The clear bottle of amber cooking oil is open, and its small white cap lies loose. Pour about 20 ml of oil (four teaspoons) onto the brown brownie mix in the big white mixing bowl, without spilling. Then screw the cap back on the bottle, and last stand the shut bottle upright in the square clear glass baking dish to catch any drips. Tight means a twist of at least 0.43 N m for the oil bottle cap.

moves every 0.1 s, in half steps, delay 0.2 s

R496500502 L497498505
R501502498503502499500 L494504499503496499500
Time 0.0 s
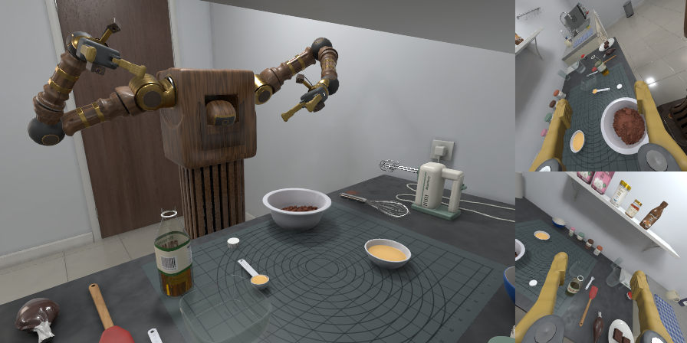C517 R424490417572528436442472423100e335532467 L530524480438539432440533573100e566464587

R509514492508504502500e488452489 L486516492507492500496
R525538477516508504500e491436479 L474534476514486499500
R540560463524512507500e498420464 L461552464523478497497
R552578449530516508500e508408447 L452566452530472496500
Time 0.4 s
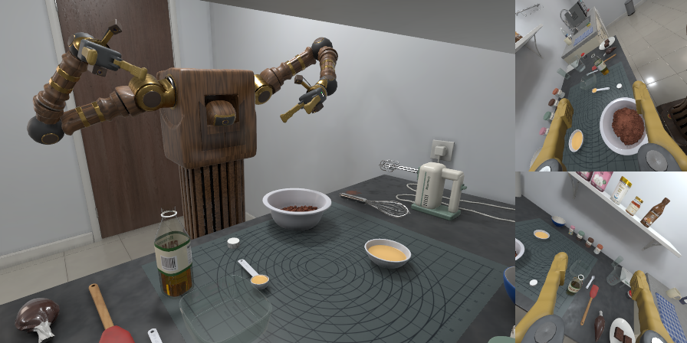C517 R426492415571530436441474423100e335531467 L529526479440541431439531572096e566464586

R558590443534518508500 L445574448533468496497
R562596441536520509500 L443578447534466497500
R562598441538520510500 L442580448534464497497
R560602444533520510500 L440582447533464498500
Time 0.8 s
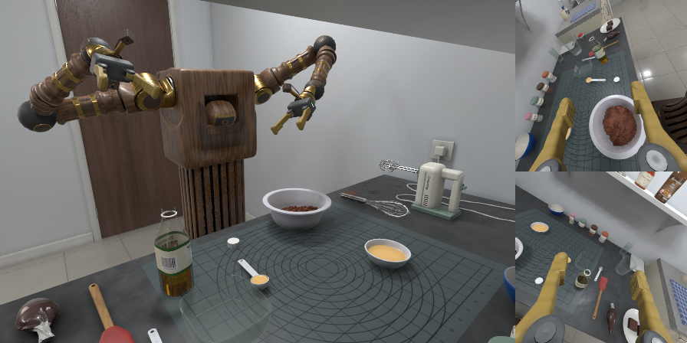C517 R435506406563545436435484425100e335520463 L521537470452554431428521566090e566464573

R552608449530516508500 L439582446533466498497
R544616459525512505500 L438582448534466497500
R534622469518508501500 L438580448533466496497
R524626482510504499500 L437580450533466496500
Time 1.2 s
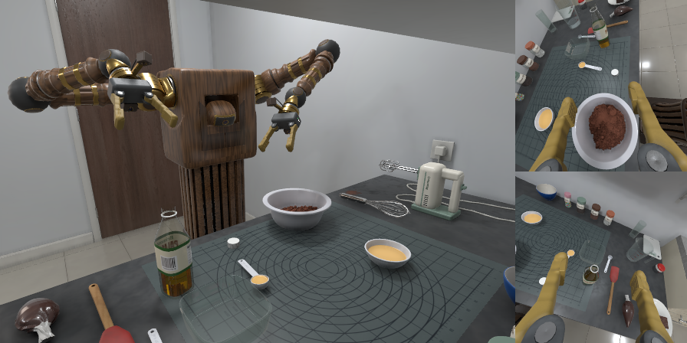C517 R446524396553560440428495430100e341505452 L512551461466568435416509553084e566471554

R514630492503500495500 L438582451533466496497
R505630499498498492500 L438582451534466497500
R498632503493494489500 L437580453535466495497
R492624507487492486500 L442574453533468496500
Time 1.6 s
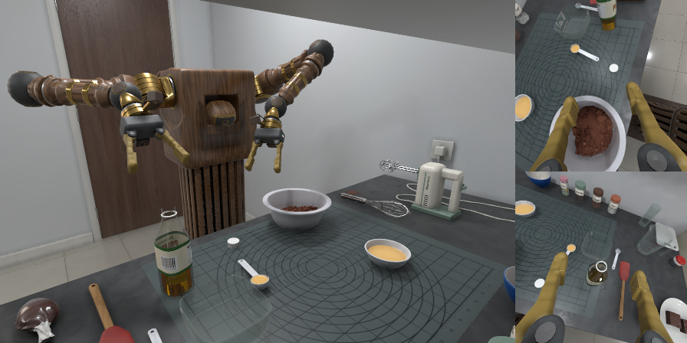C517 R451546392552563443427499432100e346501447 L502565451480581444407502536078e554474531

R483612509482490483500 L446568458528470495500
R479598509480488479500 L449562459525472496497
R474580508479488476500 L450562462525472496500
R471564506477488475500 L448560461527472497496
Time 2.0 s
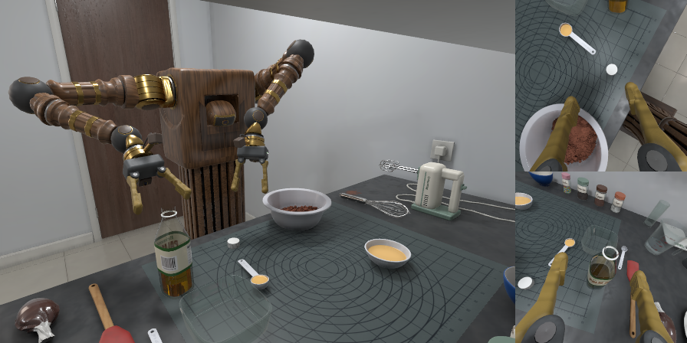C517 R450566392560553440429500429100e347505446 L493578441492590458402499518073e534476512

R467554504475488474500 L450566462526474499500e447632451
R467548504475488472500e528538479 L455574462522478499500e453648461
R473540507478488474500e526530478 L468574472516484500500e463646476
R479530509484490479500 L482562483e476622489
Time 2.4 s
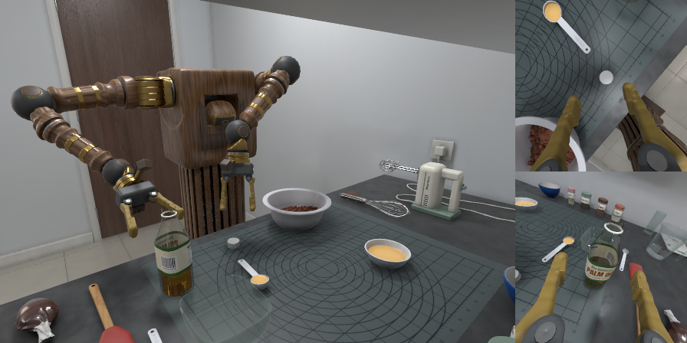C517 R445578393570536438434500425100e347511446 L485589434499596472400500502068e521489502

R487516506489494487500 L494538494e492586498
R494506506 L500518500498498499497e499558502
Le499538502
hold
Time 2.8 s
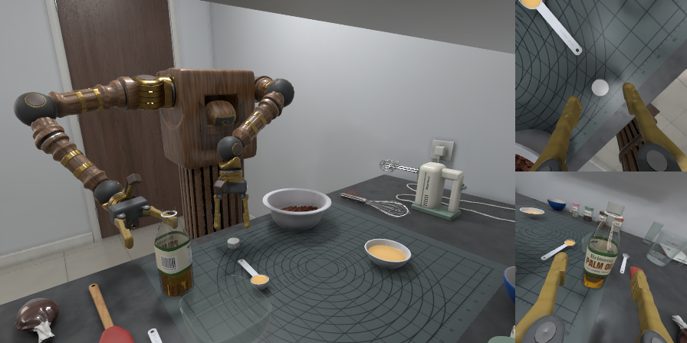C517 R442583393576522439438500422100e349515445 L482599430500598478400500497068e516507499

hold
hold
hold
hold
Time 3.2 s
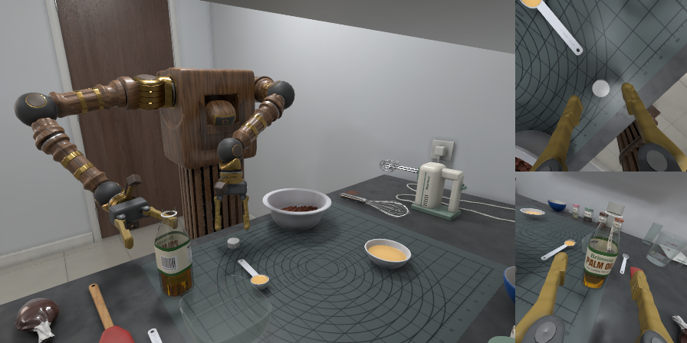C517 R442583393577521439438500422100e349515445 L482600430501597478400500496065e517509500

hold
hold
R498498503 L499496506
R497498505 L498496508
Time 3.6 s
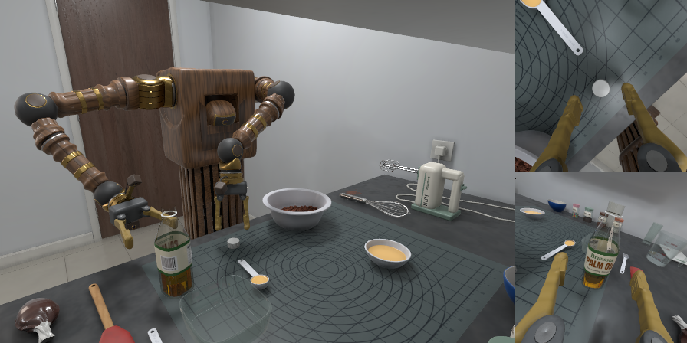C517 R442583393577521439438500422100e349515445 L482600430501597477400500496065e517509500

hold
hold
R496498502
L498496503
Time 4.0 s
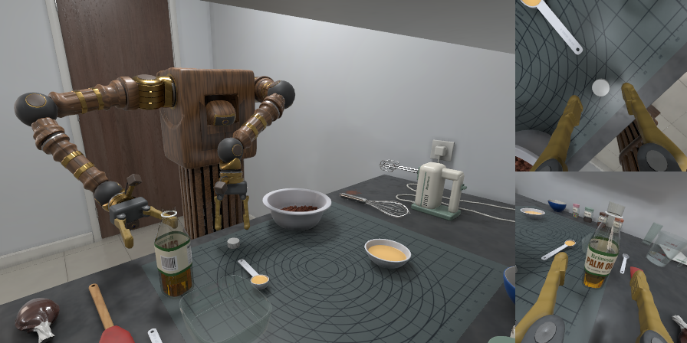C517 R441583394577521439438500422100e349515445 L482600430501597477400500496065e517509500

hold
R502498501 L498498503500500500497
R512502491 L498506503
R528508479500498500494 L499514502500500500494
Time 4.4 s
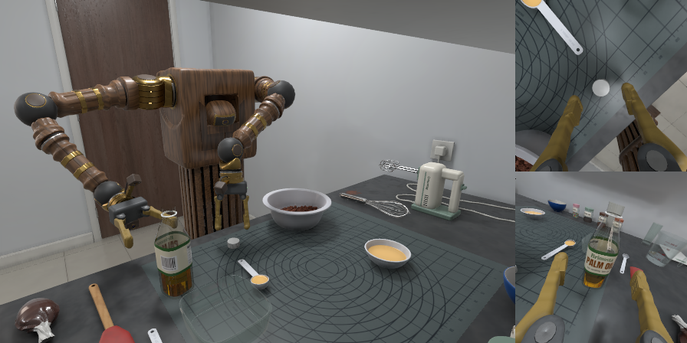C517 R441583394577521439438500422100e349515445 L482599430501597477400500496065e517509500

R543514465 L498524499
R553516456500498500491 L500528496500500500496
R556516454 L500530496
R554516457 L499528497e484570504
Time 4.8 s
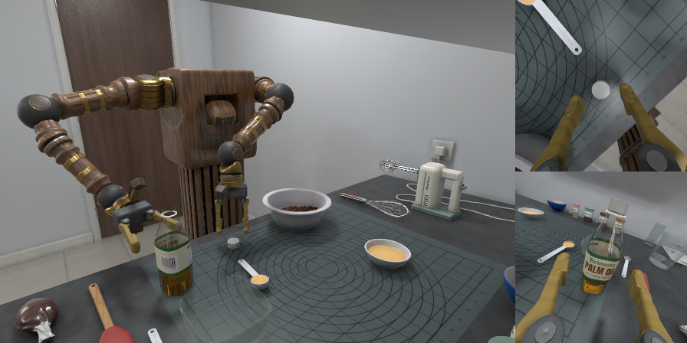C517 R447585389577521440439500421091e353516442 L482603429501598478400500496056e516511500

R538510474 L499520502e496570511
R519504488 Le502572513
Le504566516
Le500568516
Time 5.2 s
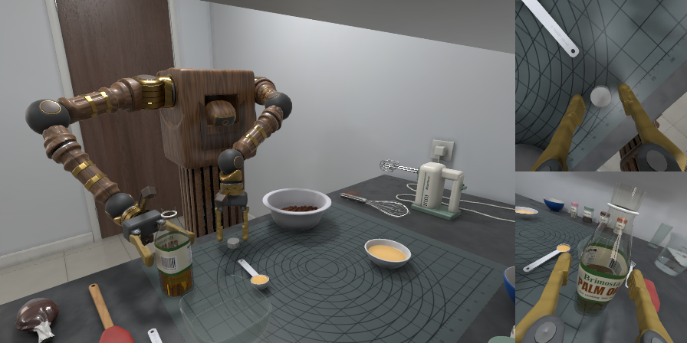C517 R455588382577521440439500421090e362519436 L482608428500598478400500496055e515518500

R498498503500500500497 L500496504498500499497e494564515
R506502497 L501502503e485552510
R516504488 L499508502e476538505
R517506487 L499510502
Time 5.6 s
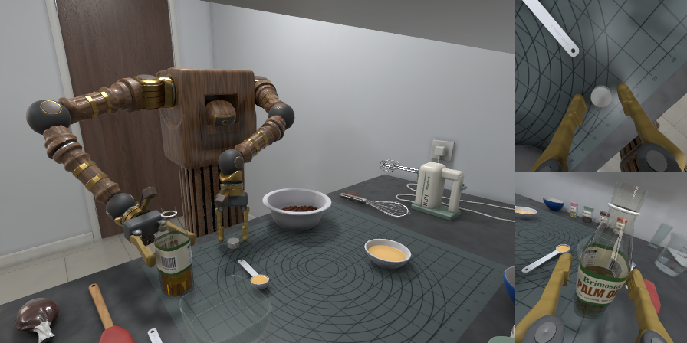C517 R456587382577521440439500421087e363519436 L482608428501598478400500496052e518527503

hold
R503500499
R498498503500500500467 L499496506500500500477
L499496506
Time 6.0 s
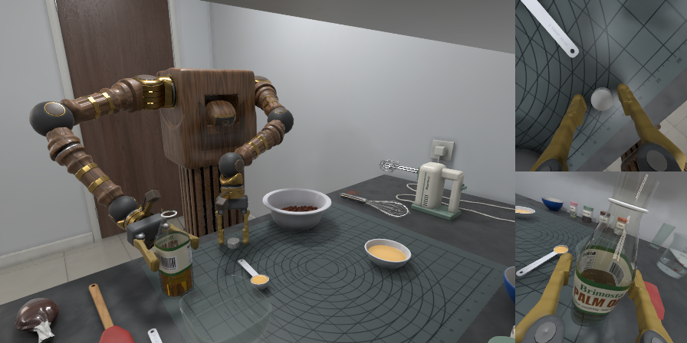C517 R458589380577521440439500421087e366520434 L483610427501597478400500496052e517531504

hold
hold
R498498503
R498490503 L497484505
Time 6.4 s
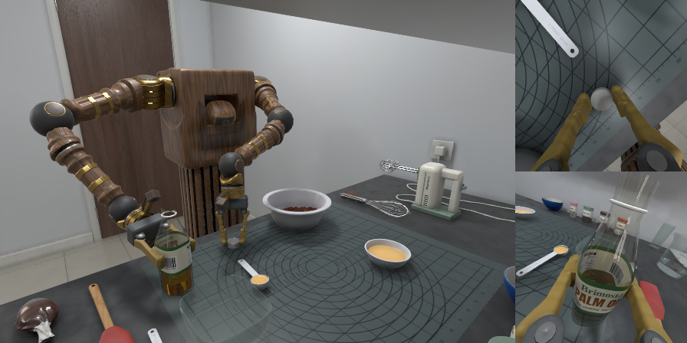C517 R458588380577521440439500421060e366520434 L483610427501598478400500496033e517531504

R498478503 L497468505500500500493
R499458502498500499494 L501438505498500499504
R500442504 L506410506497500501500
R498440503 L514390508494500499500
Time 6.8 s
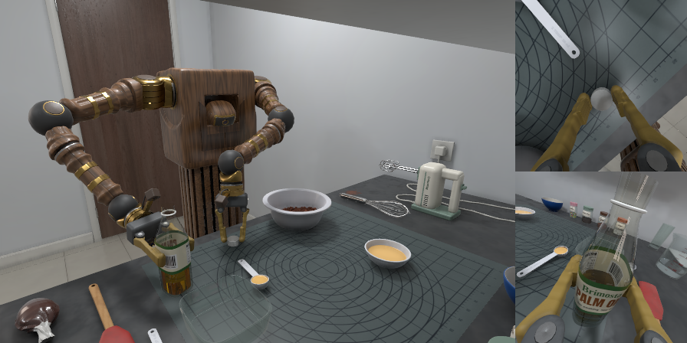C517 R458587380577521440439500421059e365520434 L482607427501598478400500496033e517530504

R500452504 L520380509493500500500
R498470503 L525380509491500499500
L526384510491500499500
R498492503 L520404509491500499500
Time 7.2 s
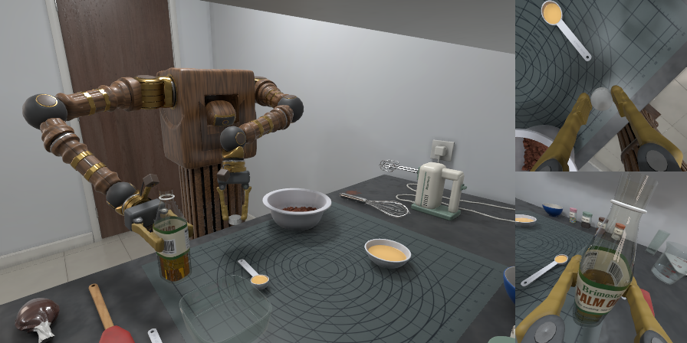C517 R458578380577520440439500421058e361516436 L485589428501597474400500496033e525521504

L514430508
L508460507
hold
L500492504
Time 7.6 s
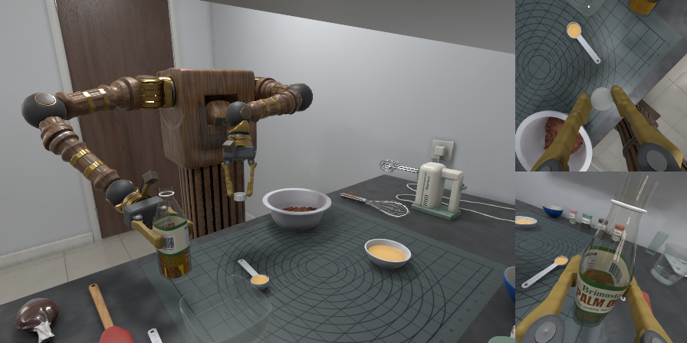C517 R458577380577520440439500421058e361515436 L489573429501595469400500496033e533511506

hold
hold
hold
hold
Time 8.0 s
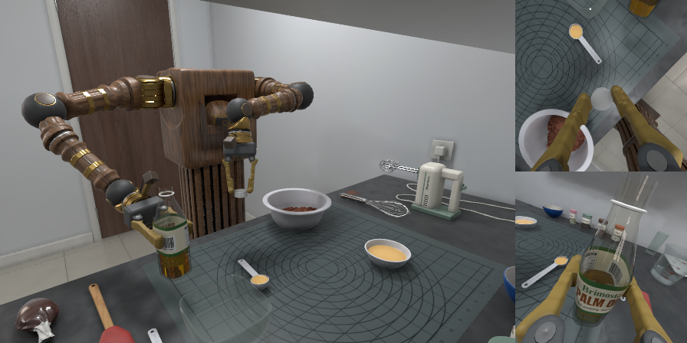C517 R458577380577520440439500421058e361515436 L489572429501595469400500496033e534510506

hold
L497500505
hold
hold
hold
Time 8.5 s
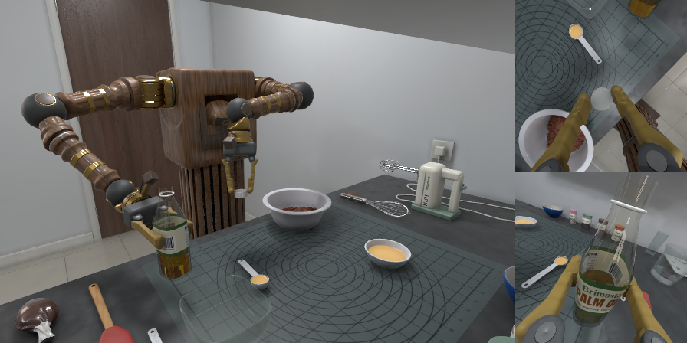C517 R458577380577520440439500421058e361515436 L489572429501595469400500496033e534510506

R510496510496498502500e529516486 L505484507498498499500
R523496520490496506500e532514484 L513468510496496500500
R544496537483492509500e548518477 L525440512493494500500
R560494548474490513500e564514470 L537420516490492501500
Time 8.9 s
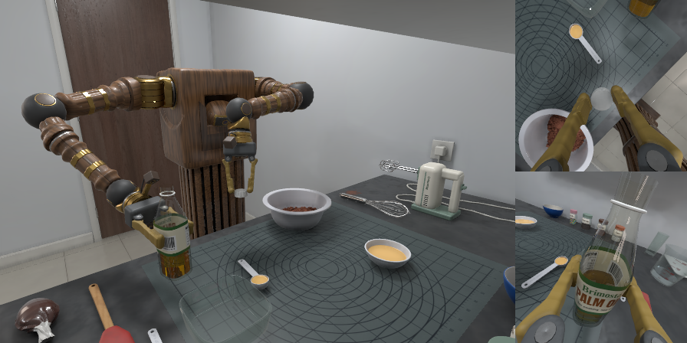C517 R459577380578520440439499421058e361515436 L489571429501595469400500496033e534509506

R576496560468488516500 L545400519488492500500
R587494566462486518500 L550392522486490501500
R593494572462484518500 L551388520486488501500
R593494572462484518500 L549390519487488502500e538466534
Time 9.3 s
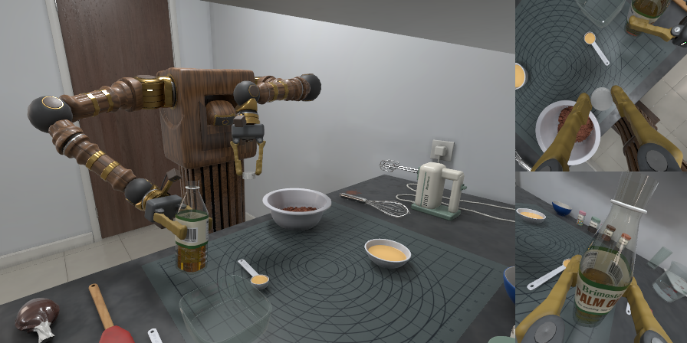C517 R470577388579517442445481419058e366517434 L496557431502593463400499491033e541503510

R593494572462484518500 L544400516489486503500
R593494572461484519500 L536414514488484505500
R593494572461484519500 L528428511490482506500
R593494572461484519500 L522436510489480507500
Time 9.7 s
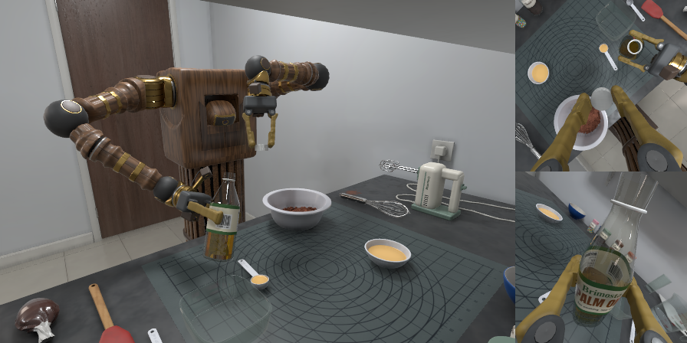C517 R486577399583513446455458421058e379519429 L505539434504590456401496484033e549494517

R593494572460484518500 L518444508491478508500
R592496573460484518500 L517450507492478509500
R593496574460484518500 L515454506492478509500
R593494572461484519500 L513456505492478509500
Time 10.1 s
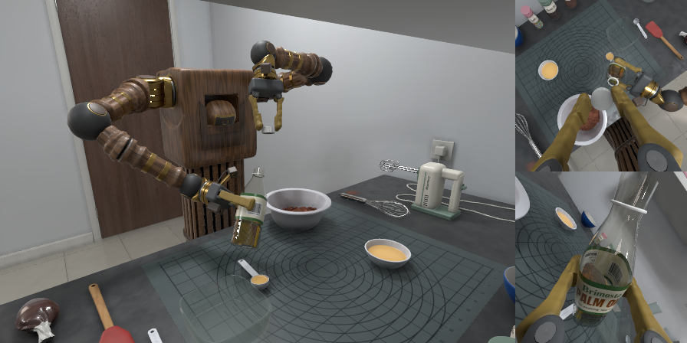C517 R503576411586510451468436430058e395521426 L509529435506587451404490472033e552489521

R588490567461486519500 L509462505492480509500
R579488564462486518500 L507470504493484508500
R561490551466490515500
R544490537472492512500
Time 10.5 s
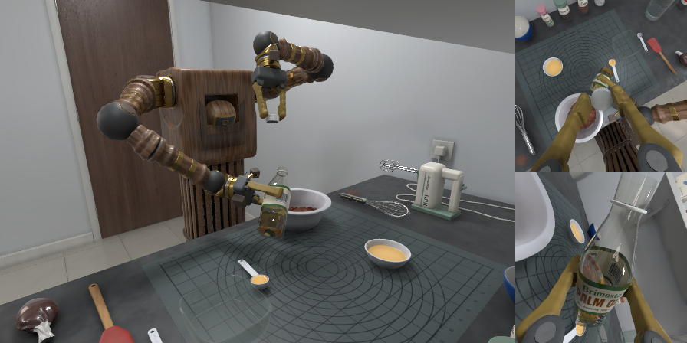C517 R519575423589509456482418445058e412521427 L512522435507585448409484461033e553486523

R528492523476494509500
R519494515480496507500
R512496511481498505500
R507496508481498505500
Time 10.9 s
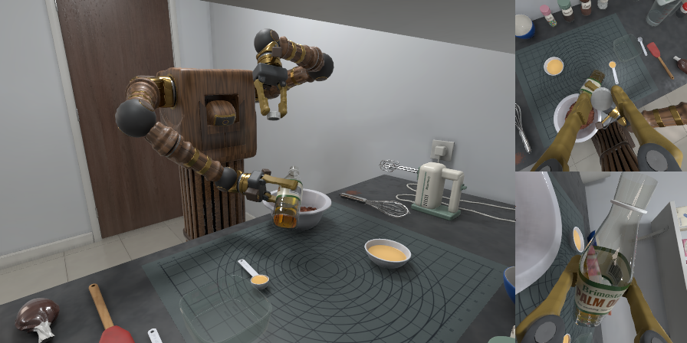C517 R527574428591509459490409459058e423519429 L512520435507585447411482459033e553486524

R501498505481498505500
R501500503479500504500e517510507
R499502502479500504500
R499504502479500504500
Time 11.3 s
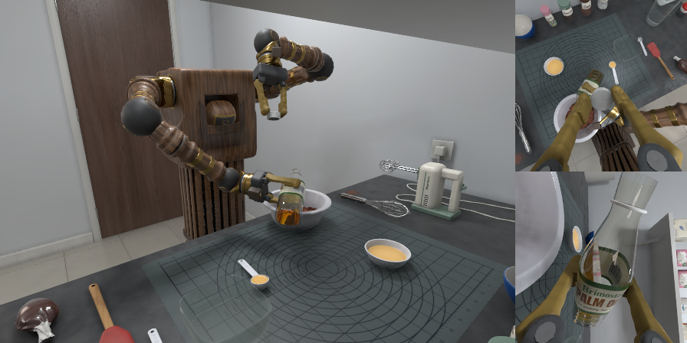C517 R528574429591507459493405469058e426519429 L512520435507585447411482459033e553486524

R497506501482500503500
R497506501484500504500
R496504502486500504500
R496502502489500503500
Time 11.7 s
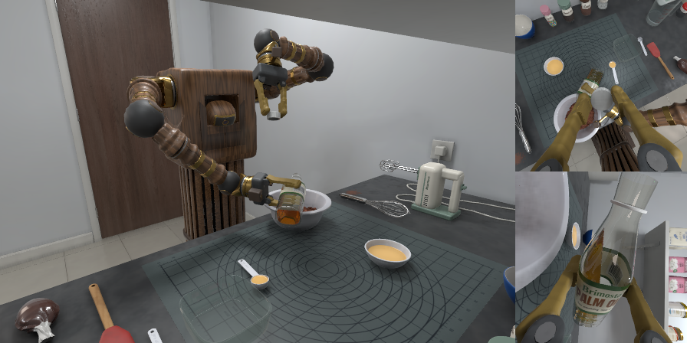C517 R528576429591504458496402480058e428520430 L512520435507585447411482459033e553486524

hold
R498498503
hold
hold
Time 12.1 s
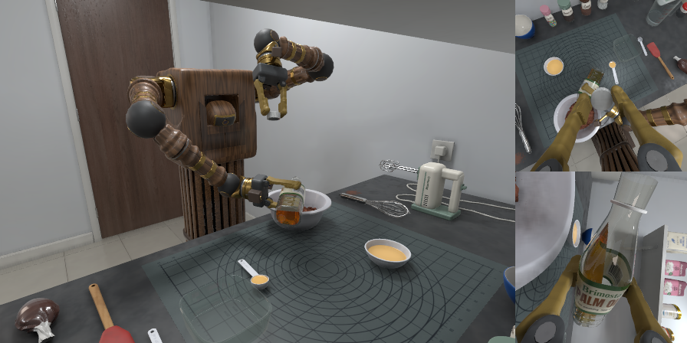C517 R528576428591503458497401485058e428520430 L512520435507585447411482459033e553486524

hold
hold
hold
hold
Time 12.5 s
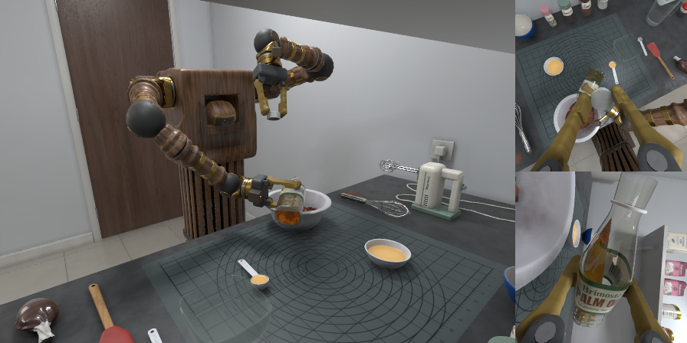C517 R528576429591504458497401485058e429520430 L512520435507585447411482459033e553486524

hold
hold
hold
hold
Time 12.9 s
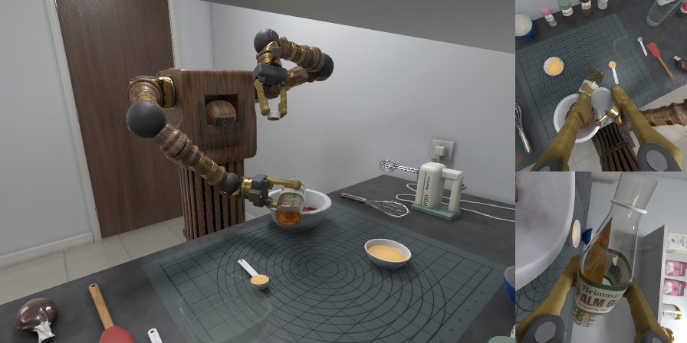C517 R528576429591504458497401485058e429520430 L512520435507585447411482459033e553486524

hold
hold
R497494505496500500500
R498492508493498500500
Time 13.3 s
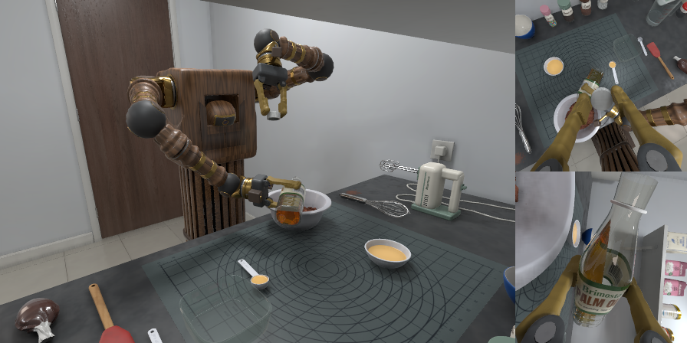C517 R528576429591504458497401485058e429520430 L512520435507585447411482459033e553486524

R498490508490498501500
R499488506490500501500
R498488503490500501500
R498488503492500502500
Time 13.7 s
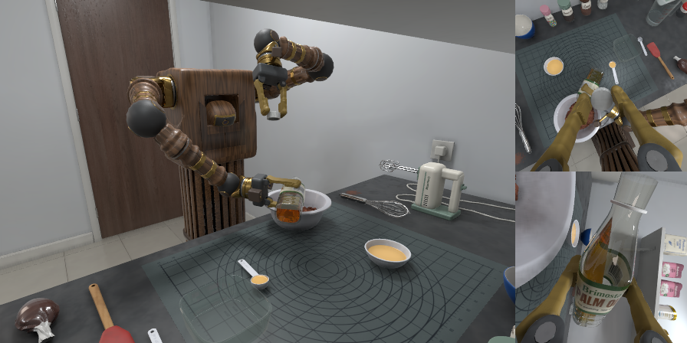C517 R528576429591502459498401489058e429520430 L512520435507585447411482459033e553486524

R498490503492500502500
hold
R498494503496500500500
hold
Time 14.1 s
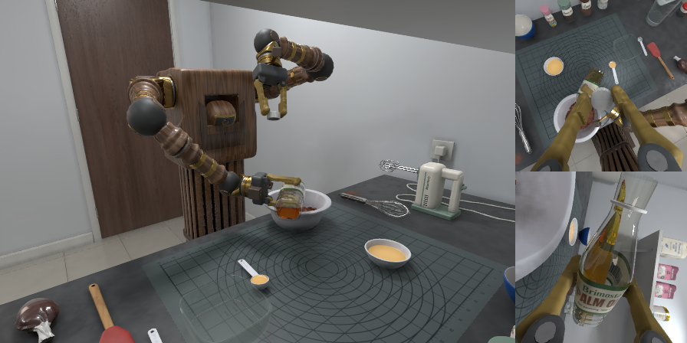C517 R528574429591502458499400494058e429519430 L512520435507585447411482459033e553486524

hold
hold
hold
hold
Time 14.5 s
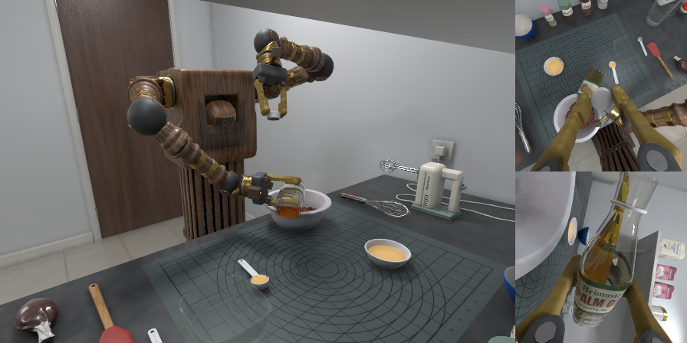C517 R528574429591501458499400495058e429519430 L512520435507585447411482459033e553486524

hold
hold
R498500503503500499500
R498502503505500499500
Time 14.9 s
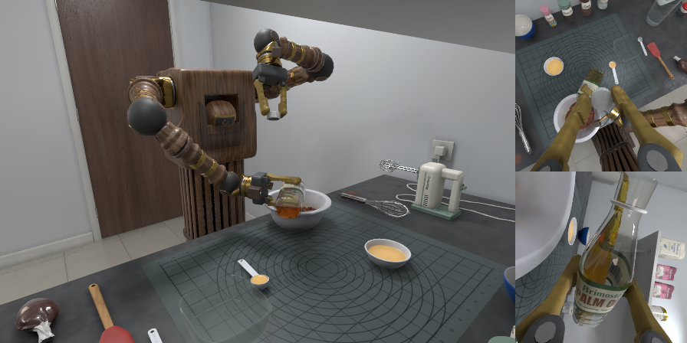C517 R528574429591501458499400495058e429519430 L512520435507585447411482459033e553486524

R498506503508500498500
R498506503508500498500
R498506503508500498500
R498504503508500498500
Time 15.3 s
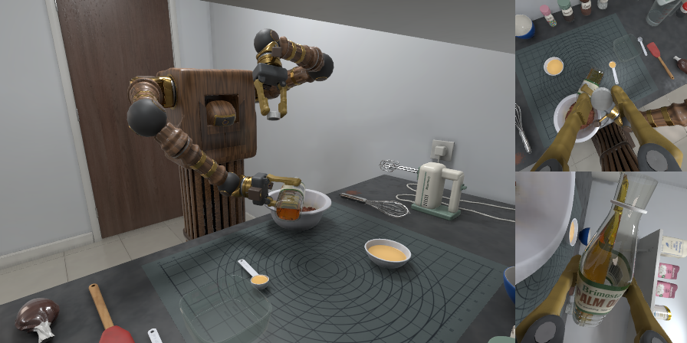C517 R528575429591502458498400491058e429519430 L512520435507585447411482459033e553486524

R498504503
R498502503505500499500
hold
hold
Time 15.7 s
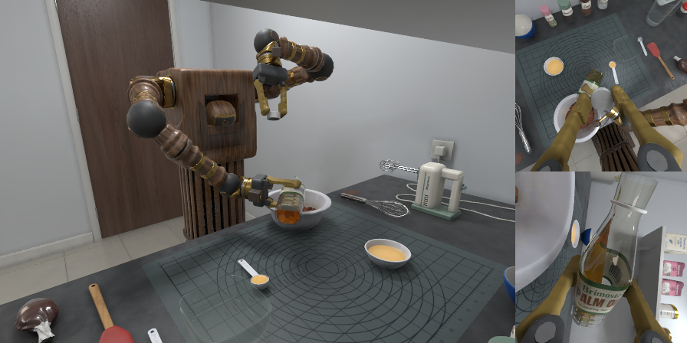C517 R528576429591502458496401487058e429520431 L512520435507585447411482459033e553486524

R496498502
hold
hold
hold
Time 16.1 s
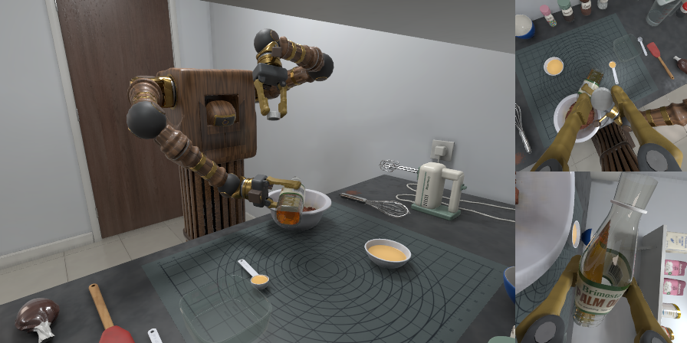C517 R528577429591503458496401485058e429521431 L512520435507585447411482459033e553486524

hold
hold
hold
hold
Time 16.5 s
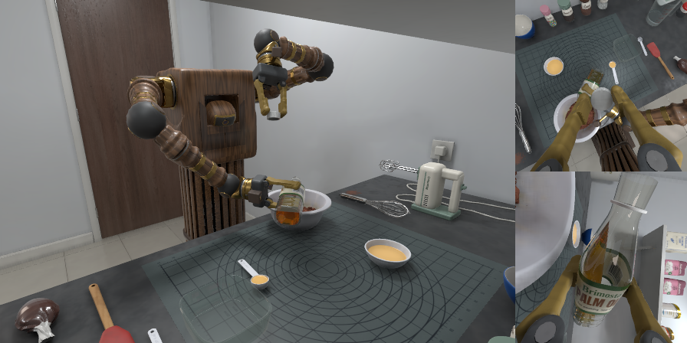C517 R528577429591503458496401485058e429521431 L512520435507585447411482459033e553486524

hold
hold
hold
hold
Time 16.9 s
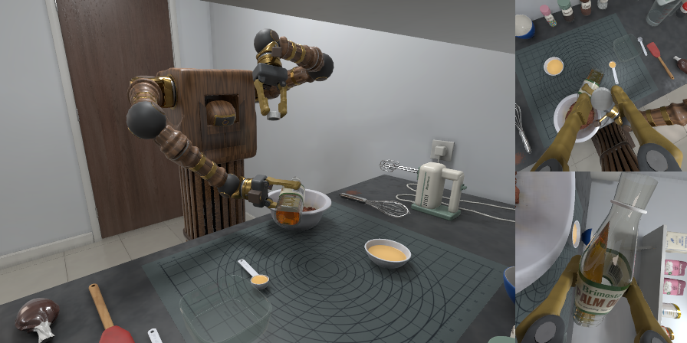C517 R528577429591503458496401485058e429521431 L512520435507585447411482459033e553486524

hold
hold
hold
hold
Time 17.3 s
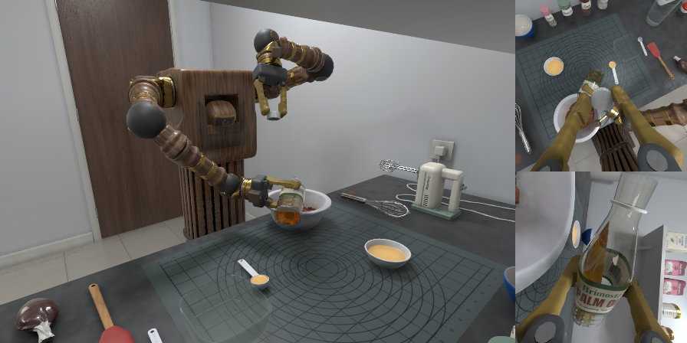C517 R528577429591503458496401485058e429521431 L512520435507585447411482459033e553486524

hold
hold
hold
R500494504495498501500
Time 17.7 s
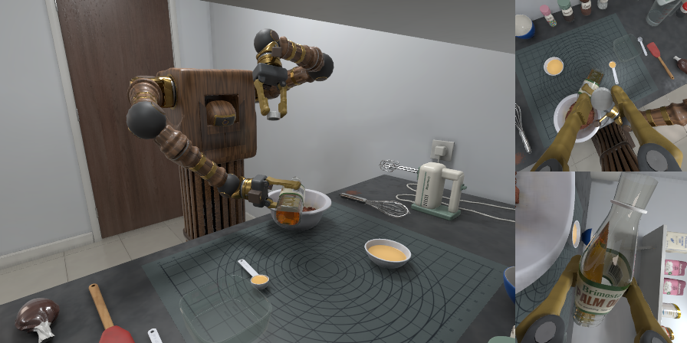C517 R528577429591503458496401485058e429521431 L512520435507585447411482459033e553486524

R500490504492498502500
R500486504489498503500
R498486503489500503500
R498486503489500503500
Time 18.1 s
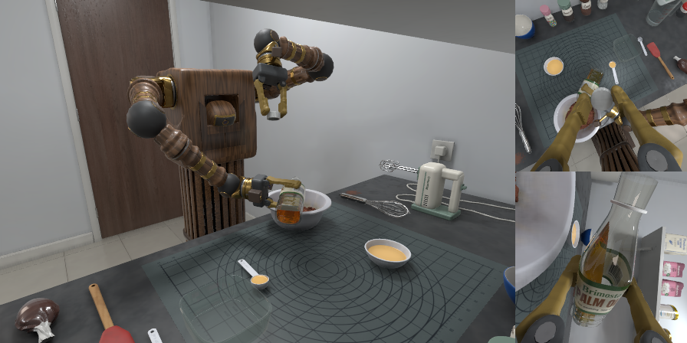C517 R528576429591502459497401488058e429520431 L512520435507585447411482459033e553486524

R498488503489500503500
R498488503492500502500
R498490503493500500500
hold
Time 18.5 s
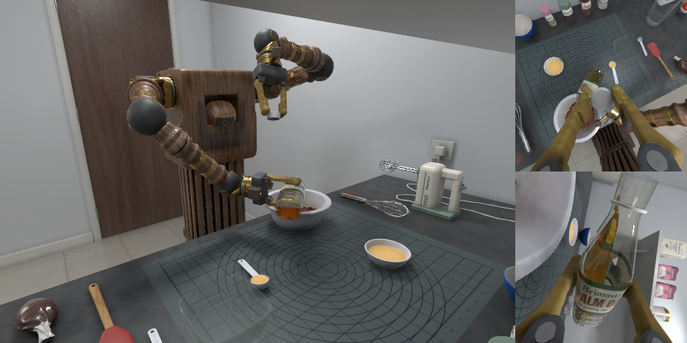C517 R528574429591502459499400494058e429518430 L512520435507585447411482459033e553486524

hold
hold
hold
hold
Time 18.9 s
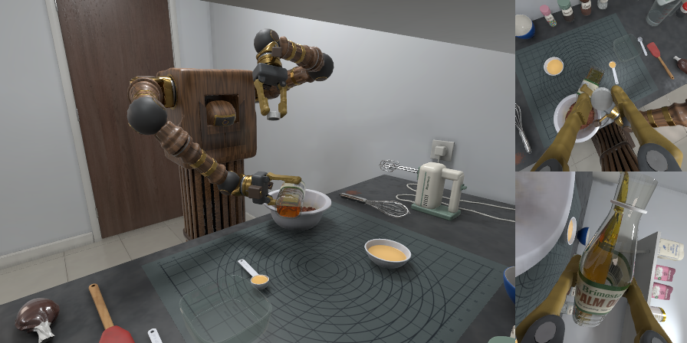C517 R528574429591501459499400496058e429518430 L512520435507585447411482459033e553486524

hold
hold
hold
hold
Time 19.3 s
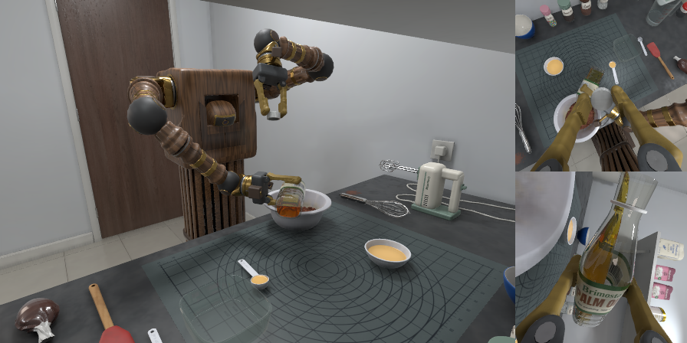C517 R528574429591501459499400496058e429518430 L512520435507585447411482459033e553486524

R498498503
R498500503503500499500
R498504503505500499500
R498506503510500499500
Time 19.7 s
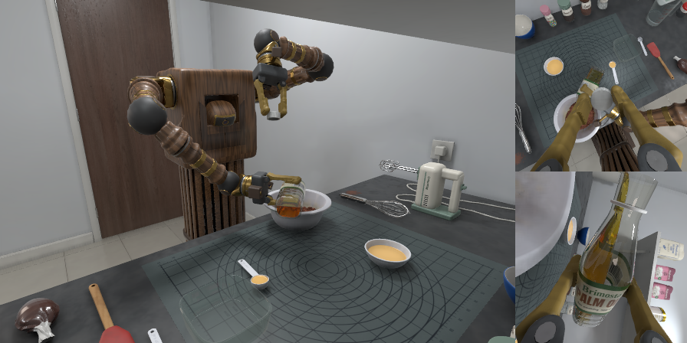C517 R528574429591501459499400496058e429518430 L512520435507585447411482459033e553486524

R498508503510500499500
R498506503510500499500
R498506503508500498500
R498504503506500497500
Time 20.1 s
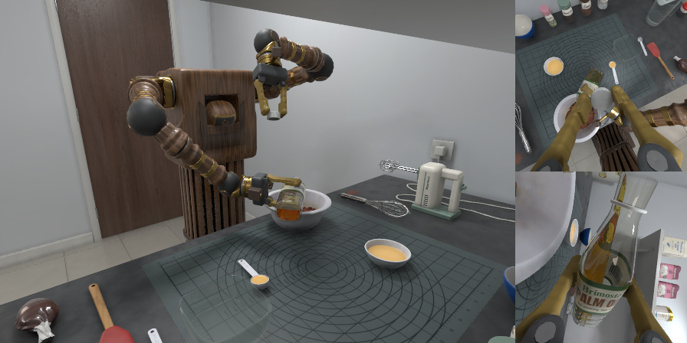C517 R528575429591502459498400490058e429519430 L512520435507585447411482459033e553486524

R498504503505500499500
hold
hold
hold
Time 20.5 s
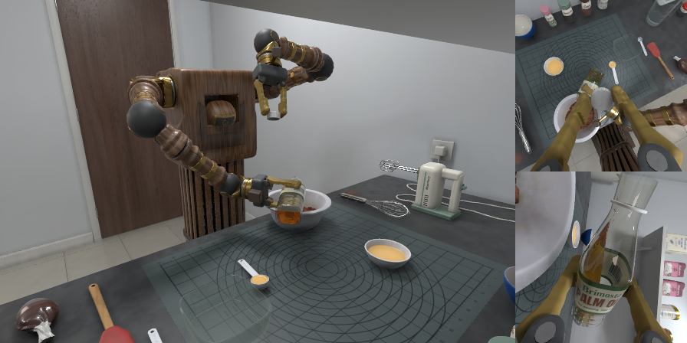C517 R528576429591503459497401486058e429520431 L512520435507585447411482459033e553486524

hold
hold
hold
hold
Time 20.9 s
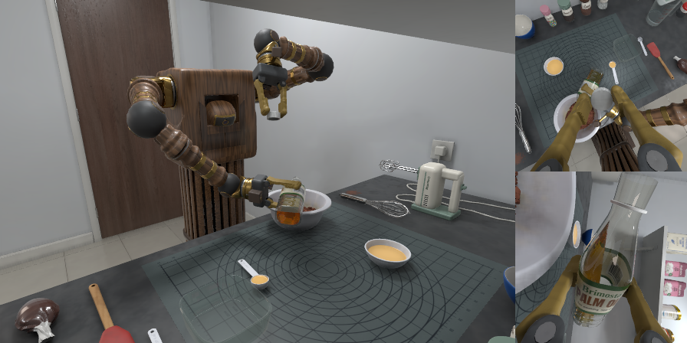C517 R528577429591504459497401485058e429520431 L512520435507585447411482459033e553486524

hold
hold
hold
hold
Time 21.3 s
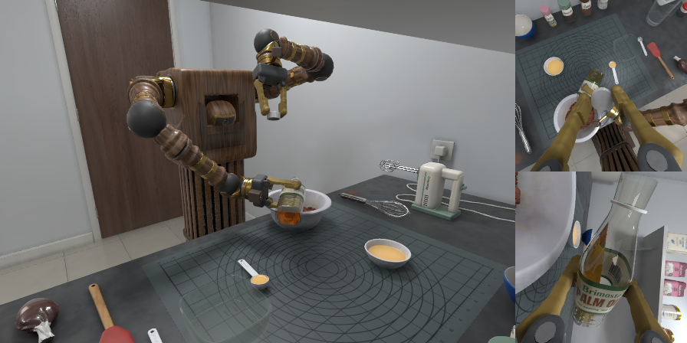C517 R528577429591504459497401485058e429520431 L512520435507585447411482459033e553486524

hold
hold
hold
hold
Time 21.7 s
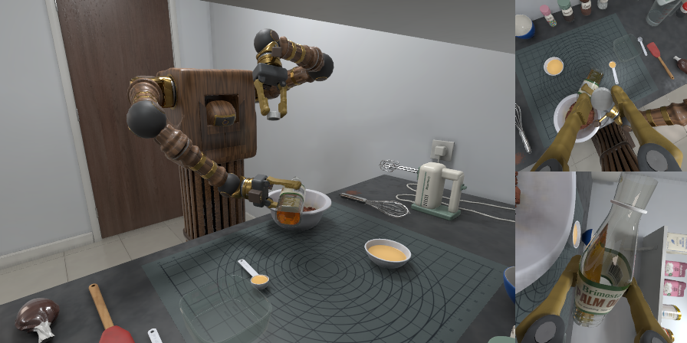C517 R528577429591503459497401486058e429520431 L512520435507585447411482459033e553486524

hold
hold
hold
hold
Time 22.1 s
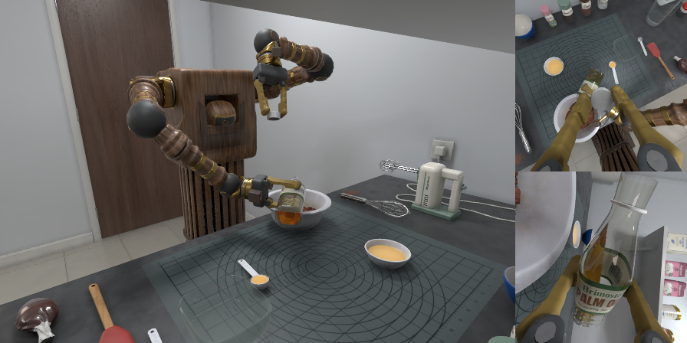C517 R528577429591503459497401486058e429520431 L512520435507585447411482459033e553486524

hold
hold
hold
hold
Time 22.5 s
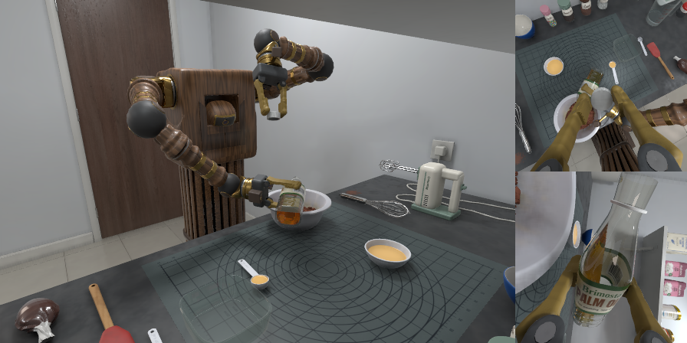C517 R528577429591503459497401486058e429520431 L512520435507585447411482459033e553486524

hold
hold
hold
hold
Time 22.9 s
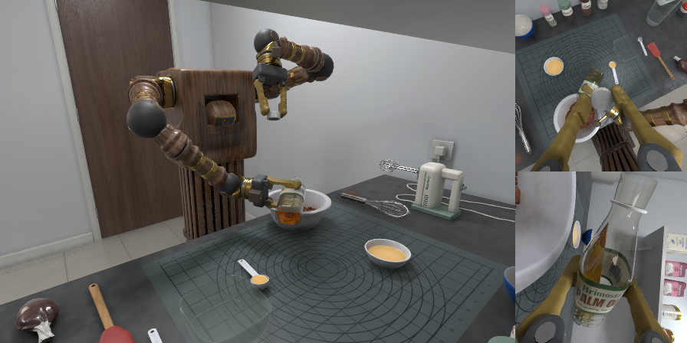C517 R528577429591503459497401486058e429520431 L512520435507585447411482459033e553486524

R497496505505500499500 L494498506502494501500
R497494505511500497500 L492500507503486502500
R498494508522500494500 L486502508504476505500
R498492508530500492500 L483506509506468506500
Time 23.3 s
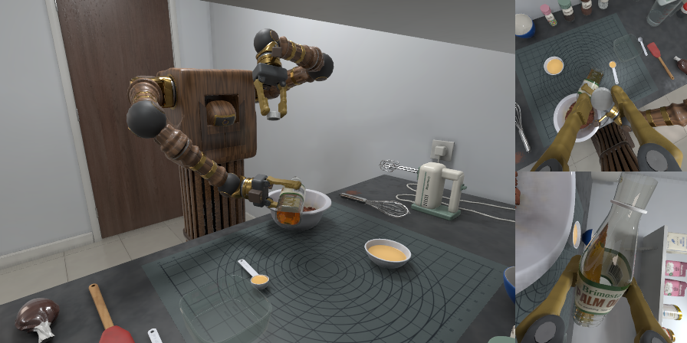C517 R528577429591504459497401484058e429520431 L512520435508585448411482457033e553486524

R497492510537500491500 L479506509506460506500
R492490509540500491500 L478508510508456507500
R485490510543500490500 L478508510508456507500e458510460
R478490510544500488500 L478508510508456507500
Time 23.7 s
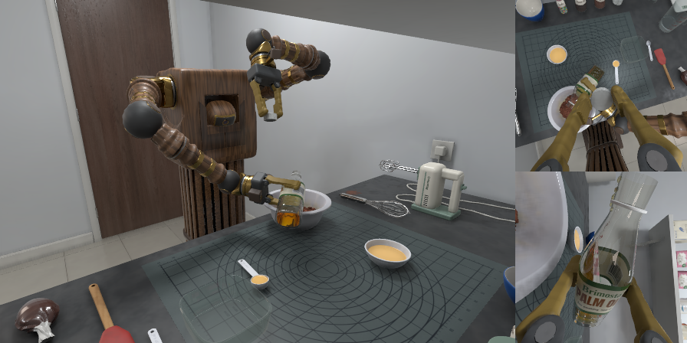C517 R528576430591508460493406466058e427520430 L510522436515587453422481440033e550484521

R469490510544500488500 L478508510508456507500
R458492508543500490500 L477508512508456507500
R449492508543500490500 L477506512508456507500
R445492508543498490500 L477506512508456507500
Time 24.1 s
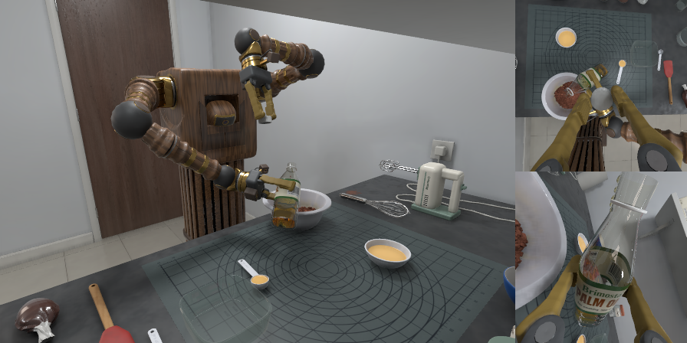C517 R524575431592512462487419442058e420520428 L506523437522590462441481421033e543483516

R445492508543500490500 L477508512508454507500
R443492507543500490500 L477508512508454507500
R444494509544500488500 L477508512509456508500
R445496512544500488500 L477508512507456508500
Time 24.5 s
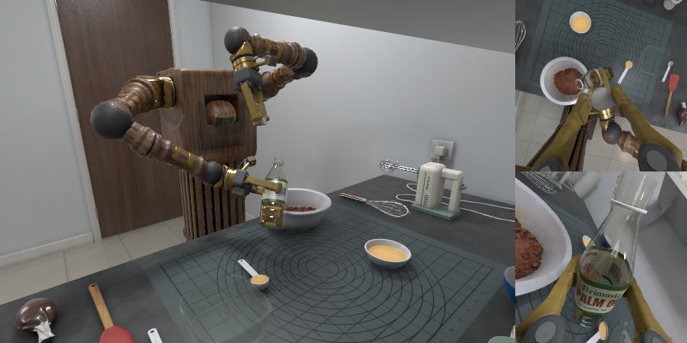C517 R515574432593517466483438423058e409520426 L503525438527592473466483408033e537483511

R449500517544500488500 L477508512507456508500e457500478
R454500520543500490500 L477508512508456507500e454490483
R457504526543500490500 L475506511508456507500e452486484
R460508530543500490500 L475508511507456508500e455498481
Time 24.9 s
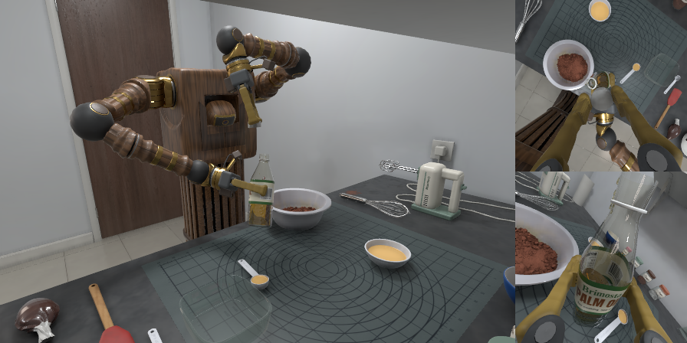C517 R506574434594519471479462410058e397521426 L499527440529595485492487401033e531483508

R463510532540500491500 L477510512507454508500e456504480
R469510530537498491500 L479518513507454508500e461512480
R476508526529498494500 L484532512508456507500e465522480
R483504518519500495500 L487548511508458507500
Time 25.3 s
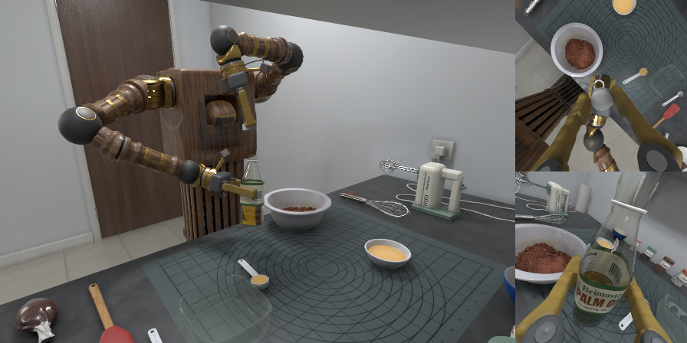C517 R500575438595520475478487403058e388523428 L496528441527596497519492402033e524479506

R491502511511500497500 L491560508508462507500
L495564509505464507500
R498498503 L496554507504472505500
L498542508502480504500
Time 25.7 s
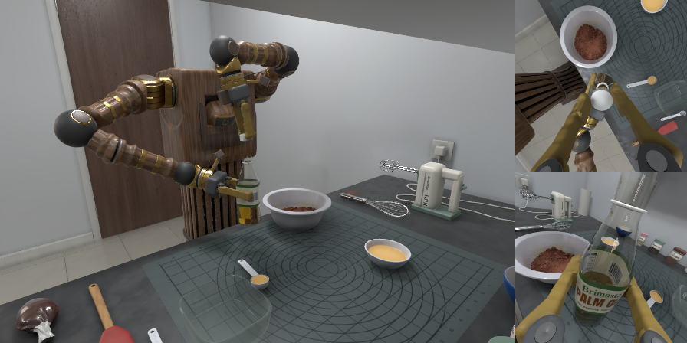C517 R497577440595520478478500402058e384525429 L494537442522597508543497410033e520482504

L496524507
hold
L497502505500498500500
hold
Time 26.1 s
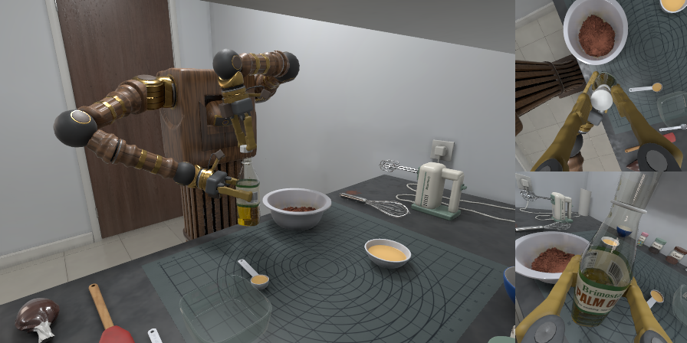C517 R497577440595520478478500402058e384525429 L494544442519597511553500415033e520487503

hold
hold
L499498506
hold
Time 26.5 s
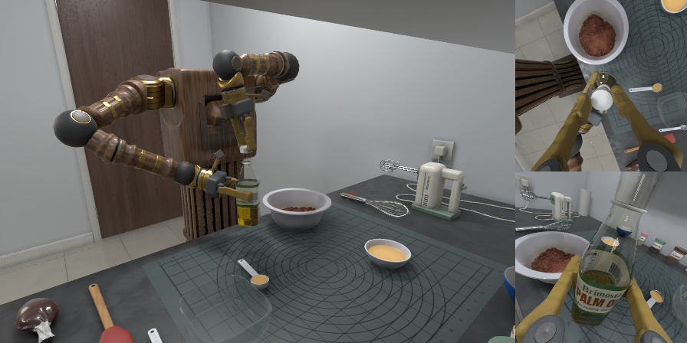C517 R497577440595520478478500402058e384525429 L494544442519597512554500416033e520487503

hold
hold
hold
hold
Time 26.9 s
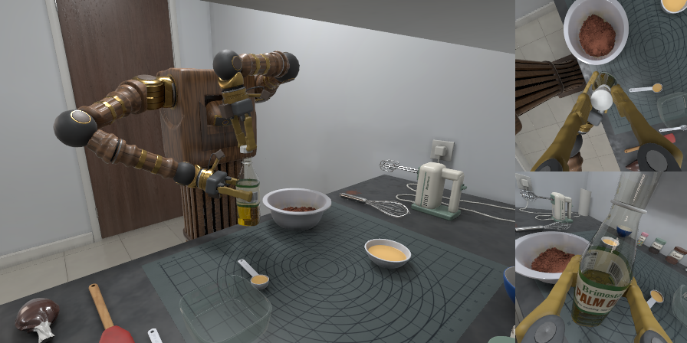C517 R497577440595520478478500402058e384525429 L494544442519597512553500416033e520487503

hold
hold
hold
L499504502
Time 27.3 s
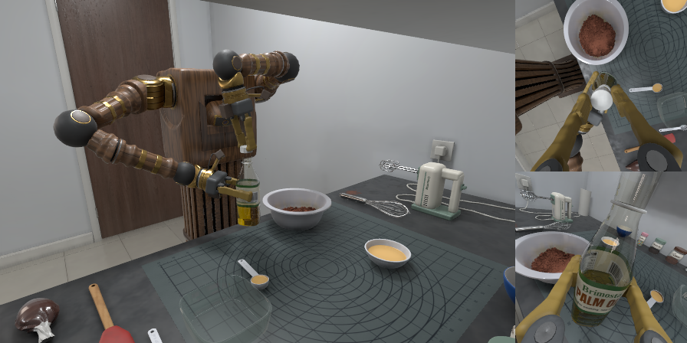C517 R497577440595520478478500402058e384525429 L494544442519597512553500415033e520487503

L500508500
L499512502
L498512503
L499512506
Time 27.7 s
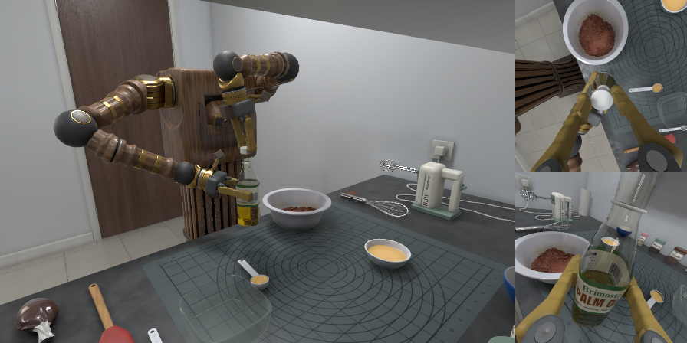C517 R497577440595520478478500402058e384525429 L494545442519597512553500415033e520487503

L499512506
L500512504
L498514503
L497514505
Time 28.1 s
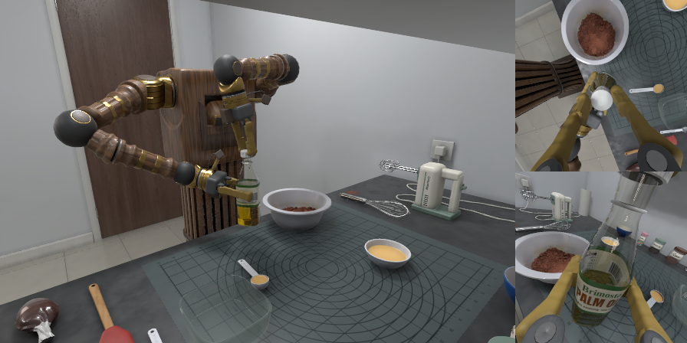C517 R497577440595520478478500402058e384525429 L494547442519597512553500415033e520488502

L497514505
hold
hold
hold
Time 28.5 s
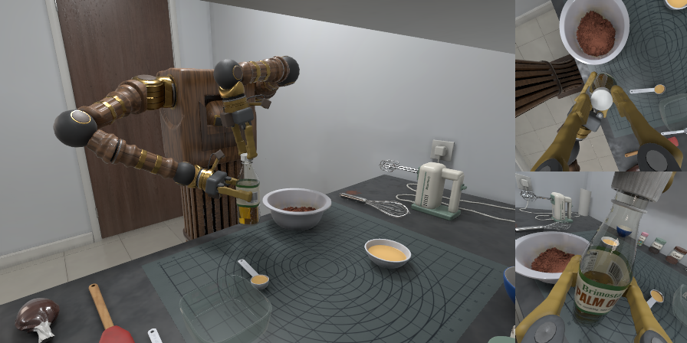C517 R497577440595521478478500402058e384525429 L494549442519597512553500416033e521490502

L497502505
hold
L497502505500502500490
L497504505500514500500
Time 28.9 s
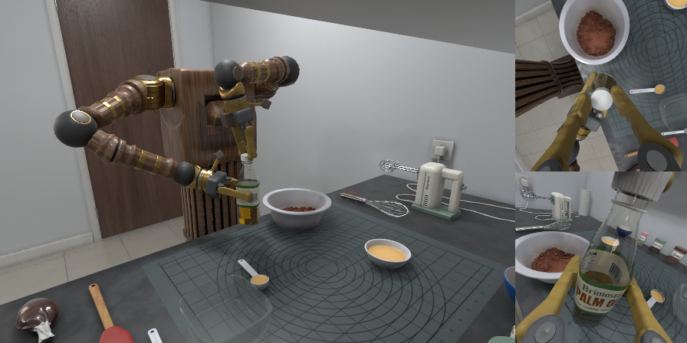C517 R497577440595520478478500402058e384525429 L494549442519597512553500416033e521490502

L498504503500530500500
L498504503500554500500
L499502502500576500500
L499502502499598502500
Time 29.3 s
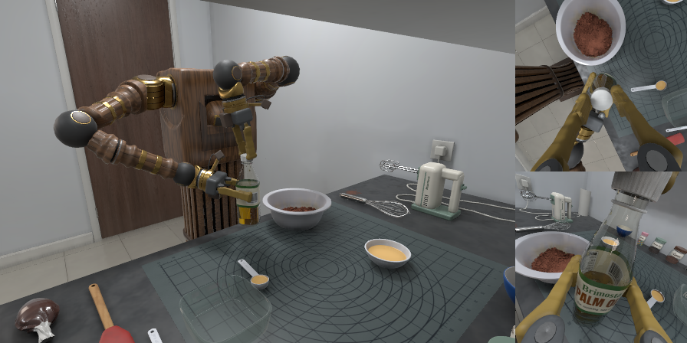C517 R497577440595520478478500403058e384526429 L494550441520597510544500410033e521490502

L500504500499612502500
L498504499500620500500
L497504498500624500500
L496502500500624500500
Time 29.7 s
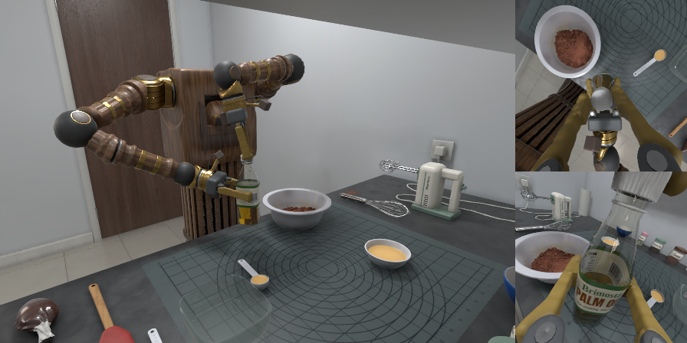C517 R497577440595521478478500402058e384525429 L494550441522598497489500401033e525488504

L496502500500624500500
L495504501500624500500
L493504500499626502500
L493504500499626502500
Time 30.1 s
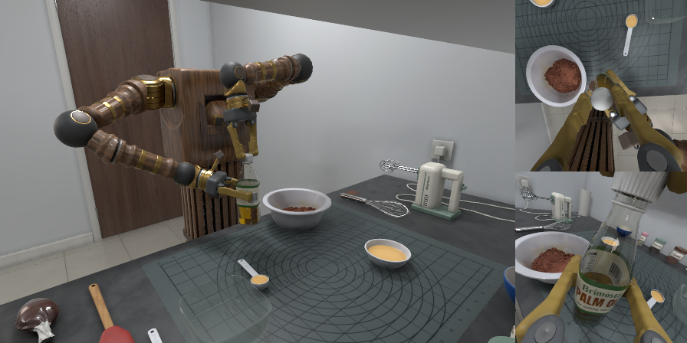C517 R497577440595520478478500402058e384525429 L494550440515598484426500433033e532488507

L492504502499626502500
L492504502497624501500e531548511
L493504505497624501500
L493504505499624502500
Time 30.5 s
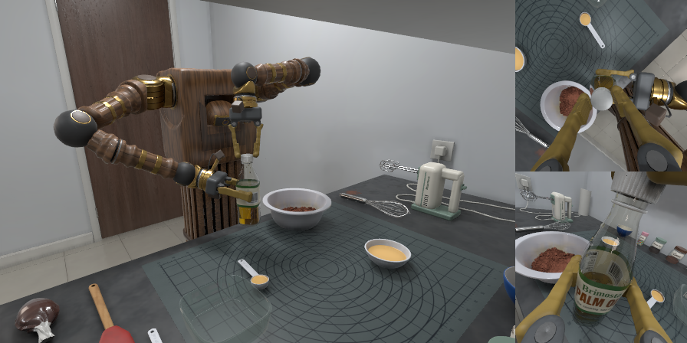C517 R497577440595521478478500402058e384525429 L493550440500598479400500500033e540490511

L493504505499624502500
L494502506499626502500
L494502506499626502500
L494502506497626501500
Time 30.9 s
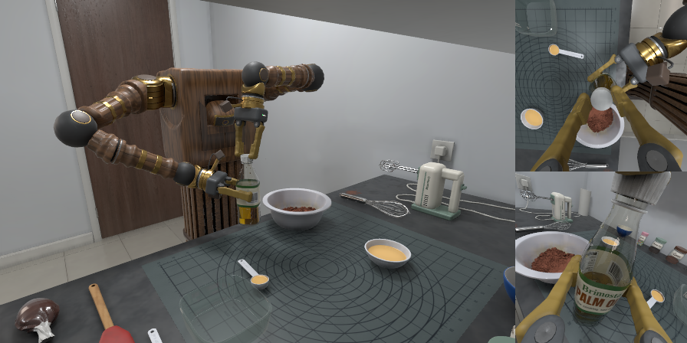C517 R497577440595521478478500402058e384525429 L493550440485598484425500567033e543495512

L495504509497624501500
L495504509497622501500
L497504510499620502500
L497502510499614502500
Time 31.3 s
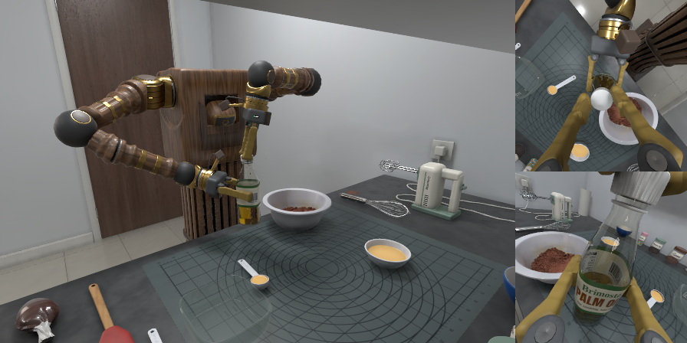C517 R497577440595520478478500403058e384525429 L492550441478598498489499599033e541499510

L497502510499604502500
L498502508499588502500
L498504508499574502500
L498504508499556502500
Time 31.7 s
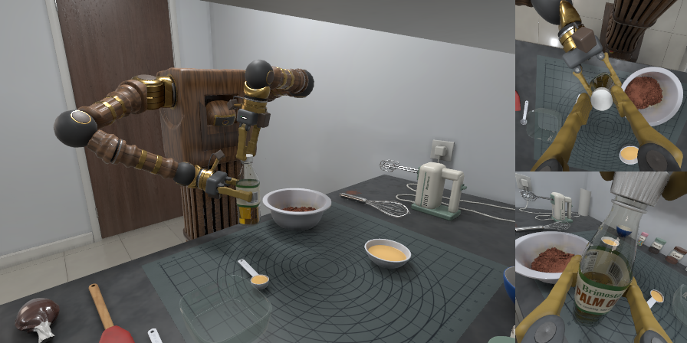C517 R497577440595520478478500403058e384525429 L492550442481597512552499586033e534500506

L498502508499544502500
L498502508499528502500
hold
hold
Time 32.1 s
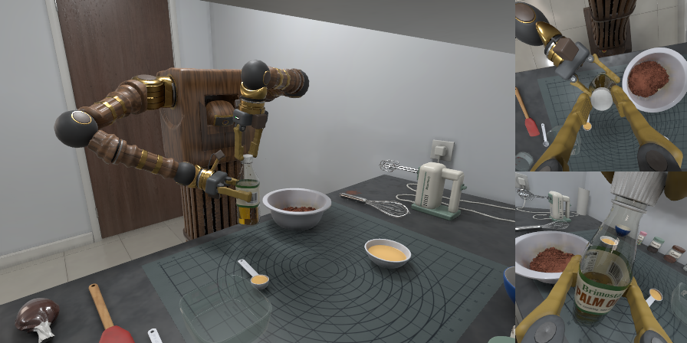C517 R497577440595521476476500403058e384526429 L493550442485597518575499566033e529500504

hold
L496502507500512500500
L496502507500516500500
L496502507500520500500
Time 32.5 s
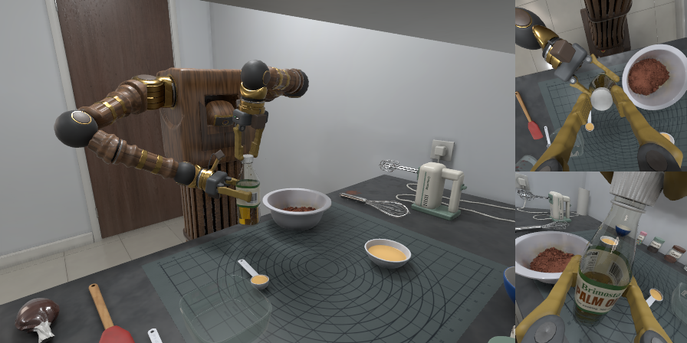C517 R497577440595521477476500403058e384526429 L493550442486597518577499564033e529500504

L495502509499518502500
L495502509499514502500
hold
L496502507
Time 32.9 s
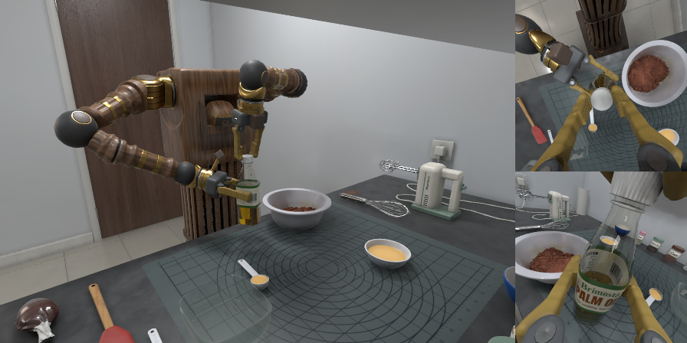C517 R497577440595521476476500403058e384526429 L493550442488597519582499558033e528500503

hold
hold
L496502507499506502529
hold
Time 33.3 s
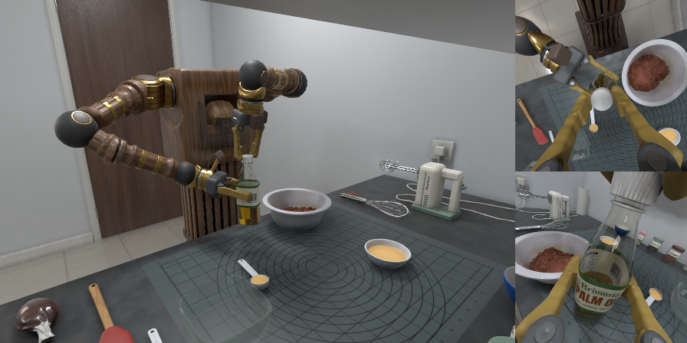C517 R497577440595521476476500403058e384526429 L493550442488597519582499557033e527500503

hold
R496500502
L499494506
L499480509
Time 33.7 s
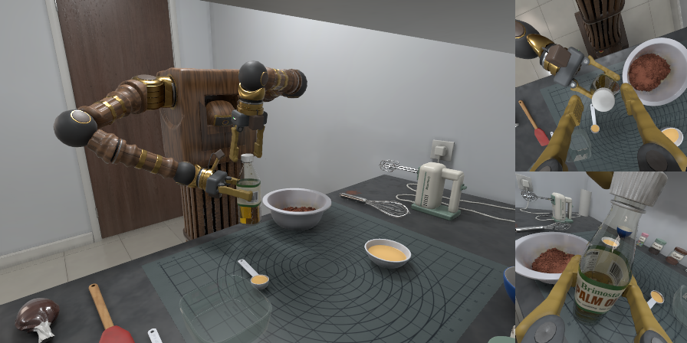C517 R497576441596520479478500402058e384525429 L492551442488597519583500555062e527500503

L503460511498500499500
L512436516493500496500
R497498501 L524418523485502494500
R496494486500504500500 L538428531475504491500
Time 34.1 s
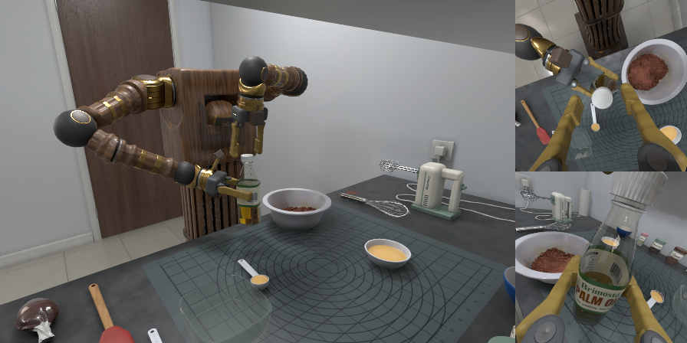C517 R497576440595520478478500402058e384525429 L493547442488597519584500555062e528499504

R496490467500506500500 L549448540468506488500e577480547
R494482439500512500500 L556466543461506487500e589492558
R491478412500516500500 L558472547461506487500
R489472387500520500500 L558472547460506486500
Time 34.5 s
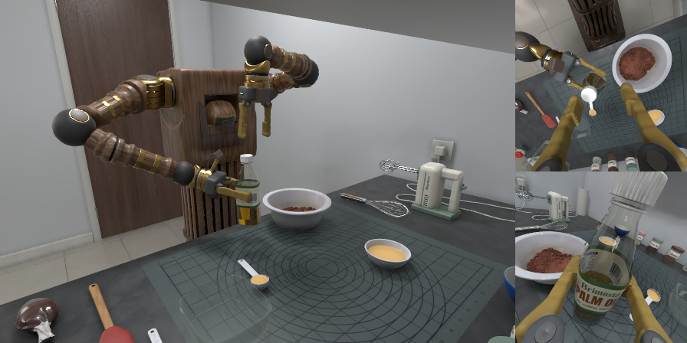C517 R497576437595521476476500403058e383525429 L500536447494600504585503553062e538491510

R486470372500524500500 L556474546460506486500
R485470365500524500500 L556474546461506484500
R484474364500526500500 L556474546461506484500
R484480364500526500500 L555472545462506485500
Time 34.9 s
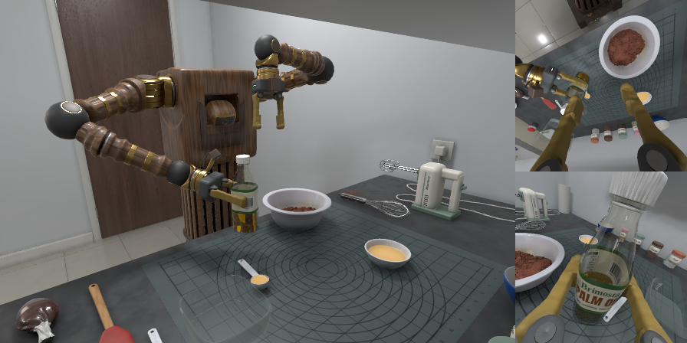C517 R495572417592521465465500406058e380520429 L510531454502598479587509548062e554489523

R484482364500526500500 L551474543464506486500e553518576
R485490362499526502500 L540478535471506490500
R485494362499526502500 L529484526479504493500
R485498362497526501500 L514490515489502496500
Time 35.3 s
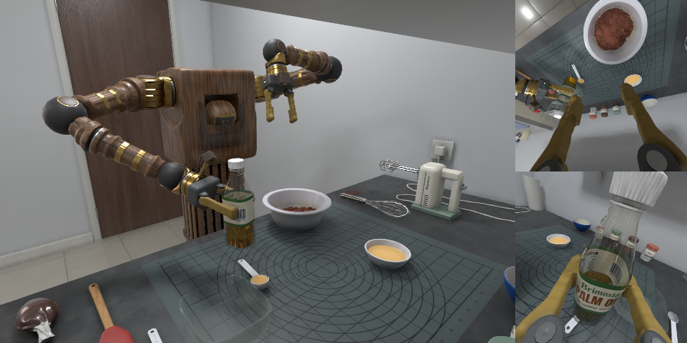C517 R493569393585521452451501413058e379517429 L520527462509590457590511543062e565487538

R483502366500524500500
R484504375500522500500
R485502390500522500500
R488502420500518500500
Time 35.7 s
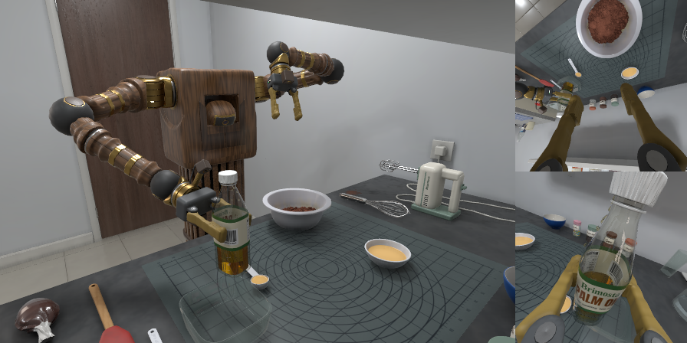C517 R491569369578521441439500421058e384518427 L523526464511586451591512541062e569489545

R493500448500512500500
R496498475
hold
hold
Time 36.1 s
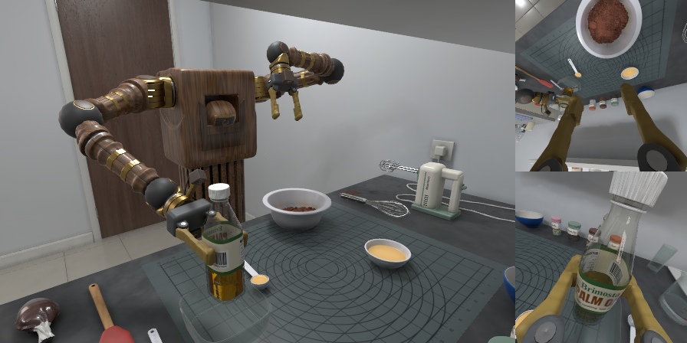C517 R489570354572521434432500427058e390520427 L523526464511586451591512541062e569489545

hold
R497506505
R497520505498502499500
R497542505
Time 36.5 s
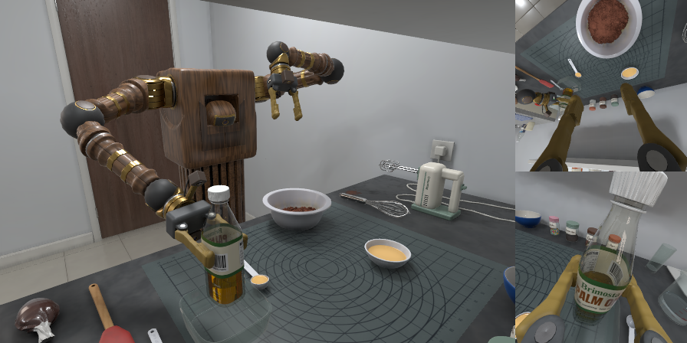C517 R489570353571521433432500427058e391520427 L523526464511586451591512541062e569489545

R499554506500504500500
R497556505
R497546505499504502500
R496534507
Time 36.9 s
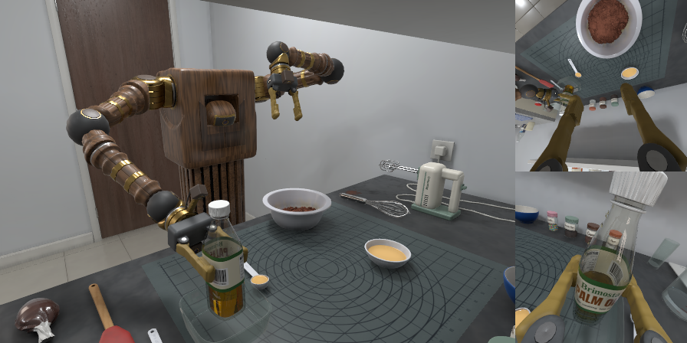C517 R489578353570521432431500428058e393525427 L523526464511586451591512541062e569489545

R498524508
R499518509
R498514508
R498508508
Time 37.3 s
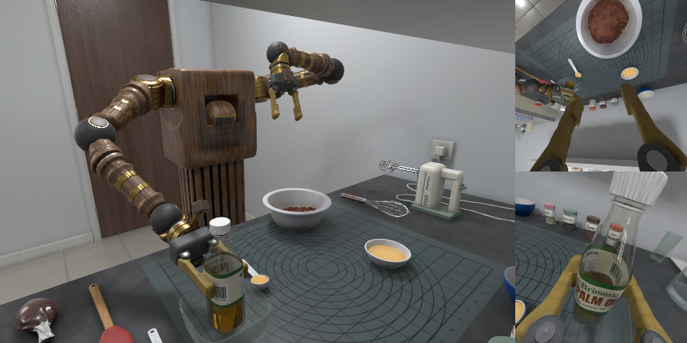C517 R489586353569521431430500429058e396530428 L523526464511586451591512541062e569489545

hold
hold
hold
hold
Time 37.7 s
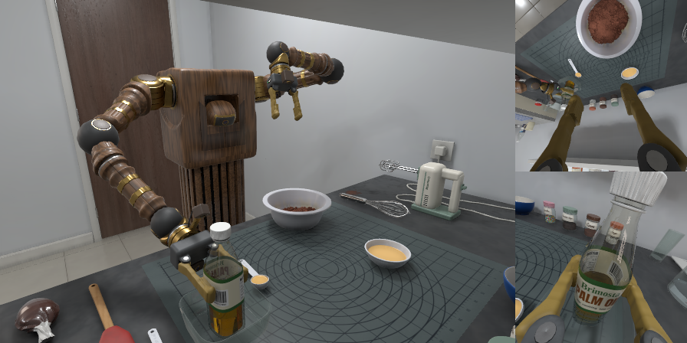C517 R489587353569521431429500429058e397531429 L523526464511586451591512541062e569489545

hold
hold
R499494506500500500500
hold
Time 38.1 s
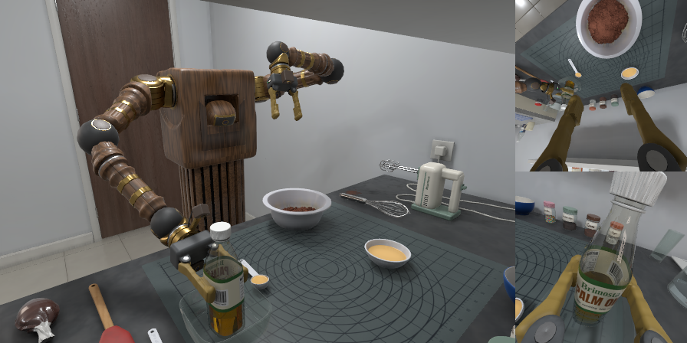C517 R489587353569521431429500429058e397531429 L523526464511586451591512541062e569489545

hold
hold
R499494506500500500540
R499494506500500500540
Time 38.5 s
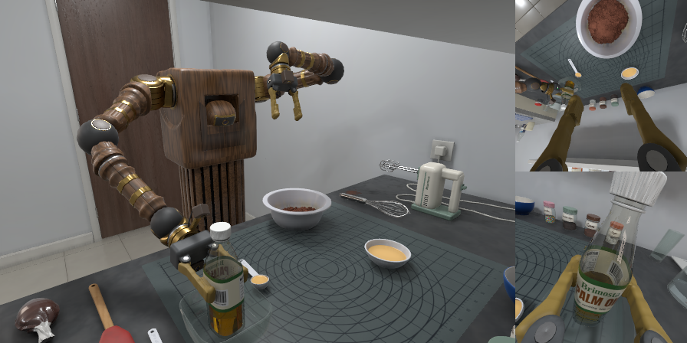C517 R489587353569521431429500429058e397531429 L523526464511586451591512541062e569489545

R500494507500500500540
hold
hold
hold
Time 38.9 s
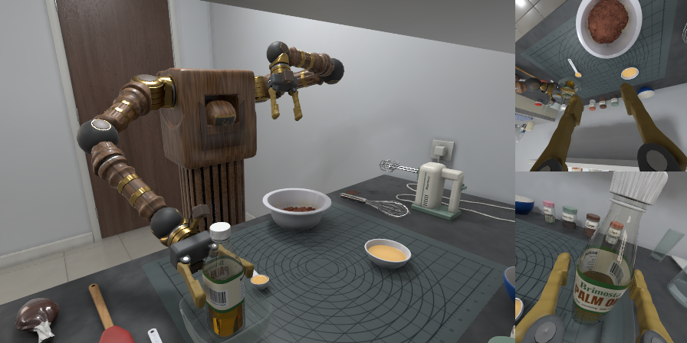C517 R489587353569521431429500429099e397531429 L523526464511586451591512541062e569489545

R493492512
R483490522
R465482537
R446474554
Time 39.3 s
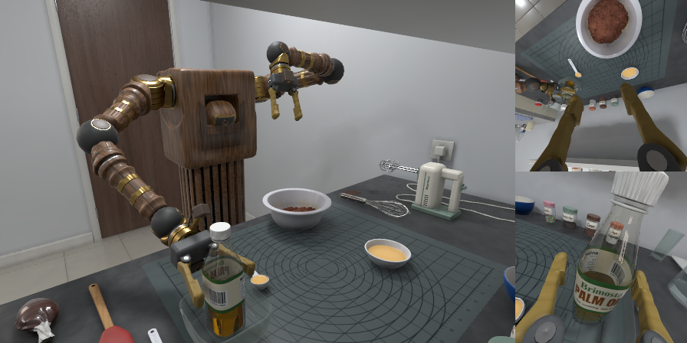C517 R488587353569521431429500429100e397531429 L523526464511586451591512541062e569489545

R432466570
R423460578
R428460574
R443470559
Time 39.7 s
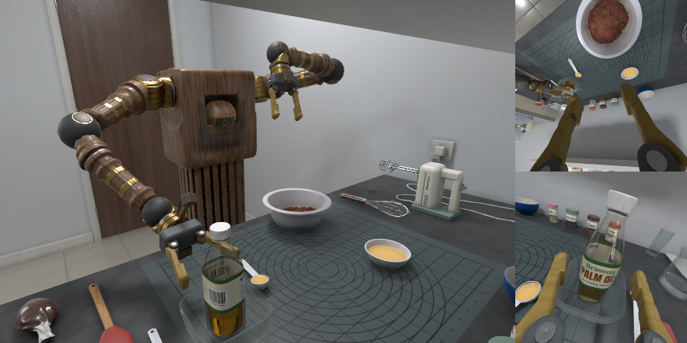C517 R479583362569521431429500429100e386527429 L523526464511586451591512541062e569489545

R463478541
R480488523
hold
hold
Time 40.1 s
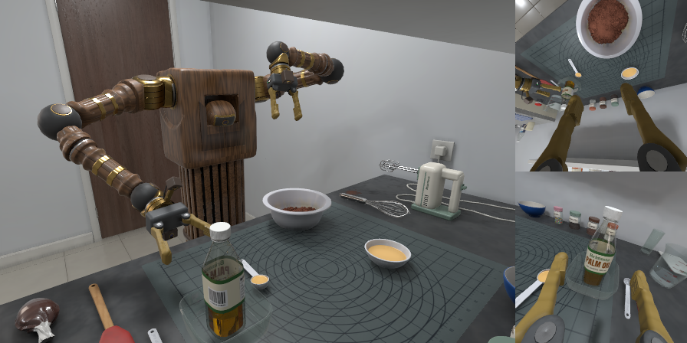C517 R470578371569521431429500429100e373522432 L523526464511586451591512541062e569489545

hold
hold
hold
hold
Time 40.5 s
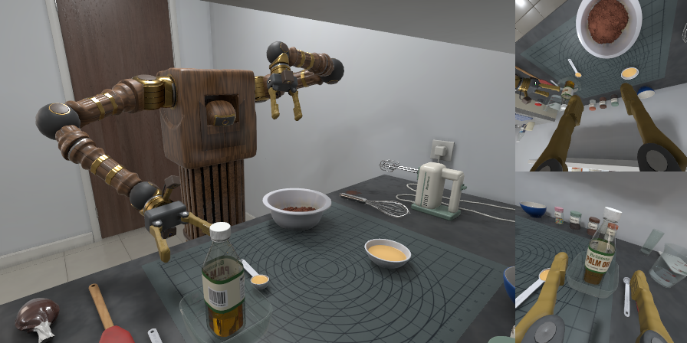C517 R470578372569521431429500429100e371521432 L523526464511586451591512541062e569489545

hold
hold
hold
hold
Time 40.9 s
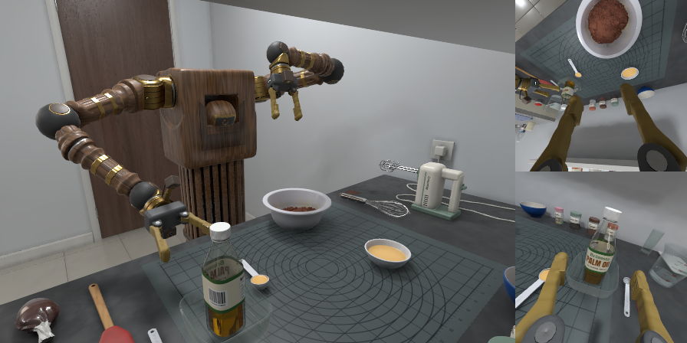C517 R470578372569521431429500429100e371521432 L523526464511586451591512541062e569489545

hold
hold
hold
hold
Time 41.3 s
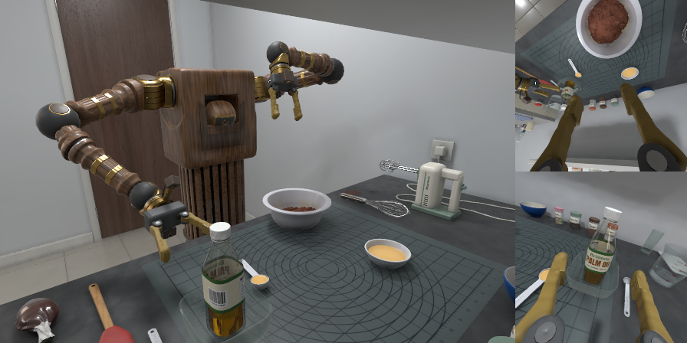C517 R470578372569521431429500429100e371521432 L523526464511586451591512541062e569489545

hold
hold
hold
hold
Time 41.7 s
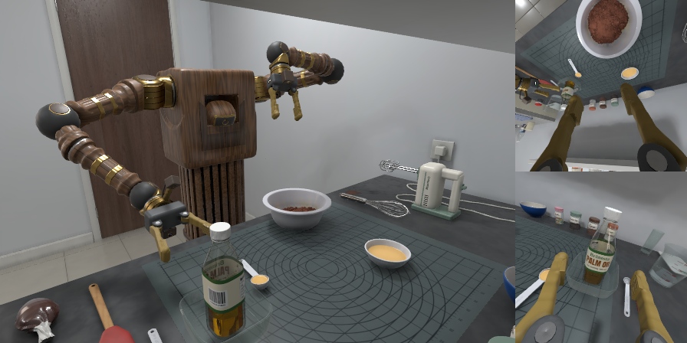C517 R470578372569521431429500429100e371521432 L523526464511586451591512541062e569489545

done
